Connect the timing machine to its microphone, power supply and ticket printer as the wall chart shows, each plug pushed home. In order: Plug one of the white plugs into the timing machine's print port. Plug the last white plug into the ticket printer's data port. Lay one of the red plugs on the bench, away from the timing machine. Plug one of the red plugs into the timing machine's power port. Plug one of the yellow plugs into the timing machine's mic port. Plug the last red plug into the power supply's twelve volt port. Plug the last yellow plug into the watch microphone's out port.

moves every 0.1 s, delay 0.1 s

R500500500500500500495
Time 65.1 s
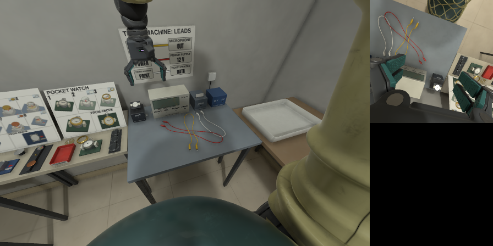C545 R464560369500600500405500467112e534455284

R506502503
R516504508500500500485
R528508514
R538511520500499500489
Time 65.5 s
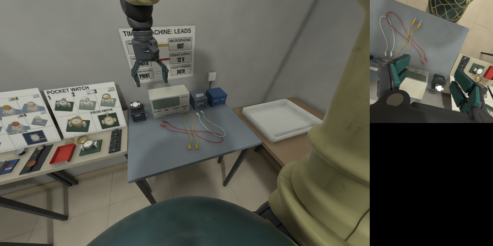C545 R469561372500600500405500467097e535455285

R544513523
R547515524500500500488
R546516524
R546517524501499499488
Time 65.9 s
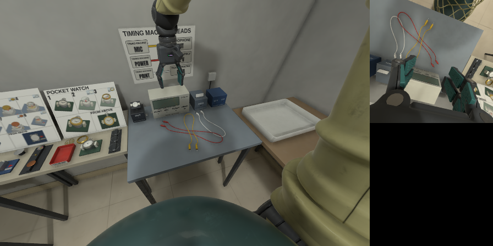C545 R488568382499600500406499467075e546456292

R546518523
R545519523500499499486
R545520523
R544522524500499500495
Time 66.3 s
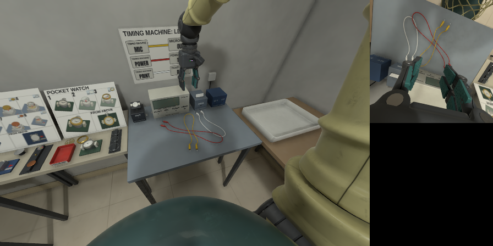C545 R508576393500600499406500465051e556458300

R542524522e524511521
R540527520501499499500e520512521
R530525515
R517521509
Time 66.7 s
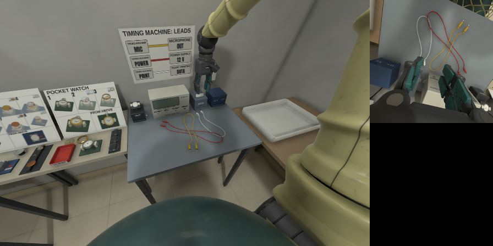C545 R526587403500600499407499464048e566463309

R507513504501499499500
R502505501
R500501499500500500500
hold
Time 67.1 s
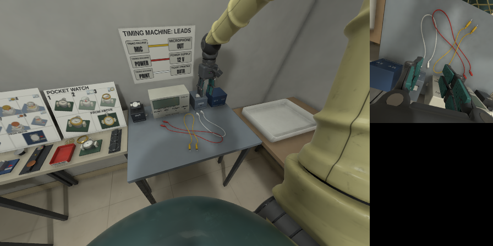C545 R530592405500600500407500463048e568466313

R499500500
R499507504500498500500
R498519509500496500500
R497535514500494500500
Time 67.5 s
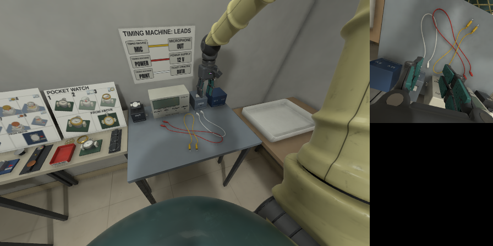C544 R529594406500600500408500461048e568466315

R497549518500492500500
R497555517501491500500
R497557514501491500500
R497548509501492500500
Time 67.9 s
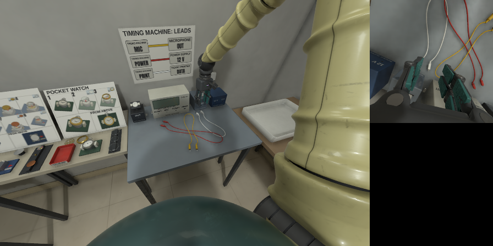C545 R528616413500600499413500450048e565476330

R498536505501494500500e500519523
R499521501501496500500e503511513
Re501504504
R500500500
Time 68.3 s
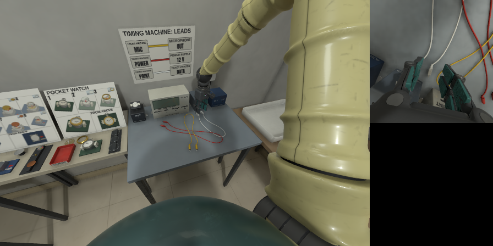C545 R527630415500600500417500444048e564485340

hold
R500499500500500500490
R501501500498502503500
R503503501496504508481
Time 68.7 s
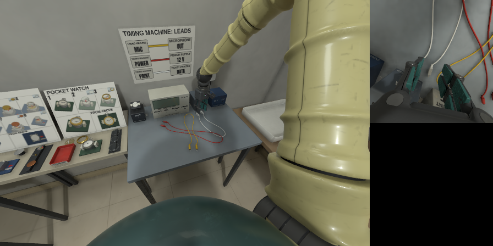C545 R527629415500600500417500444039e565485341

R505506501493507513500
R505509501490509517491
R504511501490510519500
R502512500491510519500
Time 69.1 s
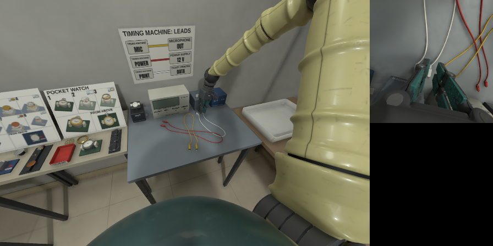C545 R529632415479597489414476455018e583493345

R502513499494507514500
R501514499497503507500
R499513499
R498512499
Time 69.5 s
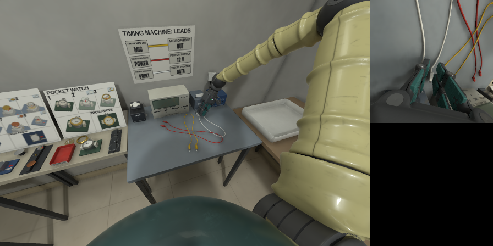C545 R530638415462591484416459465018e601506348

R499508499
R500503500
hold
hold
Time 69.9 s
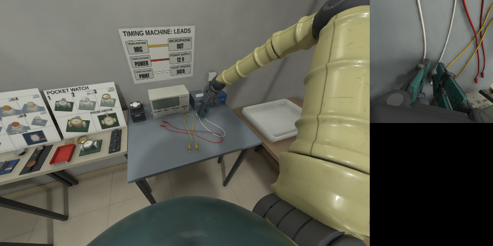C545 R530641416462591484416459464018e601508350

hold
R497501499
R494502497
R492503496
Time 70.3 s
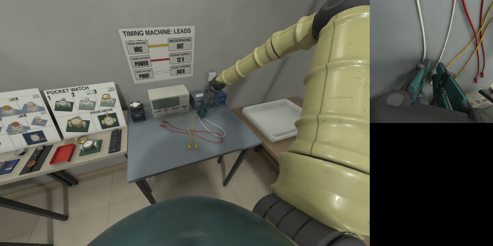C545 R529641415462591484416459464018e601508350

R492504497
R494506499
R497507500500501499496
hold
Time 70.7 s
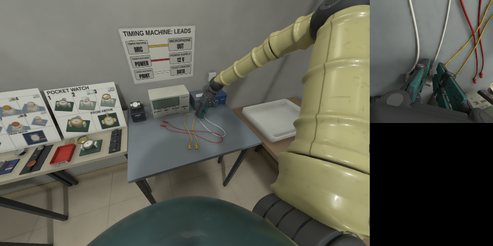C545 R526642414462591484416459464019e599508351

hold
hold
R499502499500500499500
R497503498502500493500
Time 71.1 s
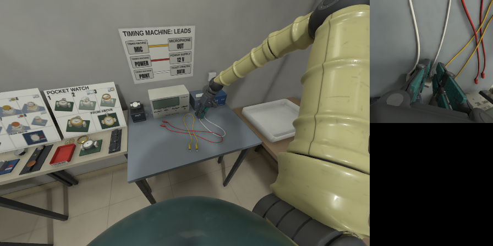C545 R526642414462591485416459465017e598508351

R495503498505500486500
R494503498507500482500
R494503497507500482500
R496502498507500483500
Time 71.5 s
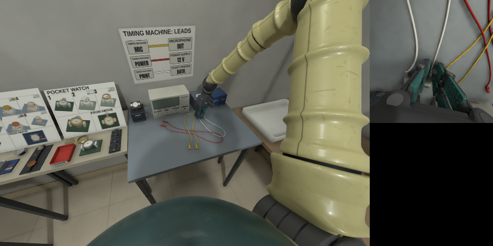C545 R525643414482598493410480462017e580498350

R496503498506500485492
R497502499504500490492
R499502499501500496492
hold
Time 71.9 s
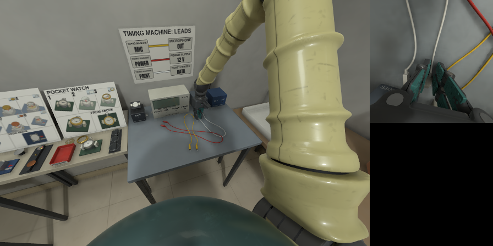C545 R524643413499600501408500462016e555490347

hold
R500501499
hold
hold
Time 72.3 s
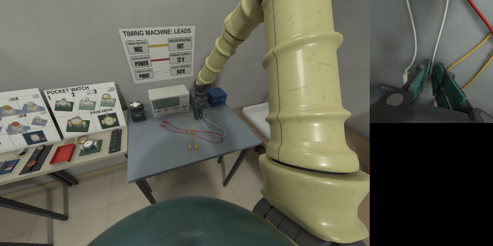C545 R524643413499600500408500462016e553490346

hold
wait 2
R498493497
R495483494
R488474486501502500500
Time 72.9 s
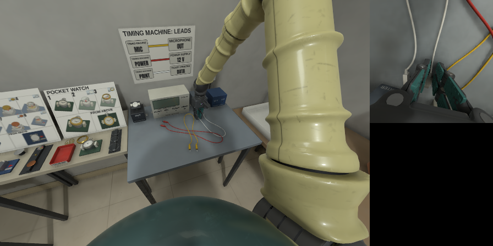C545 R523642412499600500408499462016e553489345

R481472478503504501500
R474482478504505501500
R471495484504506501500
R478506497503504501500
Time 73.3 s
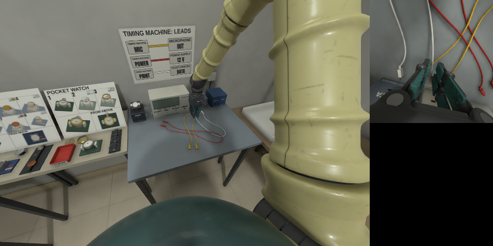C544 R516632405498600504406500466016e548480336

R488509507501502501500
R496506507
hold
R499499500501500500500
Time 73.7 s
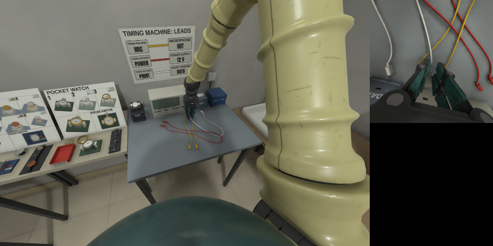C545 R509635405498600506404500470016e541481336

hold
R500500500
R500500501
R495500506
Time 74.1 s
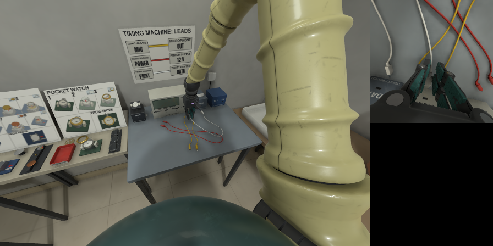C545 R509635405498600507404500470016e541481336

R491499512500499500500
R489500516
R490500517499499500500
R494499514
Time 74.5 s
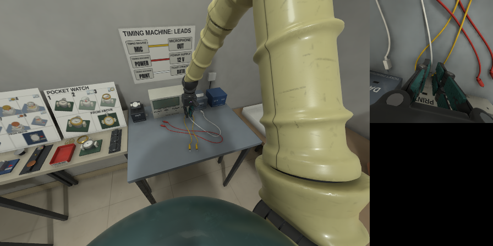C545 R506635410498600507405500470016e540483338

R496499510
R497500507
R498500506
R498500505501500500500
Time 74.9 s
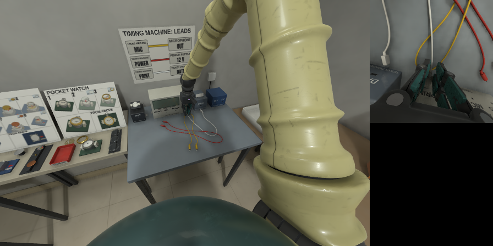C545 R504635415498600506405500469016e539486341

hold
hold
R498499504502500501500
R498499505504500501500
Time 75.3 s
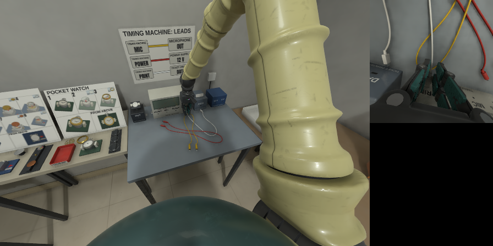C544 R504635415498600506405500469016e538486342

R497498507505500501500
R497497507504500501500
hold
R498496505503500501500
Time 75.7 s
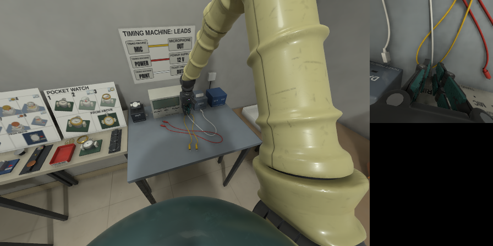C545 R504635416498600509405500470016e538486341

hold
R498496505502500501500
hold
hold
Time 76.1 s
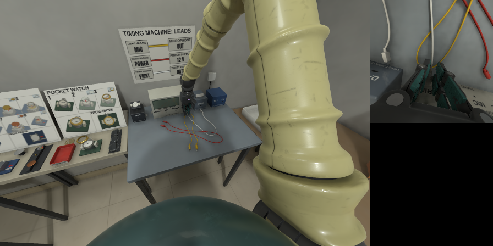C545 R504635416497600509405500469016e538486341

R497497506
hold
R497497507
hold
hold
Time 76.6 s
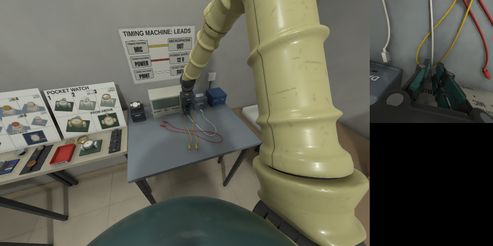C544 R503635416497600509405500469016e538486341

R499498503
R500498499
hold
R499498499
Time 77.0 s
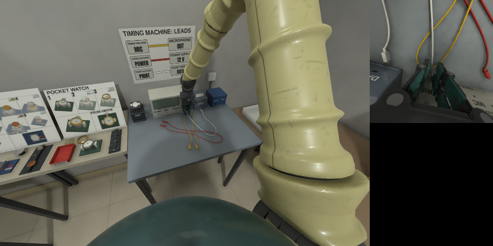C545 R504635416497599511405500469016e538486340

R499498499
hold
R499498499501500500514
hold
hold
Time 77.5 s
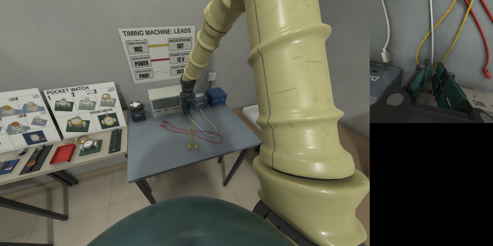C545 R504635416497599511405500470016e538485340

hold
R501499499
R503492493
R508483487e514487487
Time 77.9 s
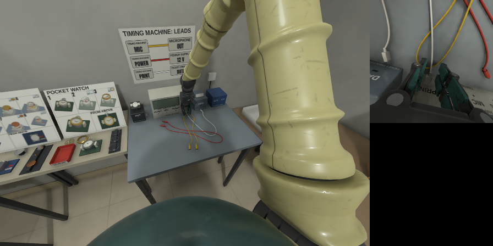C545 R504635416497599512405500470030e538485339

R519474486498501500505e523482483
R530472490497503500510e527483483
R539482503495505499500
R544494516494506498507
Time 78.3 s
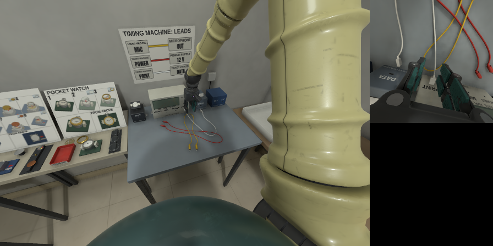C545 R511625411497599510404500471040e546478333

R543506524494505498500
R538512525495504499500
R528512520497504499500
R518510513
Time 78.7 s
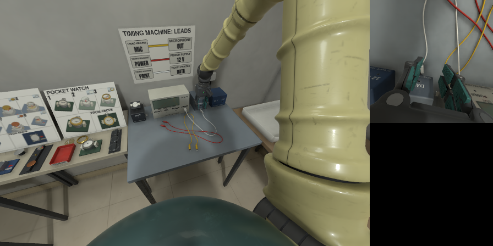C545 R530626420499600502402499479047e557483338

R507505507500501499500
R502501502
hold
R500500499
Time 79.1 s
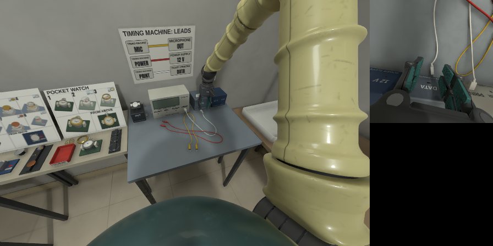C545 R534629424500600500402500481047e559486342

R499502499500499500486
R497510500500494500500
R496518500500490500489
R497524500500490500500
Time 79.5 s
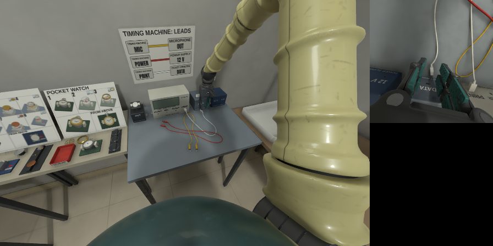C545 R534631424500600500403500477033e559487343

R498524499500492500500
R499519499
R500513499500499500500
R500507499
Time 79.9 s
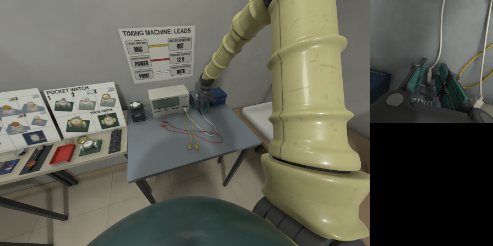C545 R533641423500600500406500466030e559493348

hold
hold
R499499500500500500470
hold
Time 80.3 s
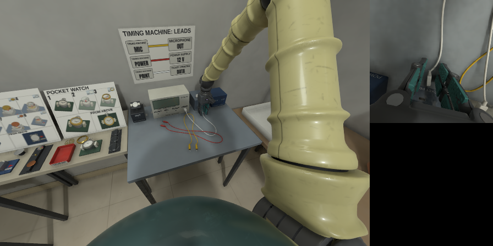C545 R533642423500600500406500466030e559494349

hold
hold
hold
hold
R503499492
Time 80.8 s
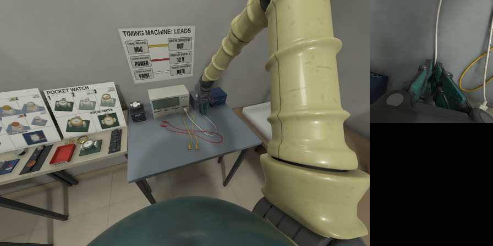C545 R533642423500600500406500466009e559494349

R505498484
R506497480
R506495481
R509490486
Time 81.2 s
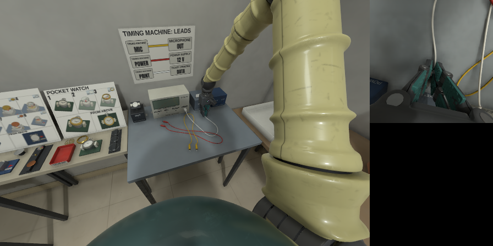C545 R535642418500600500406500466010e560491347

R514484491
R524486494500501500500e521491488
R533491497500502500500e526495491
R536500497e525500495
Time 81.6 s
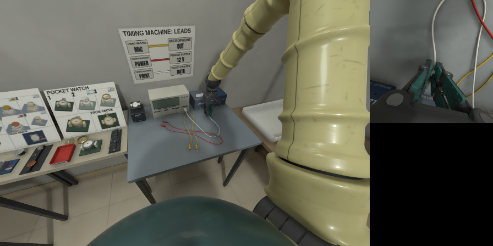C545 R542636414500600501406500467009e566486341

R534507497
R525513497500501499500
R515516498500501499519
R506511499
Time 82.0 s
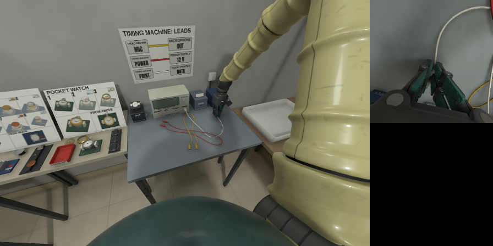C545 R556639412500600500405500469009e575487341

hold
R500499500
R500497500
R500486500
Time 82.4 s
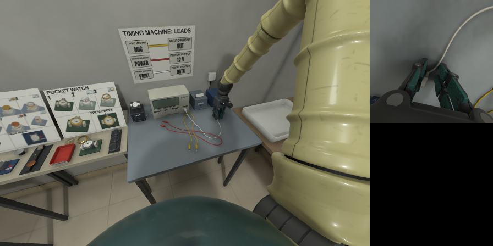C545 R558642412500600500405500469028e575488342

R500474500500500500520
R501469499
R502473500
R502485500
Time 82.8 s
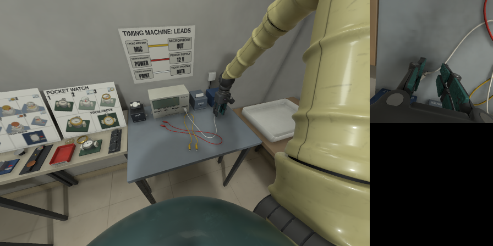C545 R558633412500600501405500469046e576483337

hold
hold
hold
hold
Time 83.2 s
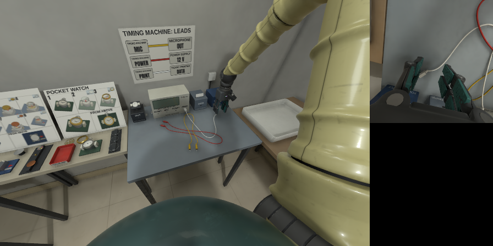C545 R559629412500600500405500469048e577482334

hold
R500501502499506503494
R502503505498513506487
R503506506498519509500
R502506505499522511493
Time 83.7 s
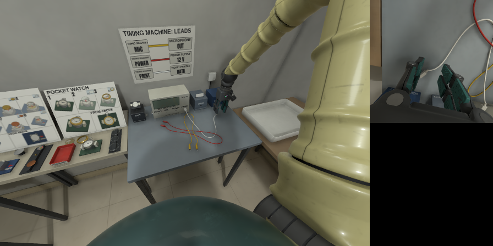C545 R559629413496600499403496478035e580483335

R501505504500523512500
R501505503501524512494
R501506503502524512500
R501506503503523511497
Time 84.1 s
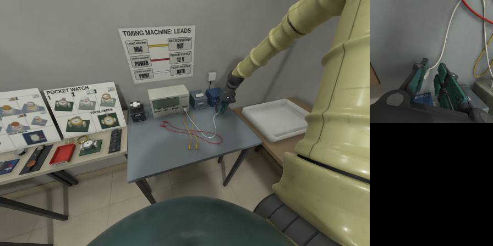C545 R560632416479598503403479513022e592487335

R501507503504523511500
R500509502505521510500
R500511501503514506500
R500513501502507503500
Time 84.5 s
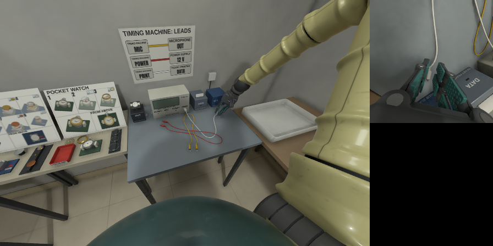C545 R560636417466593517418462543019e603491333

R499513501501502501500
R499511499
R497506501
R494503503
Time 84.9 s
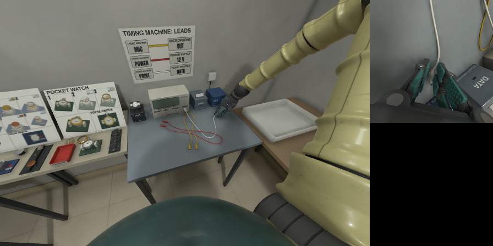C545 R560641417465591521422459547019e606494335

R493503504
R493504505
R496506503
R499507501499500500495
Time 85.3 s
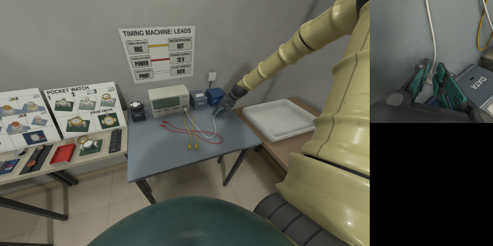C545 R558641419465591521422459546019e605495337

R499506501
hold
hold
R500506500498500499500
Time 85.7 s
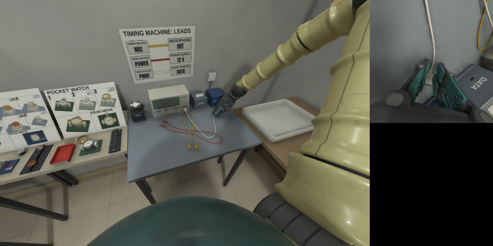C544 R557641420465591521422459546018e605495337

R498506501495500493500
R496506503491500487500e435486518
R494507504489500483500e422489521
R495508503489500482500
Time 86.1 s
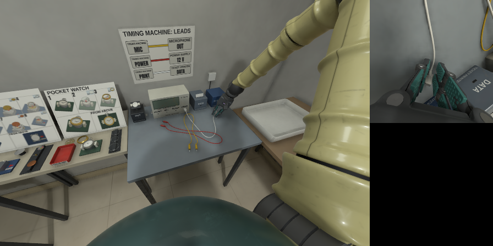C544 R556641420474595516418469548018e590491341

R496509503489500484500
R496510502491500487491
R498509501495500492491
R500510500498500498492
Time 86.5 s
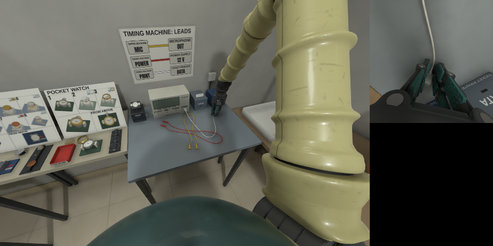C544 R555642421498600501414498551015e558490346

R501510499499500501494
R501510499499500501494
R500510499499500501495
R500510499499500501495
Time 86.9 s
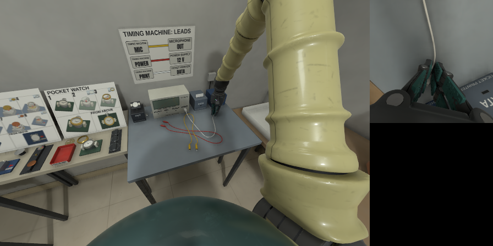C544 R554641422501600501414500551010e554490347

R500510499499500501495
hold
R500509499498500501500
R500505499
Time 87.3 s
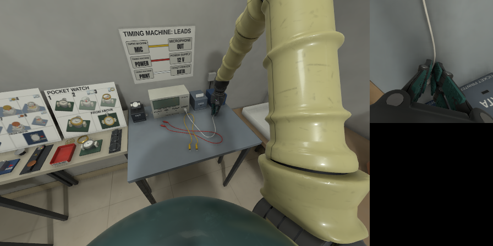C544 R555641421501600501414500551010e554490347

R500501499498500501518
R500501499499500501500
hold
hold
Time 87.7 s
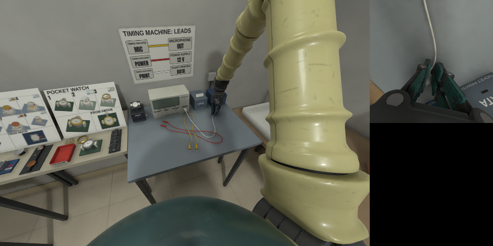C545 R555641421500600500414500551024e555490346

R500496499500500500504
R501485499
R503474498500500500516
R506471495
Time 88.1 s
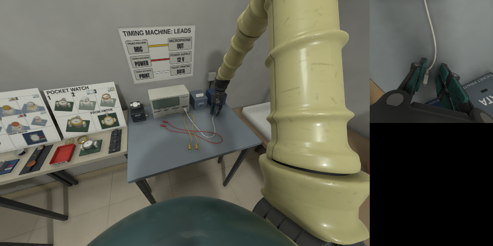C545 R555639420500600500414500551032e555488344

R507476492
R505486495
hold
hold
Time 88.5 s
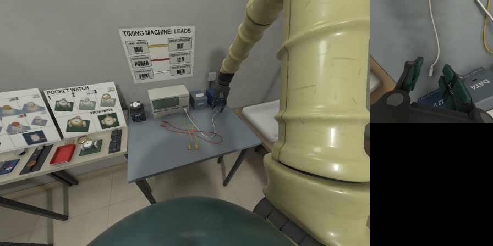C545 R557629419500600500414500551048e557482338

hold
R502504499504501507487
R504509499508503514471
R506513499512504518500e570506492
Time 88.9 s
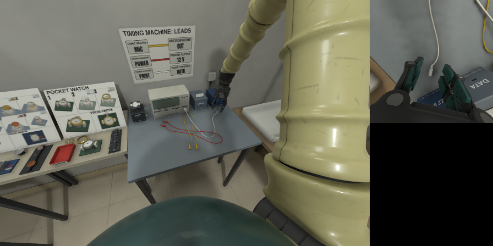C545 R558629418496600502415496552046e563482337

R504514499513505520500e575512490
R501515499511504516500e569517493
R501517499508503511500e554520499
R501517500e534518503
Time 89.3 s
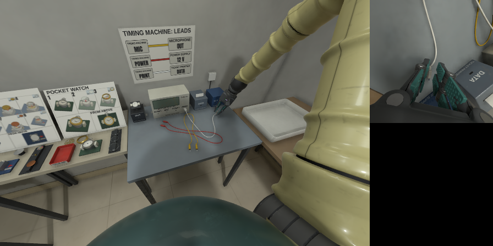C545 R559635418472594519423466554019e591487335

R500515500502500502500e517513505
R497509500501500501500
R495503502
R493503504
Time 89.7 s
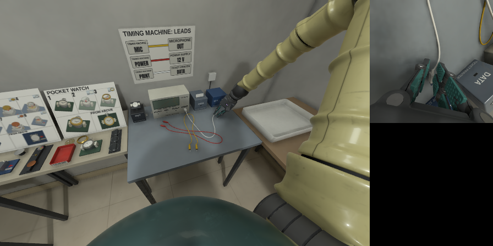C544 R560641419467591524426459553019e600492337

R493504504
R495506504
R498507502499500500495
R500507501
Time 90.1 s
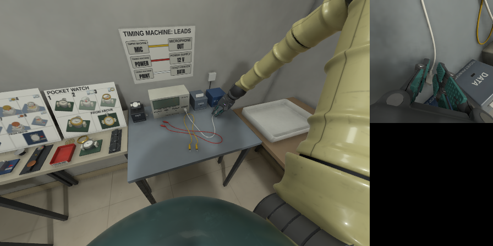C544 R557641420467591524426459553019e599493338

hold
hold
hold
R498503502496500495500
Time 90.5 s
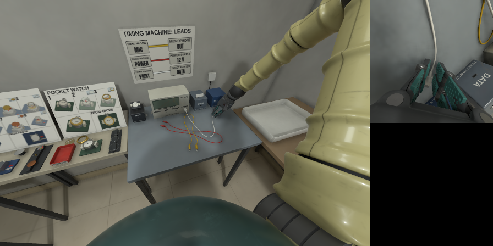C544 R557642420467591524425459553017e598493339

R496503503492500489500e442490514
R494504504489500485500e428492517
R494504504488500484500e420498518
R496504503489500485500e421503516
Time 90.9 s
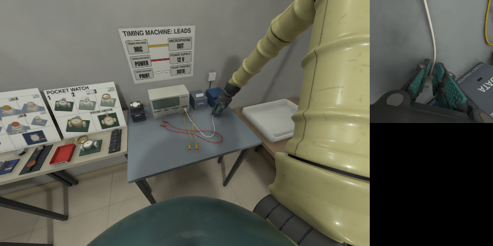C545 R556643421480597514421475556017e578490343

R496504503490500486492e430508513
R497504502493500490492e454509509
R498503501497500496492
R500503500
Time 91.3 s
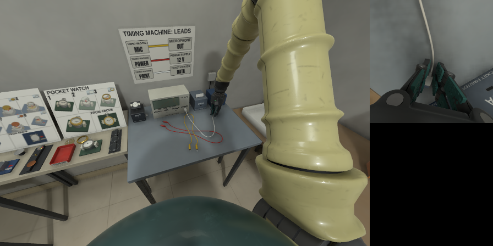C545 R555643422500600501419500558016e550492348

hold
hold
hold
R497493498500499500500
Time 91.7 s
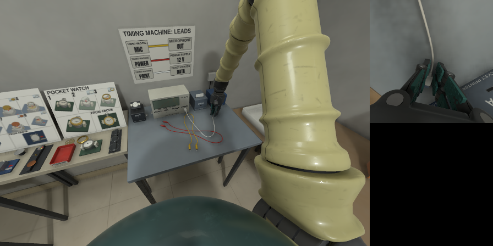C545 R554643422500600500419500558016e549492348

R494483496500496500500
R491477491500487500500
R488477487500478500500
R487482487500473500500
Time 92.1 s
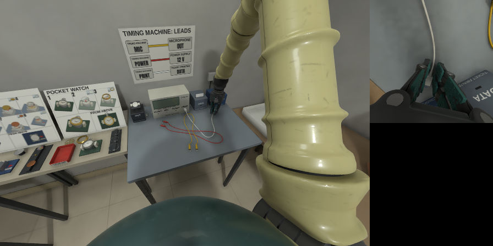C545 R552637420500600500413500550016e550487343

R487488488500471500500
R486493490501470500500
R487496492501470500500
R486500496501471500500
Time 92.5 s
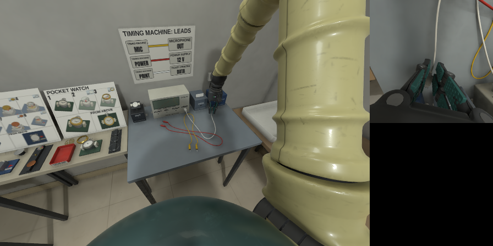C545 R546632415500600502400500509016e555482337

R486505501500474500500
R488509507500483500500
R491509510500492501500
R496506507
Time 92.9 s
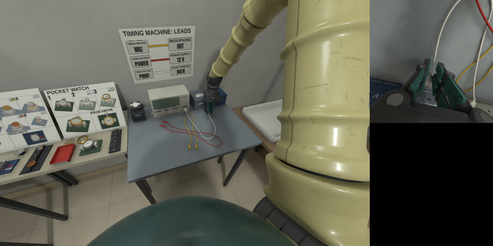C545 R541633415500600502404500472016e560483339

hold
R500499500501500500500
hold
hold
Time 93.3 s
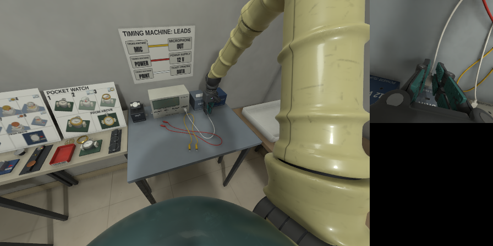C545 R540635417499600503405500470016e560485341

hold
R492500505
R485499510
R486500513500499499500
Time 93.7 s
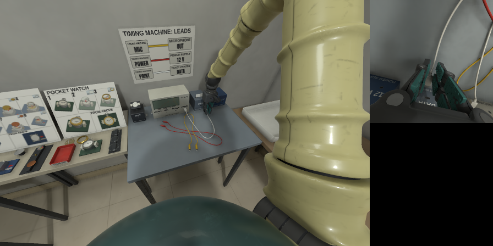C545 R538635418499600503405500470016e559486342

R492500513
R496499511
R497499508
R498500505
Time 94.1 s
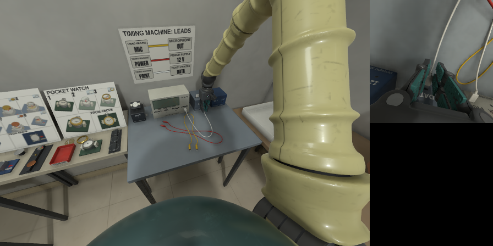C545 R534635423500600502405500469016e556488344

hold
hold
R498500504
R497500507
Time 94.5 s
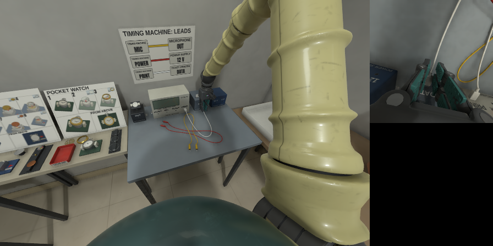C545 R534635425499600503405500469016e556489345

hold
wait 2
R499500503
hold
R498500504
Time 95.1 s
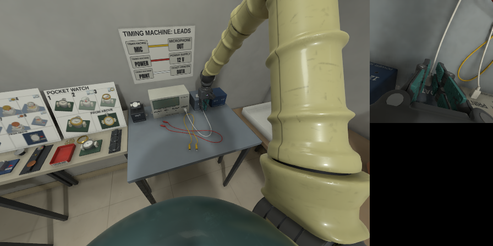C544 R533635426500600502405500469016e555489346

R498500505
R498500505
hold
hold
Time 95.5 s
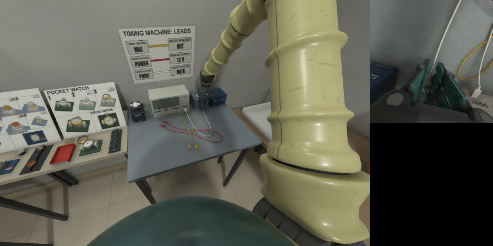C544 R533635426500600502405500469016e555490346

R498500505
R497500506
hold
hold
R499500502
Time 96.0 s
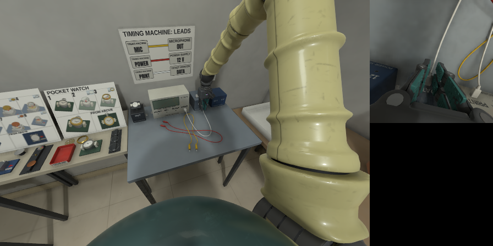C544 R533635427500600501405500469016e555490347

R500500499
R500500498
hold
hold
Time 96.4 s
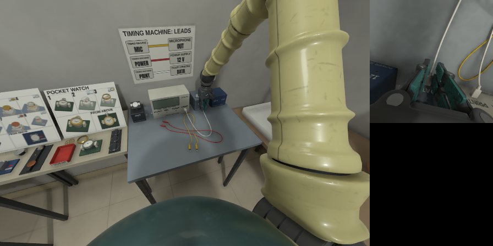C545 R533635426500600503405501469016e555489345

R499499499500500500515
R499499499500500500514
hold
hold
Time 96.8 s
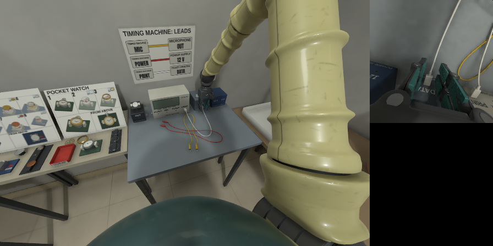C545 R533635426500600503405501469030e555489345

R500495495
R499485486
R491477477500496500500
R477475470500489500500
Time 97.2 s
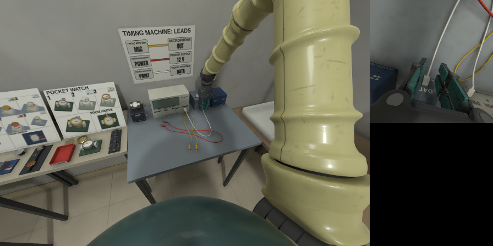C545 R533631422500600503405501468030e555486342

R463480470499484500505
R454487473498481499500
R450494477498480499509
R448499481499479500500
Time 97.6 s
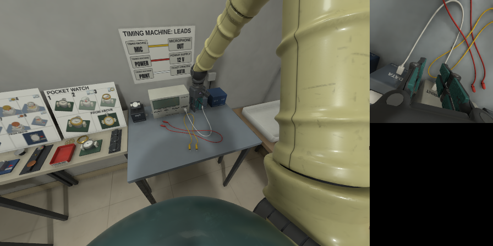C545 R516623409500600502416501446038e552478334

R447503483499480500504e484504504
R446506485499481500500
R445508486499481500504
R446510487499483500500
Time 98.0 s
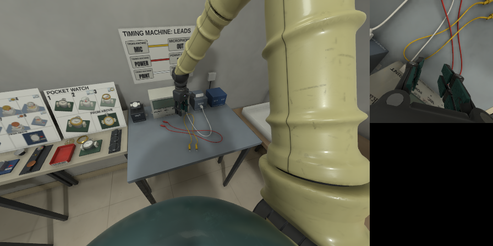C545 R493625402500600501436501423047e543479334

R454511489499486500500
R466509493500490500500
R480506496500495501500
R492502498
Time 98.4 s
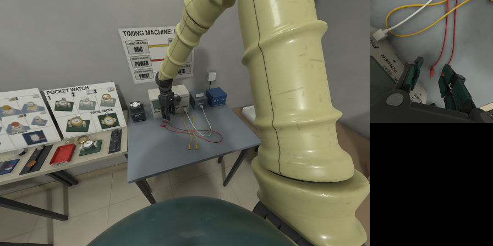C545 R475629398501600500452501412048e532484337

hold
R500500500
hold
R500500500
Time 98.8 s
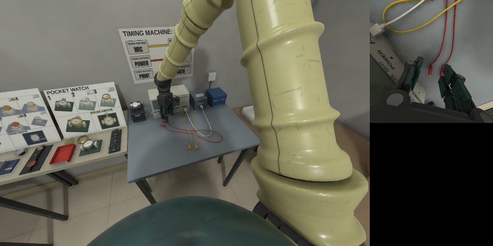C545 R474629397500600500452500412048e531484337

R500502500500500500484
R498512499
R496522499500501500483
R497526499500502500500
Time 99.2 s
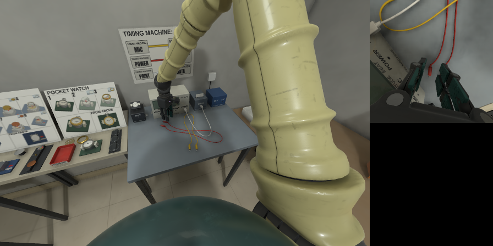C545 R473633397500600500452500412030e530486339

R498524500
R500519499501501500500
R500513499
R499506499
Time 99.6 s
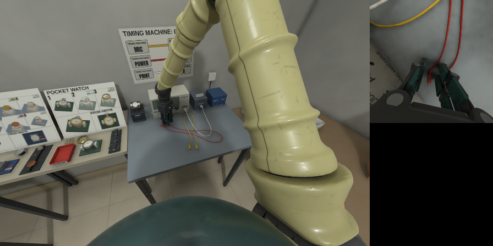C545 R473643397500600500450500413030e525491342

hold
R500500500
R500500500500500500470
hold
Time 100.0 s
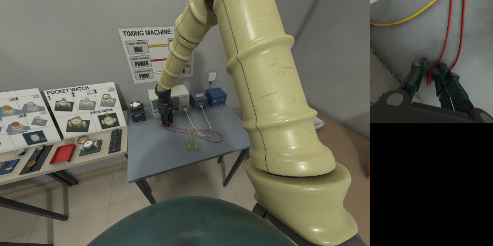C545 R473644397500600500450501413030e524492343

hold
hold
hold
hold
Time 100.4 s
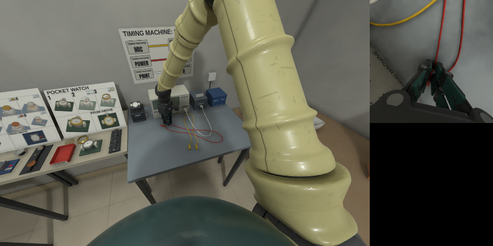C545 R472644397500600500450501413010e524492343

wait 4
R501490492500499500500
R502481483500497500500
R502479473500490500500
R502484466499483500500
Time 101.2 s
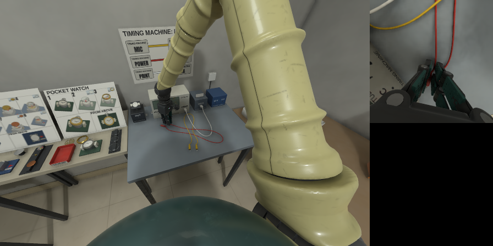C545 R473638392500600501454501411010e525488340

R502491464499480500500
R501495464499479500500
R501499464500478500500
R500504464500478500500
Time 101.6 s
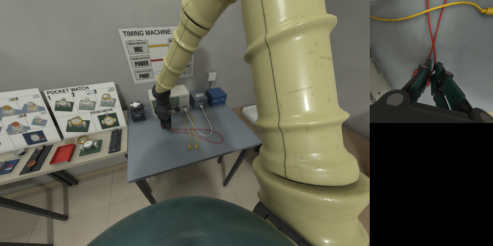C545 R474635376500600501483501401010e531481334

R501509465499478499500
R501514467499480499500
R501517475500487500500
R501517484500493501517
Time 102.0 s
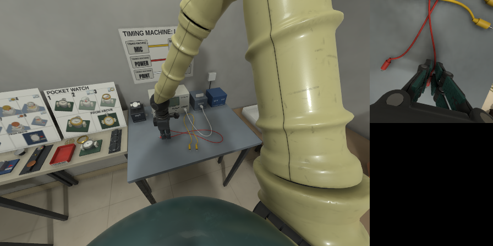C545 R475640362501600501514501401010e530479331

R501511493
hold
hold
hold
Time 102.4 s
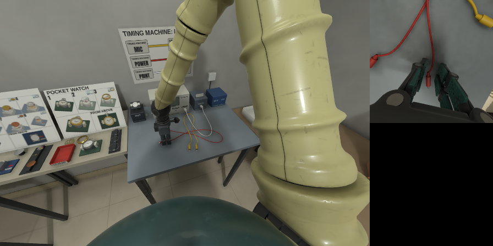C545 R475643359500600501518501402028e527481332

hold
R499488502500500500506
R499475505500502500514e521491494
R498469514500511500500
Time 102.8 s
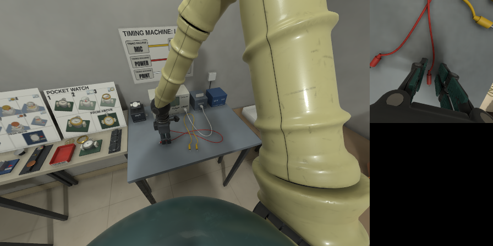C545 R475640359500600501517501402036e529480331

R497472523500521500506
R495479530500527500500
R495488534500529500500
R496495539500529500500
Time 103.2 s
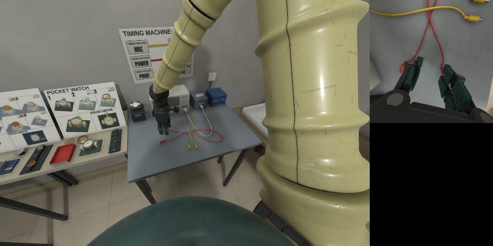C545 R473629370500600501484501401048e534476328

R495500541500526500500
R495502535500518500500
R497502525500510500500
R499501513
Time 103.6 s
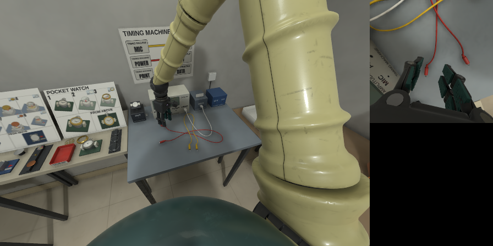C545 R471629386500600500453500412048e529480331

R500500504501501500500
hold
hold
R499512499500500500484
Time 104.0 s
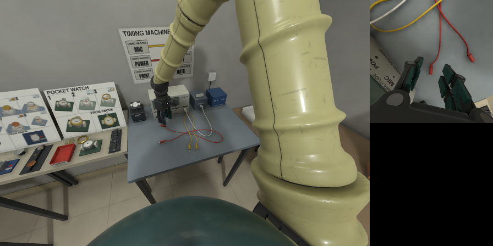C545 R471629388500600500451500413048e528481333

R498524498500500500482
R498529498
R499526499
R500520499
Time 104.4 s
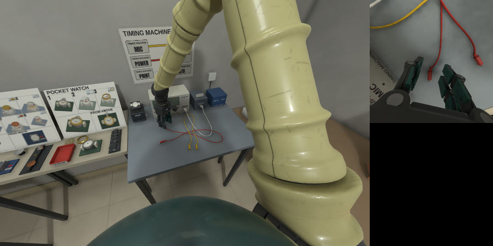C545 R471639388500600500451500413048e524485336

R500513500
R500507499
hold
R500500500500500500490
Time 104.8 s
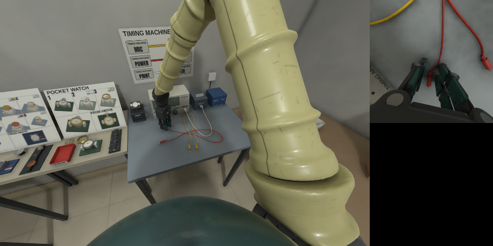C545 R470644388500600500451500413030e521489339

R500500500500500500470
hold
hold
hold
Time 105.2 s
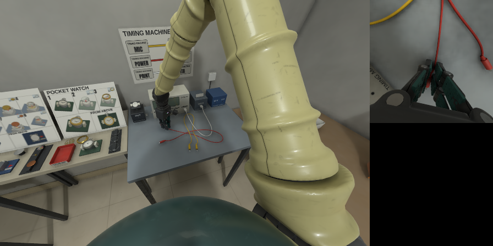C545 R471644388500600500451500413010e521489339

R500500500
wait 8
R505488501500501500500
R512476502500504500500
R523472503501513501500
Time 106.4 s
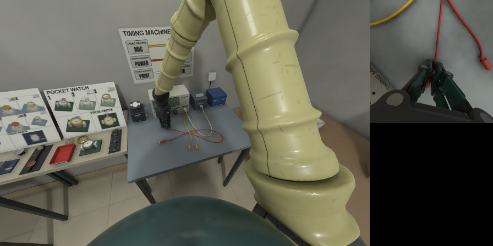C545 R471642388500600500450500413010e523487338

R531476505501523501500
R535484507501529501500
R535492510502531501500
R531500515502530501500
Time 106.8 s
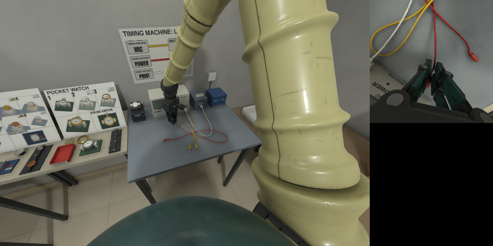C545 R484632390498600502426500433010e529479331

R526506521502528501500
R515510523501519500500
R505511520501509499500
R500507511
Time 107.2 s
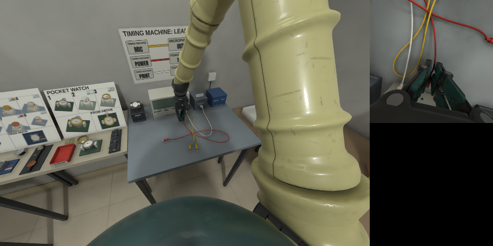C545 R495634399498600505406500466010e528480332

hold
hold
hold
hold
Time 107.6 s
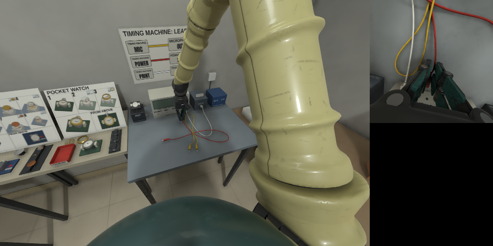C545 R495636402499600506405501469010e526482333

R500500500
hold
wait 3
R492500507
R486500514500500501500
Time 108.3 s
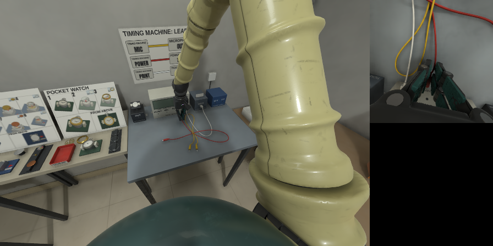C545 R495636402499600506405501468010e526482333

R487500516
R492500514
R495499511
R496500508
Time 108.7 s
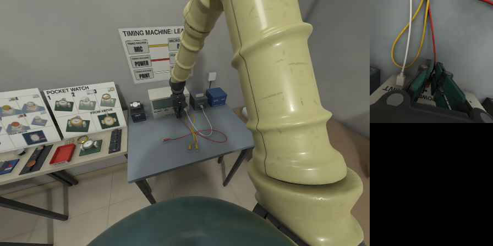C545 R490636408498600505405500468010e524485336

R498500505
hold
hold
R499498503503501501500
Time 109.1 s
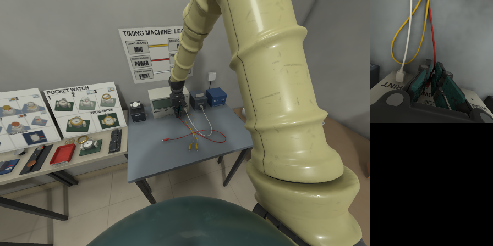C545 R489636410498600505405500468010e524486338

R499498505505501501500
R498497507505500501500
R498496508505500502500
hold
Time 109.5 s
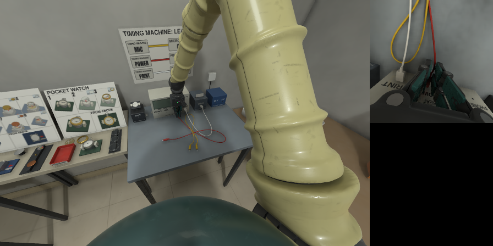C544 R489636411497600508405500468010e524486337

hold
R499497506
R498498507
hold
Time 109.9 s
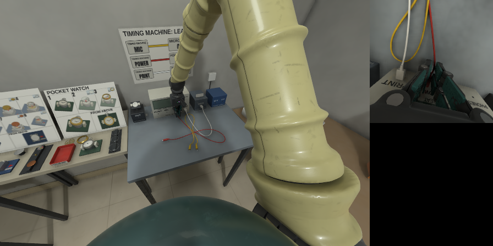C544 R488636411496600509405499468010e524486338

hold
R500498503
R501499500
R501499499
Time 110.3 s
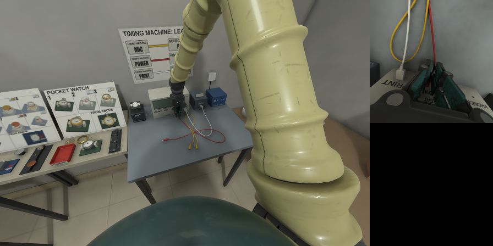C545 R488636411496599510405499468010e524486337

hold
hold
R500498499501500500520
hold
hold
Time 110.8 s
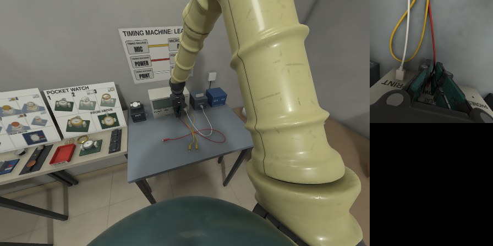C545 R489636411496599511405499468013e524486336

R500500500
R501496496
R504486489
R506480481499492500500
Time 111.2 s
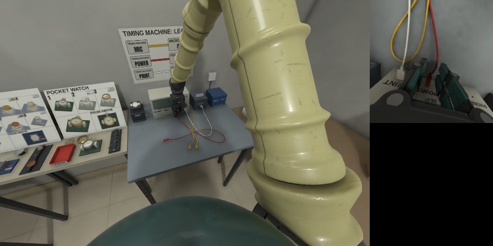C545 R489635410496599512405500468030e524485335

R507482477499479499500
R508488477499471499500
R507492477498468499500
R507493477498468499503
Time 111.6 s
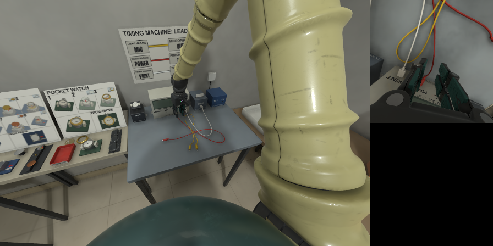C545 R492628401494599510417500444030e535478331

R507495478499468499500e541499503
R507497478499467499505
R507498479499467498500
R507498479499468498500
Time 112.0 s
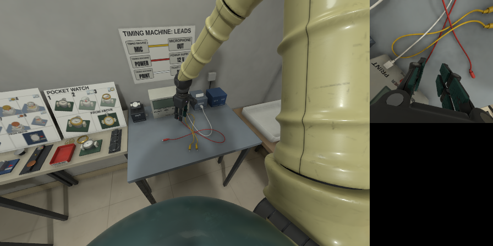C545 R495626391492600505454500411035e552477332

R506499478499468498500
R506500478499467499504
R507501479499467499500
R507501479500468498500
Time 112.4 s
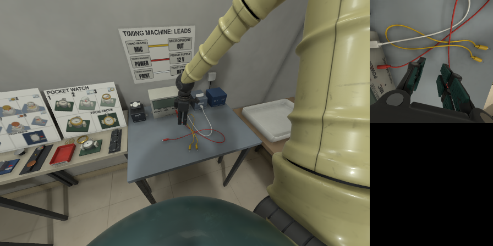C545 R498625382494600500503500400039e565478333

R507501478500468498500
R506501478500467499504
R508502479501468499500
R508503478501468499503
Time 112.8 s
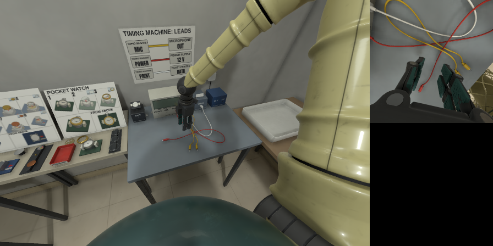C545 R502626373496600498551500414043e576481334

R507503477501468498500
R507504477501468499500e520508502
R507504476501469499500e520509502
R507505479501474499500e516506501
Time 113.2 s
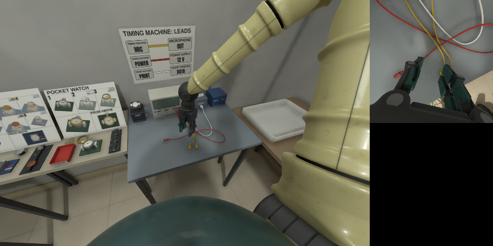C545 R505627363499600499586501449047e584483334

R505504483500481500500e510504501
R503502489500488500504e506502501
Re502501500
hold
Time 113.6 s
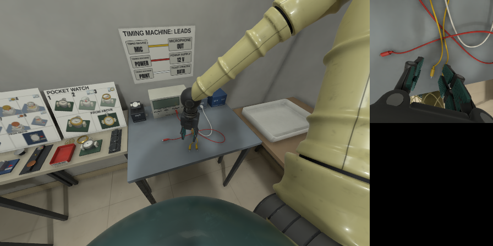C545 R508629355500600500598501478048e589485334

hold
hold
hold
hold
R504511497500505500484
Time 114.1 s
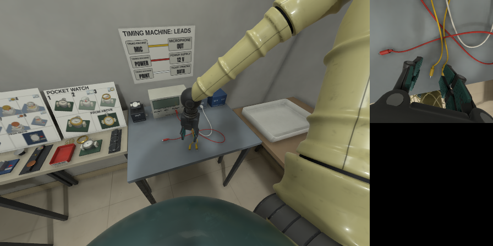C545 R508629355500600500598500478051e589485334

R507523495500509500479
R506528495500509500500
R504527497500508500500
R502521498500505500500
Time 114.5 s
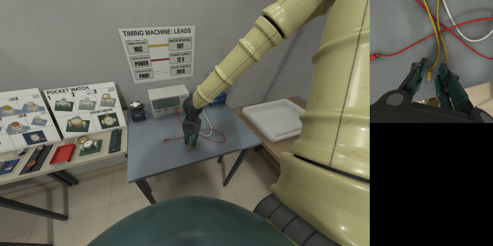C545 R510639354500600500594500467030e582485337

R500514499
R500508499
R500500500
hold
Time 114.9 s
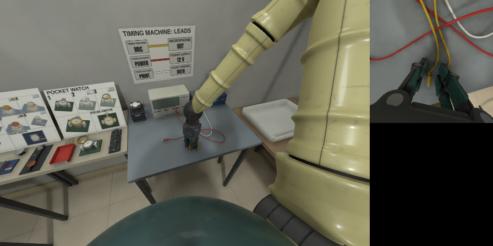C545 R511644354500600500593500464030e576486339

hold
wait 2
R499500500500500500503
hold
R500500500
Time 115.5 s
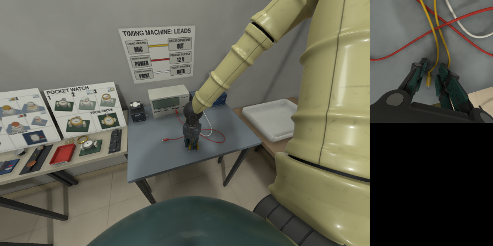C545 R511644354500600500593500464032e576486339

R500491500
R499476500500500500515
R498467500
R497468501
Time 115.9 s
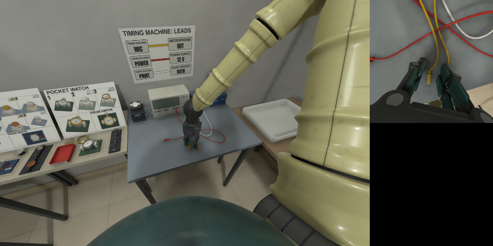C545 R511639353500600500593500464044e580484336

R498478502
R499491501
hold
hold
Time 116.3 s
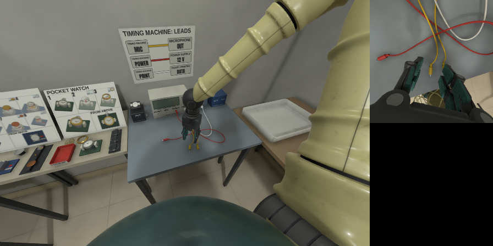C545 R510629354500600500593500464048e587482331

R500502499500500500485
R501512499
R502523499500499500484e487508515
R501528499e482510518
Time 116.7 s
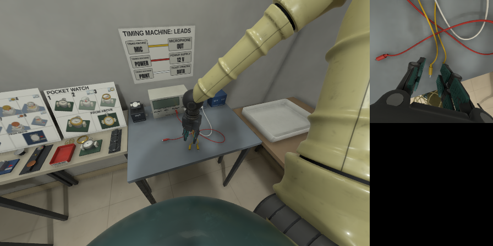C544 R510631354500600500593500464032e585482333

R501527499
R500521499
R500513499500499500500
R500506500
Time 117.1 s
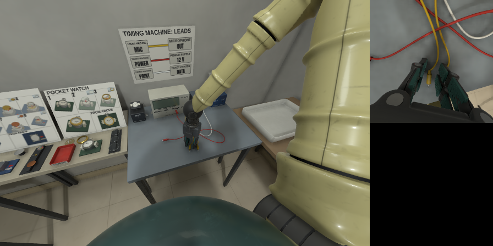C545 R510643354500600500594500465030e577486339

R501503500500500500500
R501503500500500500490
R501503500500500500490
R500503500499500500490
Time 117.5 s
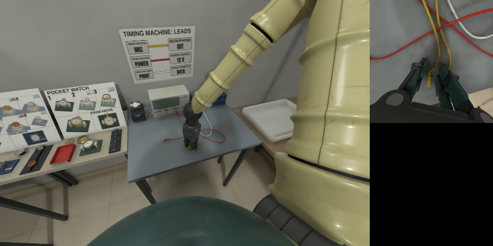C545 R511644354500600500594500466028e576486340

R500503500500500500481
R500503500500500500500
hold
hold
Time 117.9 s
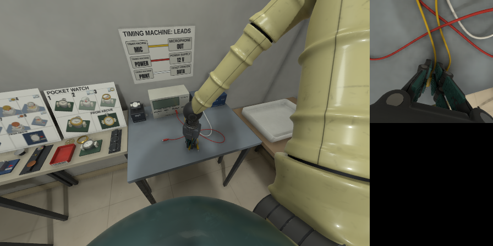C545 R511644354500600500594500466010e576486340

hold
R497491504
R493481508500502500500
R490477511500513500500
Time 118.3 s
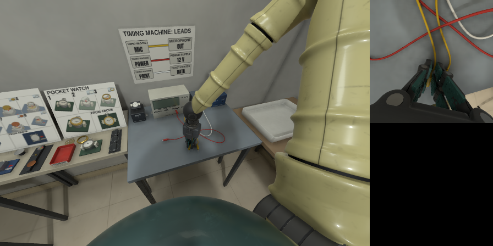C545 R510643354500600500594500466010e577486339

R488479513500525500500
R487485514499531500500
R488489513499532500500e483491493
R488492514500532500500e480491493
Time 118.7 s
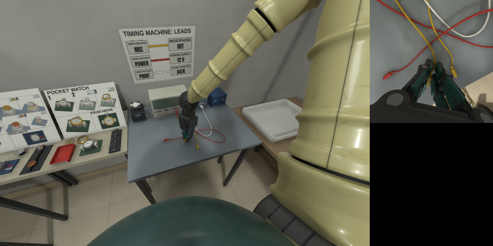C545 R505634360500600499578500438010e575482335

R488493514500532500500
R488495513500532500500
R488496513501533501500
R489497513501533501500
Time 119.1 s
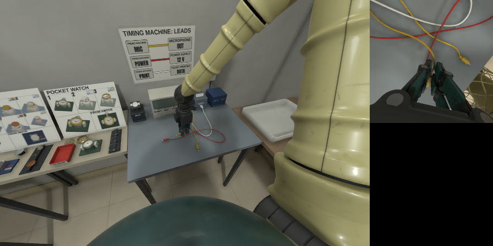C545 R500631366500600499539499408010e565478332

R489497514500532500500
R488498515500532500500
R488499515500532500500
R489500515501532501500
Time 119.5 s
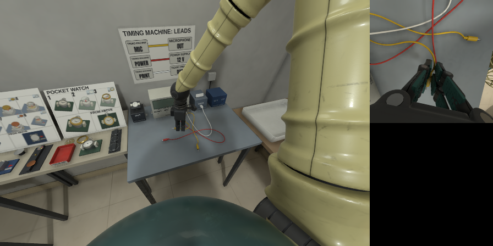C545 R495630372499600500490500401010e552475329

R489501515501532501500
R488502516501532500500
R488502517500532500500
R488503519500532500500
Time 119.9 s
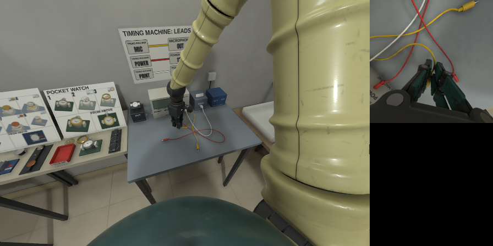C545 R490630379498600501443500418010e538475327

R488504520501531500500
R487506522501530500500
R487507523501528500500e474512506
R489508523501517500500e483513510
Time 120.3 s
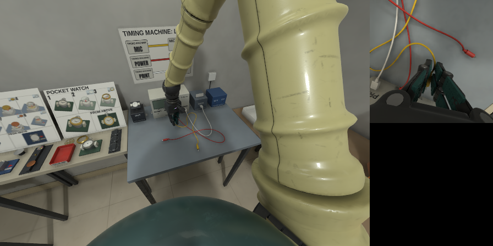C545 R484632388499600502411500453010e524478327

R493508520501506501500e490512511
R496505511e496507507
R498501503e499502503
Re499500500
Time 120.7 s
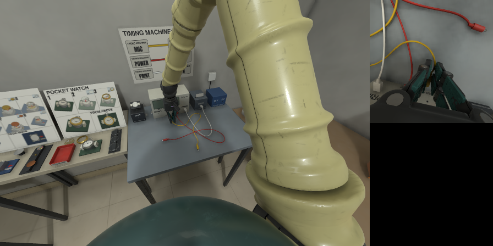C545 R481636395499600503405500468010e519482331

R500499500500500500500
hold
hold
hold
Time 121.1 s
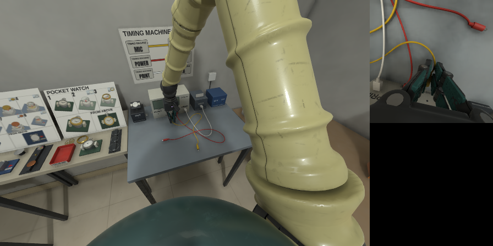C545 R480635396499600503405500468010e519483331

hold
hold
R494500505500501500500
R487501511
R486501514
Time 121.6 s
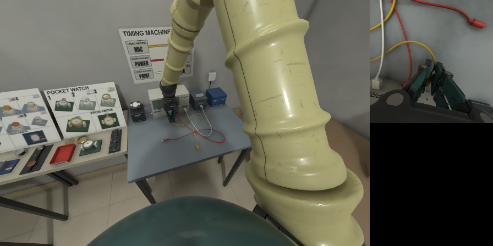C545 R478635397499600503405500469010e518483332

R488501515
R493500512
R496500509
R497499508
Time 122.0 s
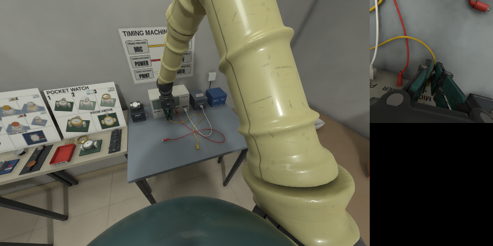C545 R474636403499600503405500469010e516487334

R498500507
R499500506
hold
hold
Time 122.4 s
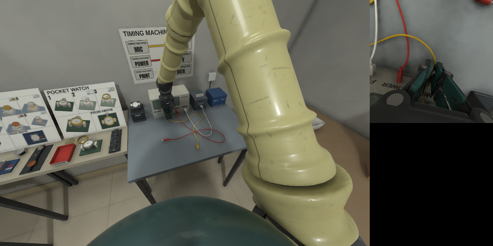C544 R473636405498600504405500469010e515488336

R500499502499501499500
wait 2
R500499504501500500500
R499498505503500500500
R499498506504501501500
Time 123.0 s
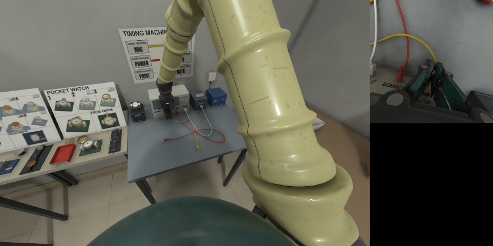C545 R473636405498600505405500469010e515488335

R499498507505501501500
R499497508506500501500
R498497510506500501500
R498497509504501501500
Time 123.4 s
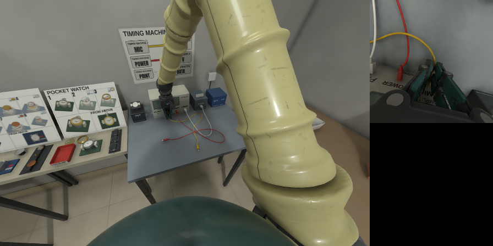C544 R473636406497600509405500469010e514487334

hold
hold
R500498503
R501499499
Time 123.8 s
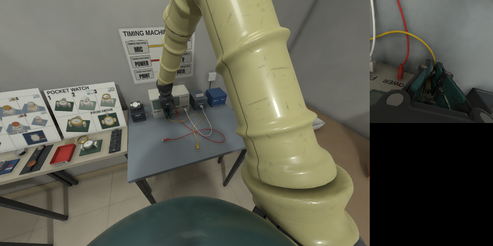C544 R473636407497599511405500469010e513487334

hold
R502499499
hold
hold
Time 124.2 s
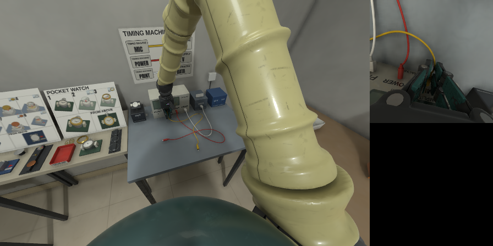C545 R473636406497599512405500469010e513486333

R501499499500501500519
hold
hold
hold
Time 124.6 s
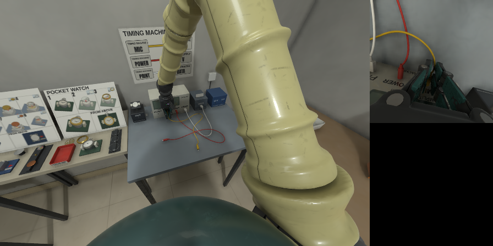C545 R473636406496599512405500469010e513487333

hold
hold
hold
hold
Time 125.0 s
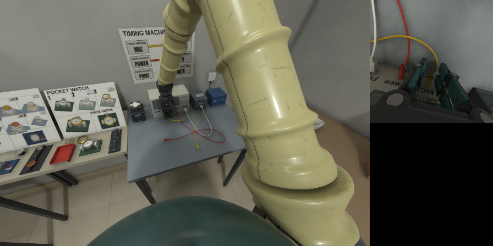C545 R473636406496599512405500470029e513486333

R501494495500499500500
R503485488500498500500
R504479479500492500504
R504479471498481499500
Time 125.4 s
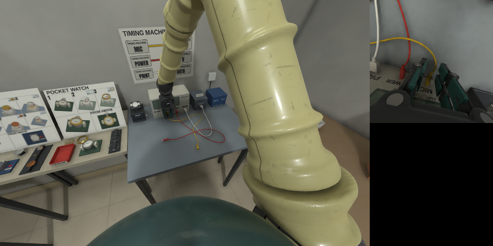C545 R474633404496599512405500468029e515484330

R505484468497472498500
R505490468497469498500
R504495468497468498506
R503498468497467498500
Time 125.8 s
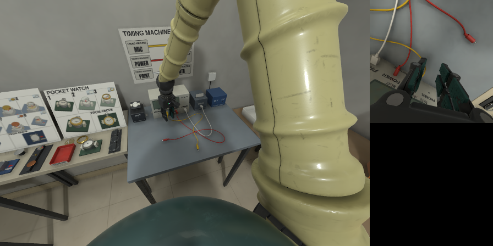C545 R476626391495600508423501436033e527476326

R503500469497467498503
R503502469498468497500e524500506
R503505468498469497505e518501505
R503507468498469497500e512501503
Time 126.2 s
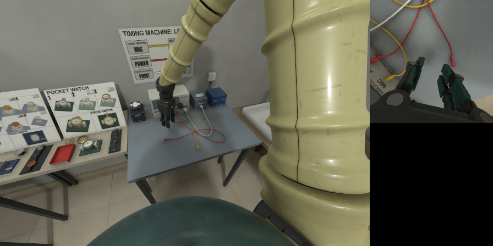C545 R478626377496600502463501407043e538475328

R502507472499474497500e507501502
R501506478499481498500e503500501
R501504486499489499500e501500501
R500502494500495500500e501500501
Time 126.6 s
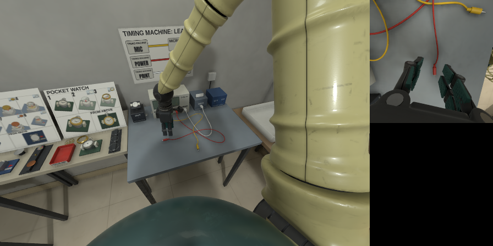C545 R479629365500600500502500400048e541475328

R500500499500499500500e501500501
Re501501501
hold
R499506499500499500485
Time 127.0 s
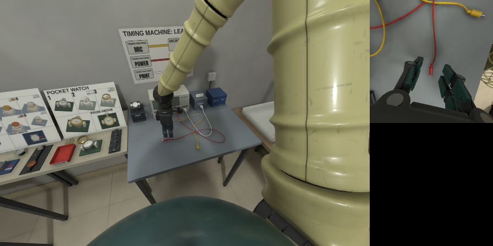C545 R479629363500600500506500400048e541475328

R498518497500497500500
R498526497500497500484
R498528498500498500500
R499523499500498500500
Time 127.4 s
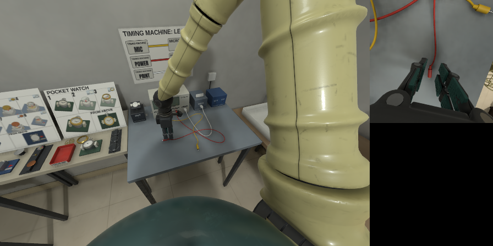C545 R478636362500600500509500400030e537478331

R500517499
R500510500
hold
R500502499500500500490
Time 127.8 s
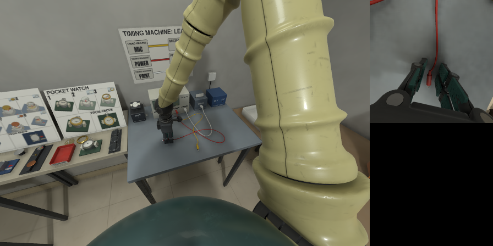C545 R478644362500600500511500401030e531482335

R500502500500500500470
hold
R500502500
hold
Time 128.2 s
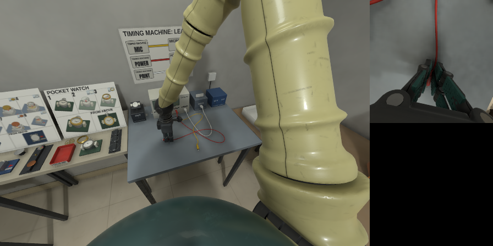C545 R478644362500600500511500401010e531482335

hold
hold
hold
R507492504
R517483509500501500500
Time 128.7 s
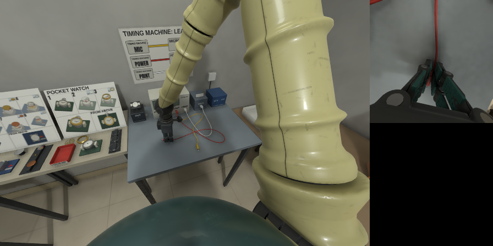C545 R478644362500600500511500401010e531482335

R530479516500506500500
R540479521500511500500
R545483523500515500500
R546487524500518500500
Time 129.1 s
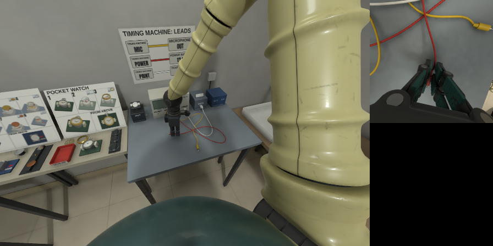C545 R490636369499600500502500400010e546478333

R547490524500520499500
R547492525500520499500
R546494525500520500500e527500497
R546496526501520500500e525501497
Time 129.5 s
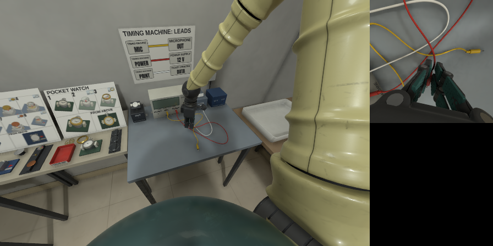C545 R511631380499600500474499404010e561476330

R547497526501521499500e520501498
R546497526500521499500e517502499
R545498527500521499500e515503501
R544500528501521500500
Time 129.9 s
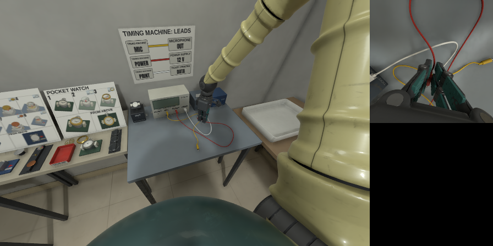C545 R531630391498600500445499416010e572477330

R544501528501521500500
R543502529501521499500
R541503531501521499500
R540504532501521499500
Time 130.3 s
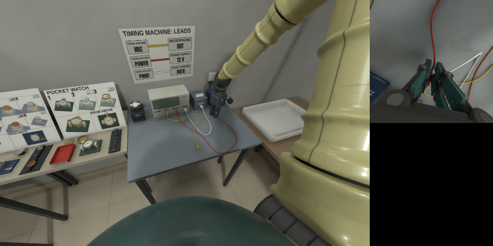C545 R551630404498600501421499438010e579480332

R537507534501521500500
R531508535501519500500
R519509531501512499500
R507507524
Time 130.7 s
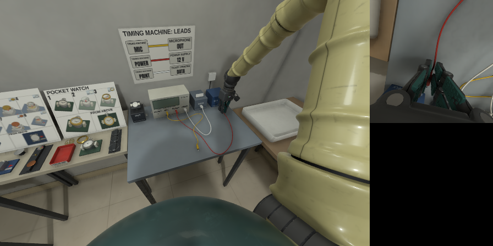C545 R567633419498600502406499466010e581487338

R501504512
R500501503
hold
hold
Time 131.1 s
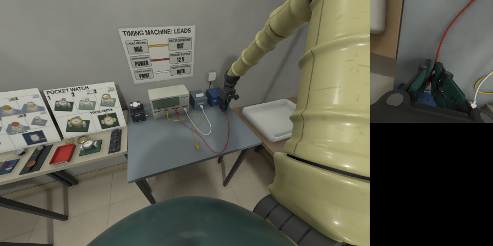C545 R569635426499600503405500469010e581490343

hold
hold
R499499499
hold
R499499500
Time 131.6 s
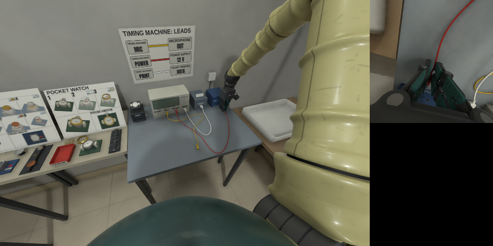C545 R569635426499600503405500469010e581490342

hold
hold
R494500505
R488500511
R487500516
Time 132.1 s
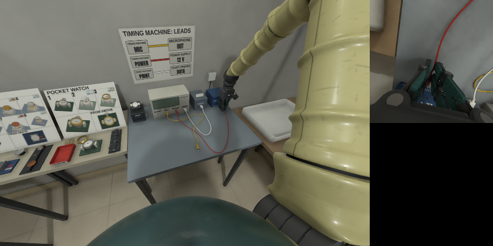C545 R567635428499600503405500469010e580491343

R488500516
R492500513
R496500509
R497499508
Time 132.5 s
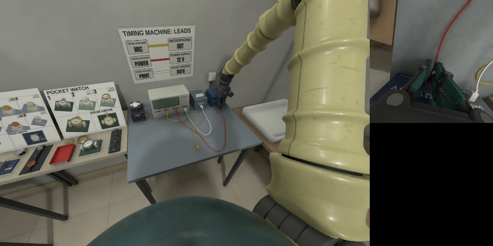C545 R563635434499600502405500469010e576494347

R497499507
R499499505501500500500
hold
hold
R498499507
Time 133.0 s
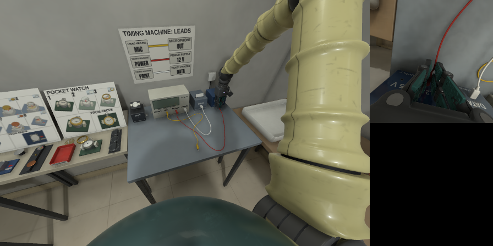C545 R562635436499600502405500468010e576495348

R497498510
R497499510
hold
R499499506
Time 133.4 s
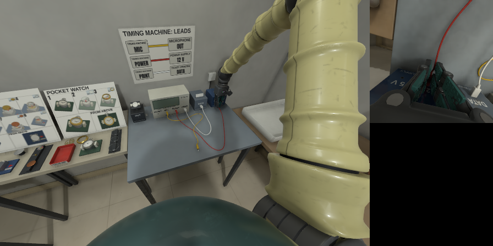C544 R561635437499600501405500469010e575496350

hold
hold
R500499502
R501499499
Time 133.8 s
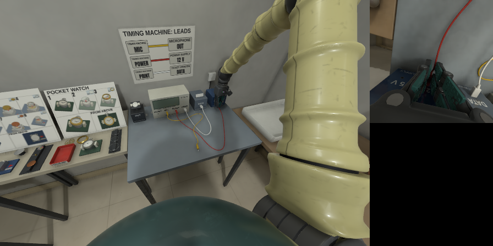C544 R561635437499600501405500469010e575496350

R501499498
hold
hold
R500498499500500500519
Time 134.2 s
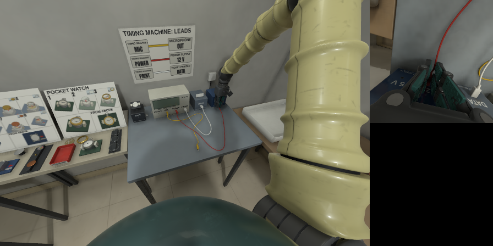C545 R562635436499600503405500469010e575495348

hold
hold
hold
R499495495
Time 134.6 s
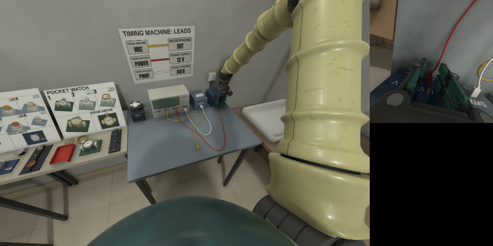C545 R562635436499600503405500469030e576495348

R498487487500499500500
R494481478500492500500
R490483472500481500500e516483479
R487487470499473500500e522487480
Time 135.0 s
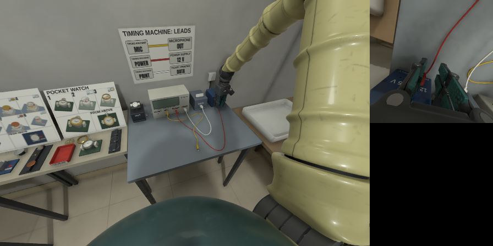C545 R560629429499600503408500460029e577490343

R486491470499469500500
R485494471499468500503
R484495471499469500500
R484496471499469500505
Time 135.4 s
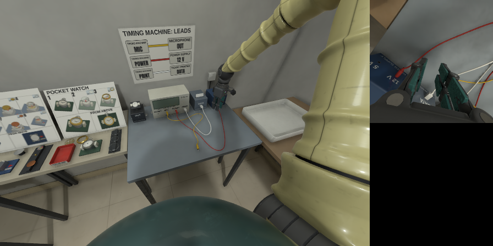C545 R554626416498600502436500423033e586485335

R484497471499468500500
R484499471499468500500
R483499471500469500500
R482499471500469500503
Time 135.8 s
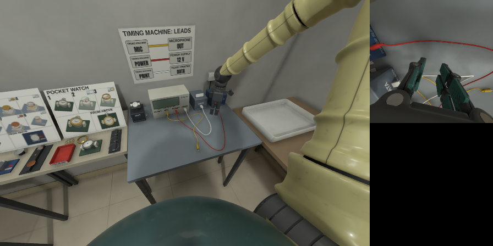C545 R547625403498600501480500402035e593483330

R483499471500469499500e516502494
R483501471499469499500e516504496
R483502471499469500500e513504498
R482502471499469500504
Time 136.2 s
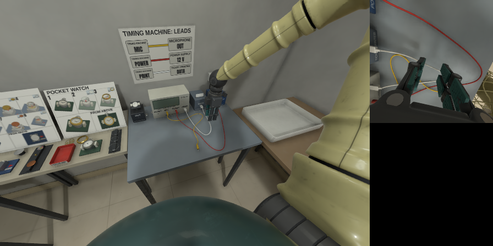C545 R540625390499600500528500404038e599484328

R481501471500469500500
R481502470500469500500
R482502470500469500500
R481503470500470500505
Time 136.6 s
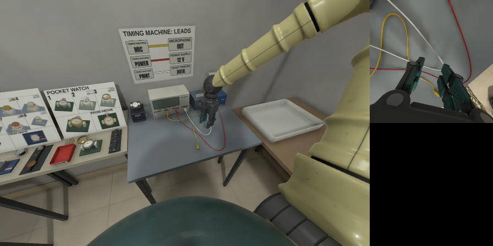C545 R532626377500600500569500428042e602485327

R480503469499470500500e506507504
R480504468499470500500
R480505468500471501500
R482504471500476501500
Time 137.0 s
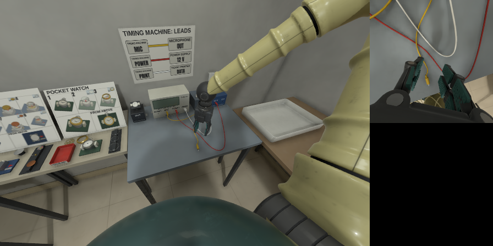C545 R524628364501600500594499467047e602486328

R485503478500483500500
R491502487499490500504
R497501494
R500500499500500501497
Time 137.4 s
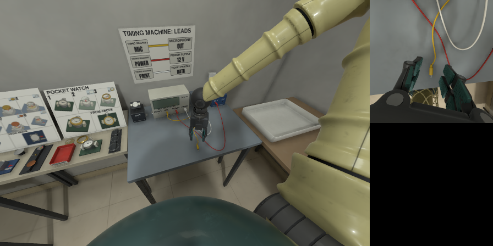C545 R519629355501600500599499489051e600486330

R500500500
R499500500500500500500
hold
hold
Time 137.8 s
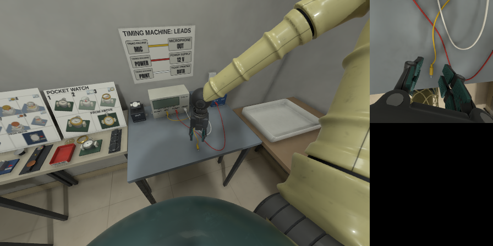C545 R519629355500600500599500489048e600486330

hold
R502512498500499500485
R503524497500498500482e492508515
R503528497500498500500
R502526498500498500500
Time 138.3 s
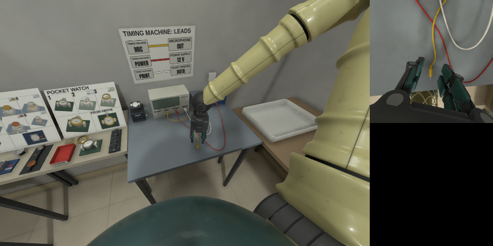C545 R519634355500600500600500490034e598488334

R501520498
R500513499
R500506499
R500502500
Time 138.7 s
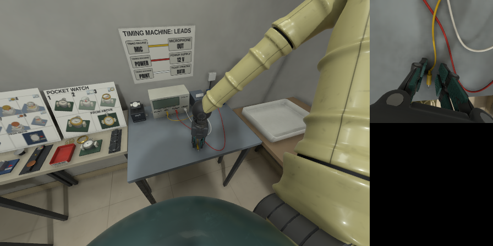C545 R520644354500600500600500492030e592491339

hold
R500502500499500500490
R500502500500500500490
R500502500500500500490
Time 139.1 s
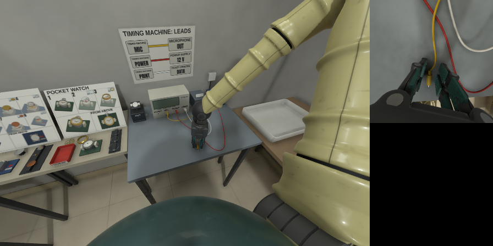C545 R520644354500600500600500492029e592491339

R500502500500500500480
hold
hold
hold
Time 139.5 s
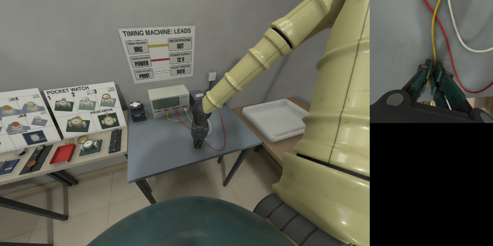C545 R520644354500600500600500492010e592491339

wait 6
R498500500
R491491502
R483481504500502500500
R473478505499512500500
R467481506499523500500
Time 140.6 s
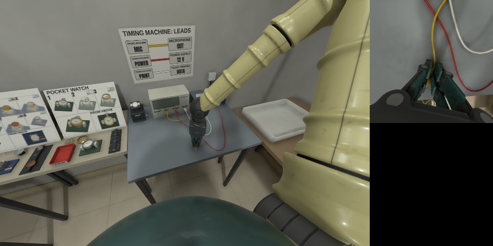C545 R516640355500600500600500491010e590489338

R464486507500529500500e464486498
R465489506500532500500
R466491505500532501500
R467493507500532501500
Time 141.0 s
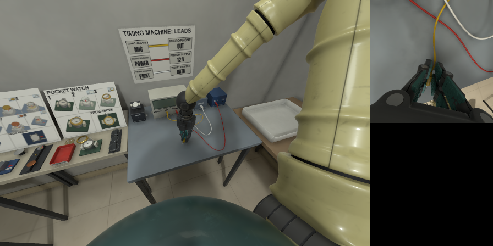C545 R502633357501600499587499451010e575483337

R467495507500533501500
R467496506500533501500
R468496506500532500500
R468497507500532500500
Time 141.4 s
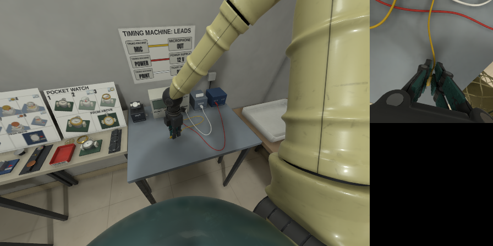C545 R487631360499600499553500415010e556478333

R468498508500533501500
R469499508500533501500
R469499508500532501500
R469500508501532501500
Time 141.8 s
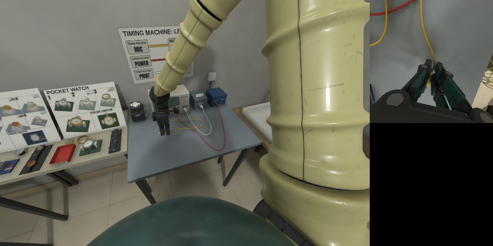C545 R473630363499600499505499400010e537476329

R469501509501533501500
R469501509500533500500
R469502510500532500500
R470503511501532501500
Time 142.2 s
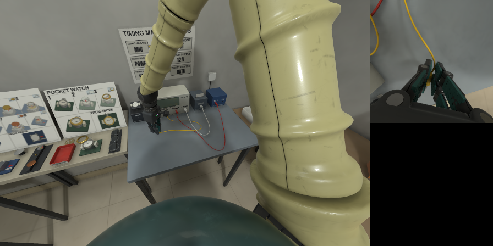C545 R459630367499600500456500410010e519477324

R470503512501532501500
R470503514501532501500e463512491
R470505517501532500500e466515494
R472507518501529500500e474517503
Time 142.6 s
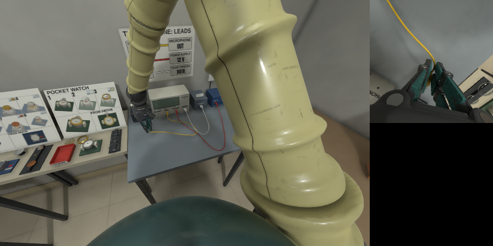C545 R445632373499600502418500442010e501481319

R478509519501518501500
R486508518500507501500
R493505511
hold
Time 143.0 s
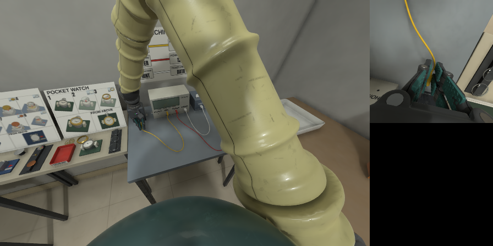C545 R435635380499600502405500468010e493489322

R500499500501500500500
hold
hold
hold
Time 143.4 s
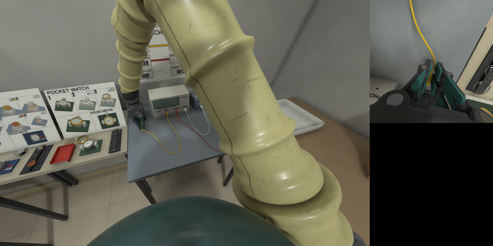C545 R435636381499600503405500468010e492489322

hold
hold
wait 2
R494500505
R488500511e500508510
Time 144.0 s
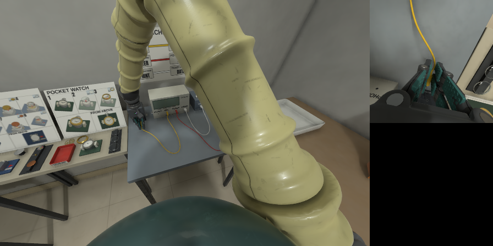C545 R435636382499600503405500468010e492489322

R487500514e504510515
R489500515e503510513
R493499512e500507508
R496500509e499504505
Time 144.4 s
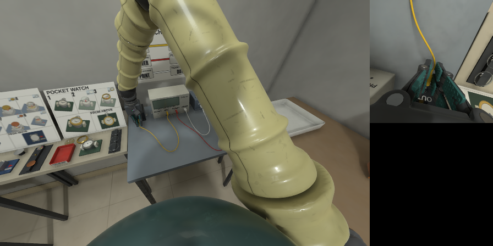C545 R429636387499600502405500468010e492493327

R498500508e500503504
R499500507501500500500e500503503
R499499505
hold
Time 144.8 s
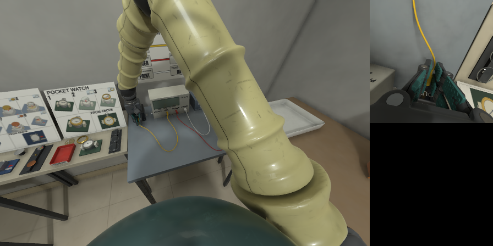C545 R428636390499600503405500468010e492495329

hold
hold
R499498503
R498498506
R498498508
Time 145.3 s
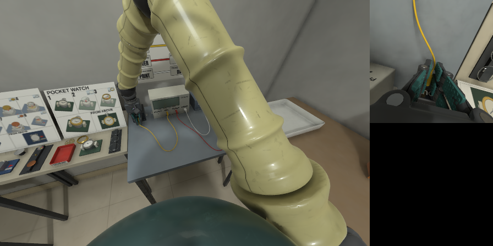C545 R428636391500600502405500468010e492496330

R498498509
R498498508
hold
hold
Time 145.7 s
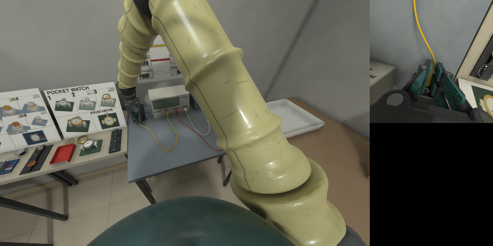C544 R427636393500600502405500468010e492497331

hold
R499499506
R498499507
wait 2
R500499503
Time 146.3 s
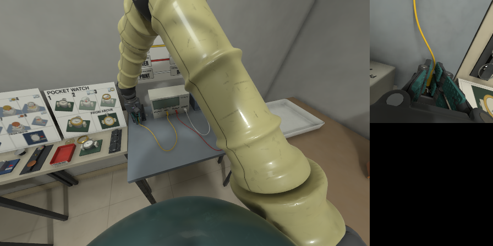C544 R427636393500600502405501468010e492497332

R501499499502500501500
hold
R501499499
hold
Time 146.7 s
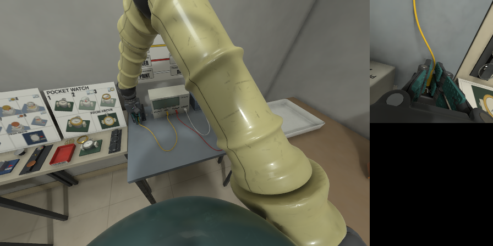C545 R428636392499600503405500468010e492496330

hold
R501499499500500500520
hold
hold
hold
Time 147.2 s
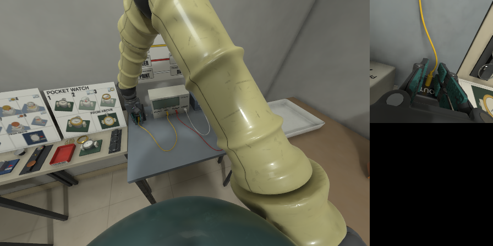C545 R428636392499600503405500468031e492496330

R501495497
R503485493501500500500
R507472487
R512462481501500500500
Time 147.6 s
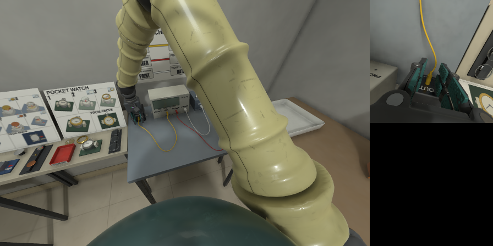C545 R429631390499600504405500468030e493493328

R518458477502500501503
R524459476
R530461477501500500512
R535465480
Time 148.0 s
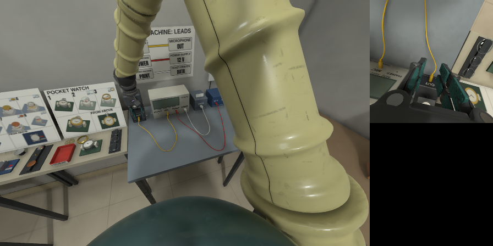C545 R438614381498600507405500468037e502478316

R540469483501500500508
R545473487
R547478490500501500506
R548483494500500500500
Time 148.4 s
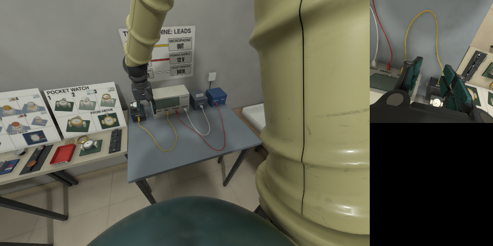C545 R456601374497600509405500468054e518466304

R542488498501500500503
R532492500e525493494
R518496500
R507499501
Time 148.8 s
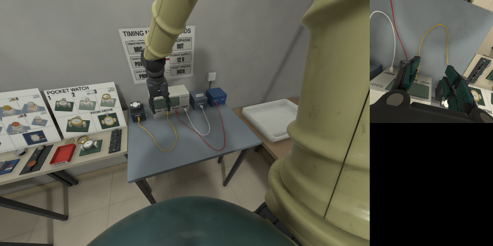C545 R472596373496599510405499469060e533460298

hold
hold
hold
hold
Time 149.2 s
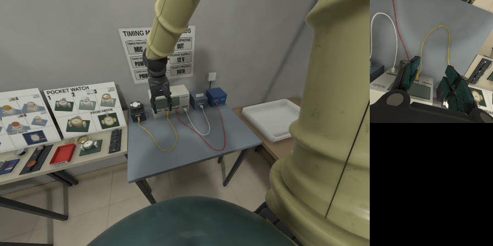C545 R473596373497599510405500469060e534459298

hold
hold
hold
hold
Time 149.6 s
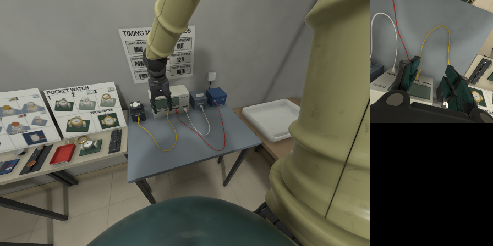C545 R473596373497599510405500469060e534459298

hold
hold
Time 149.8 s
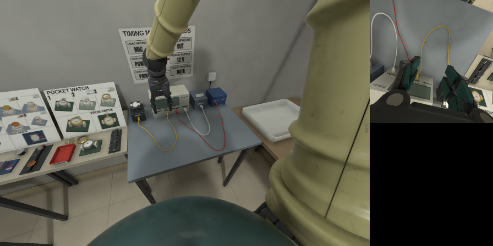C545 R473596373497599510405500469060e534459298

hold
hold
hold
R500500500
done
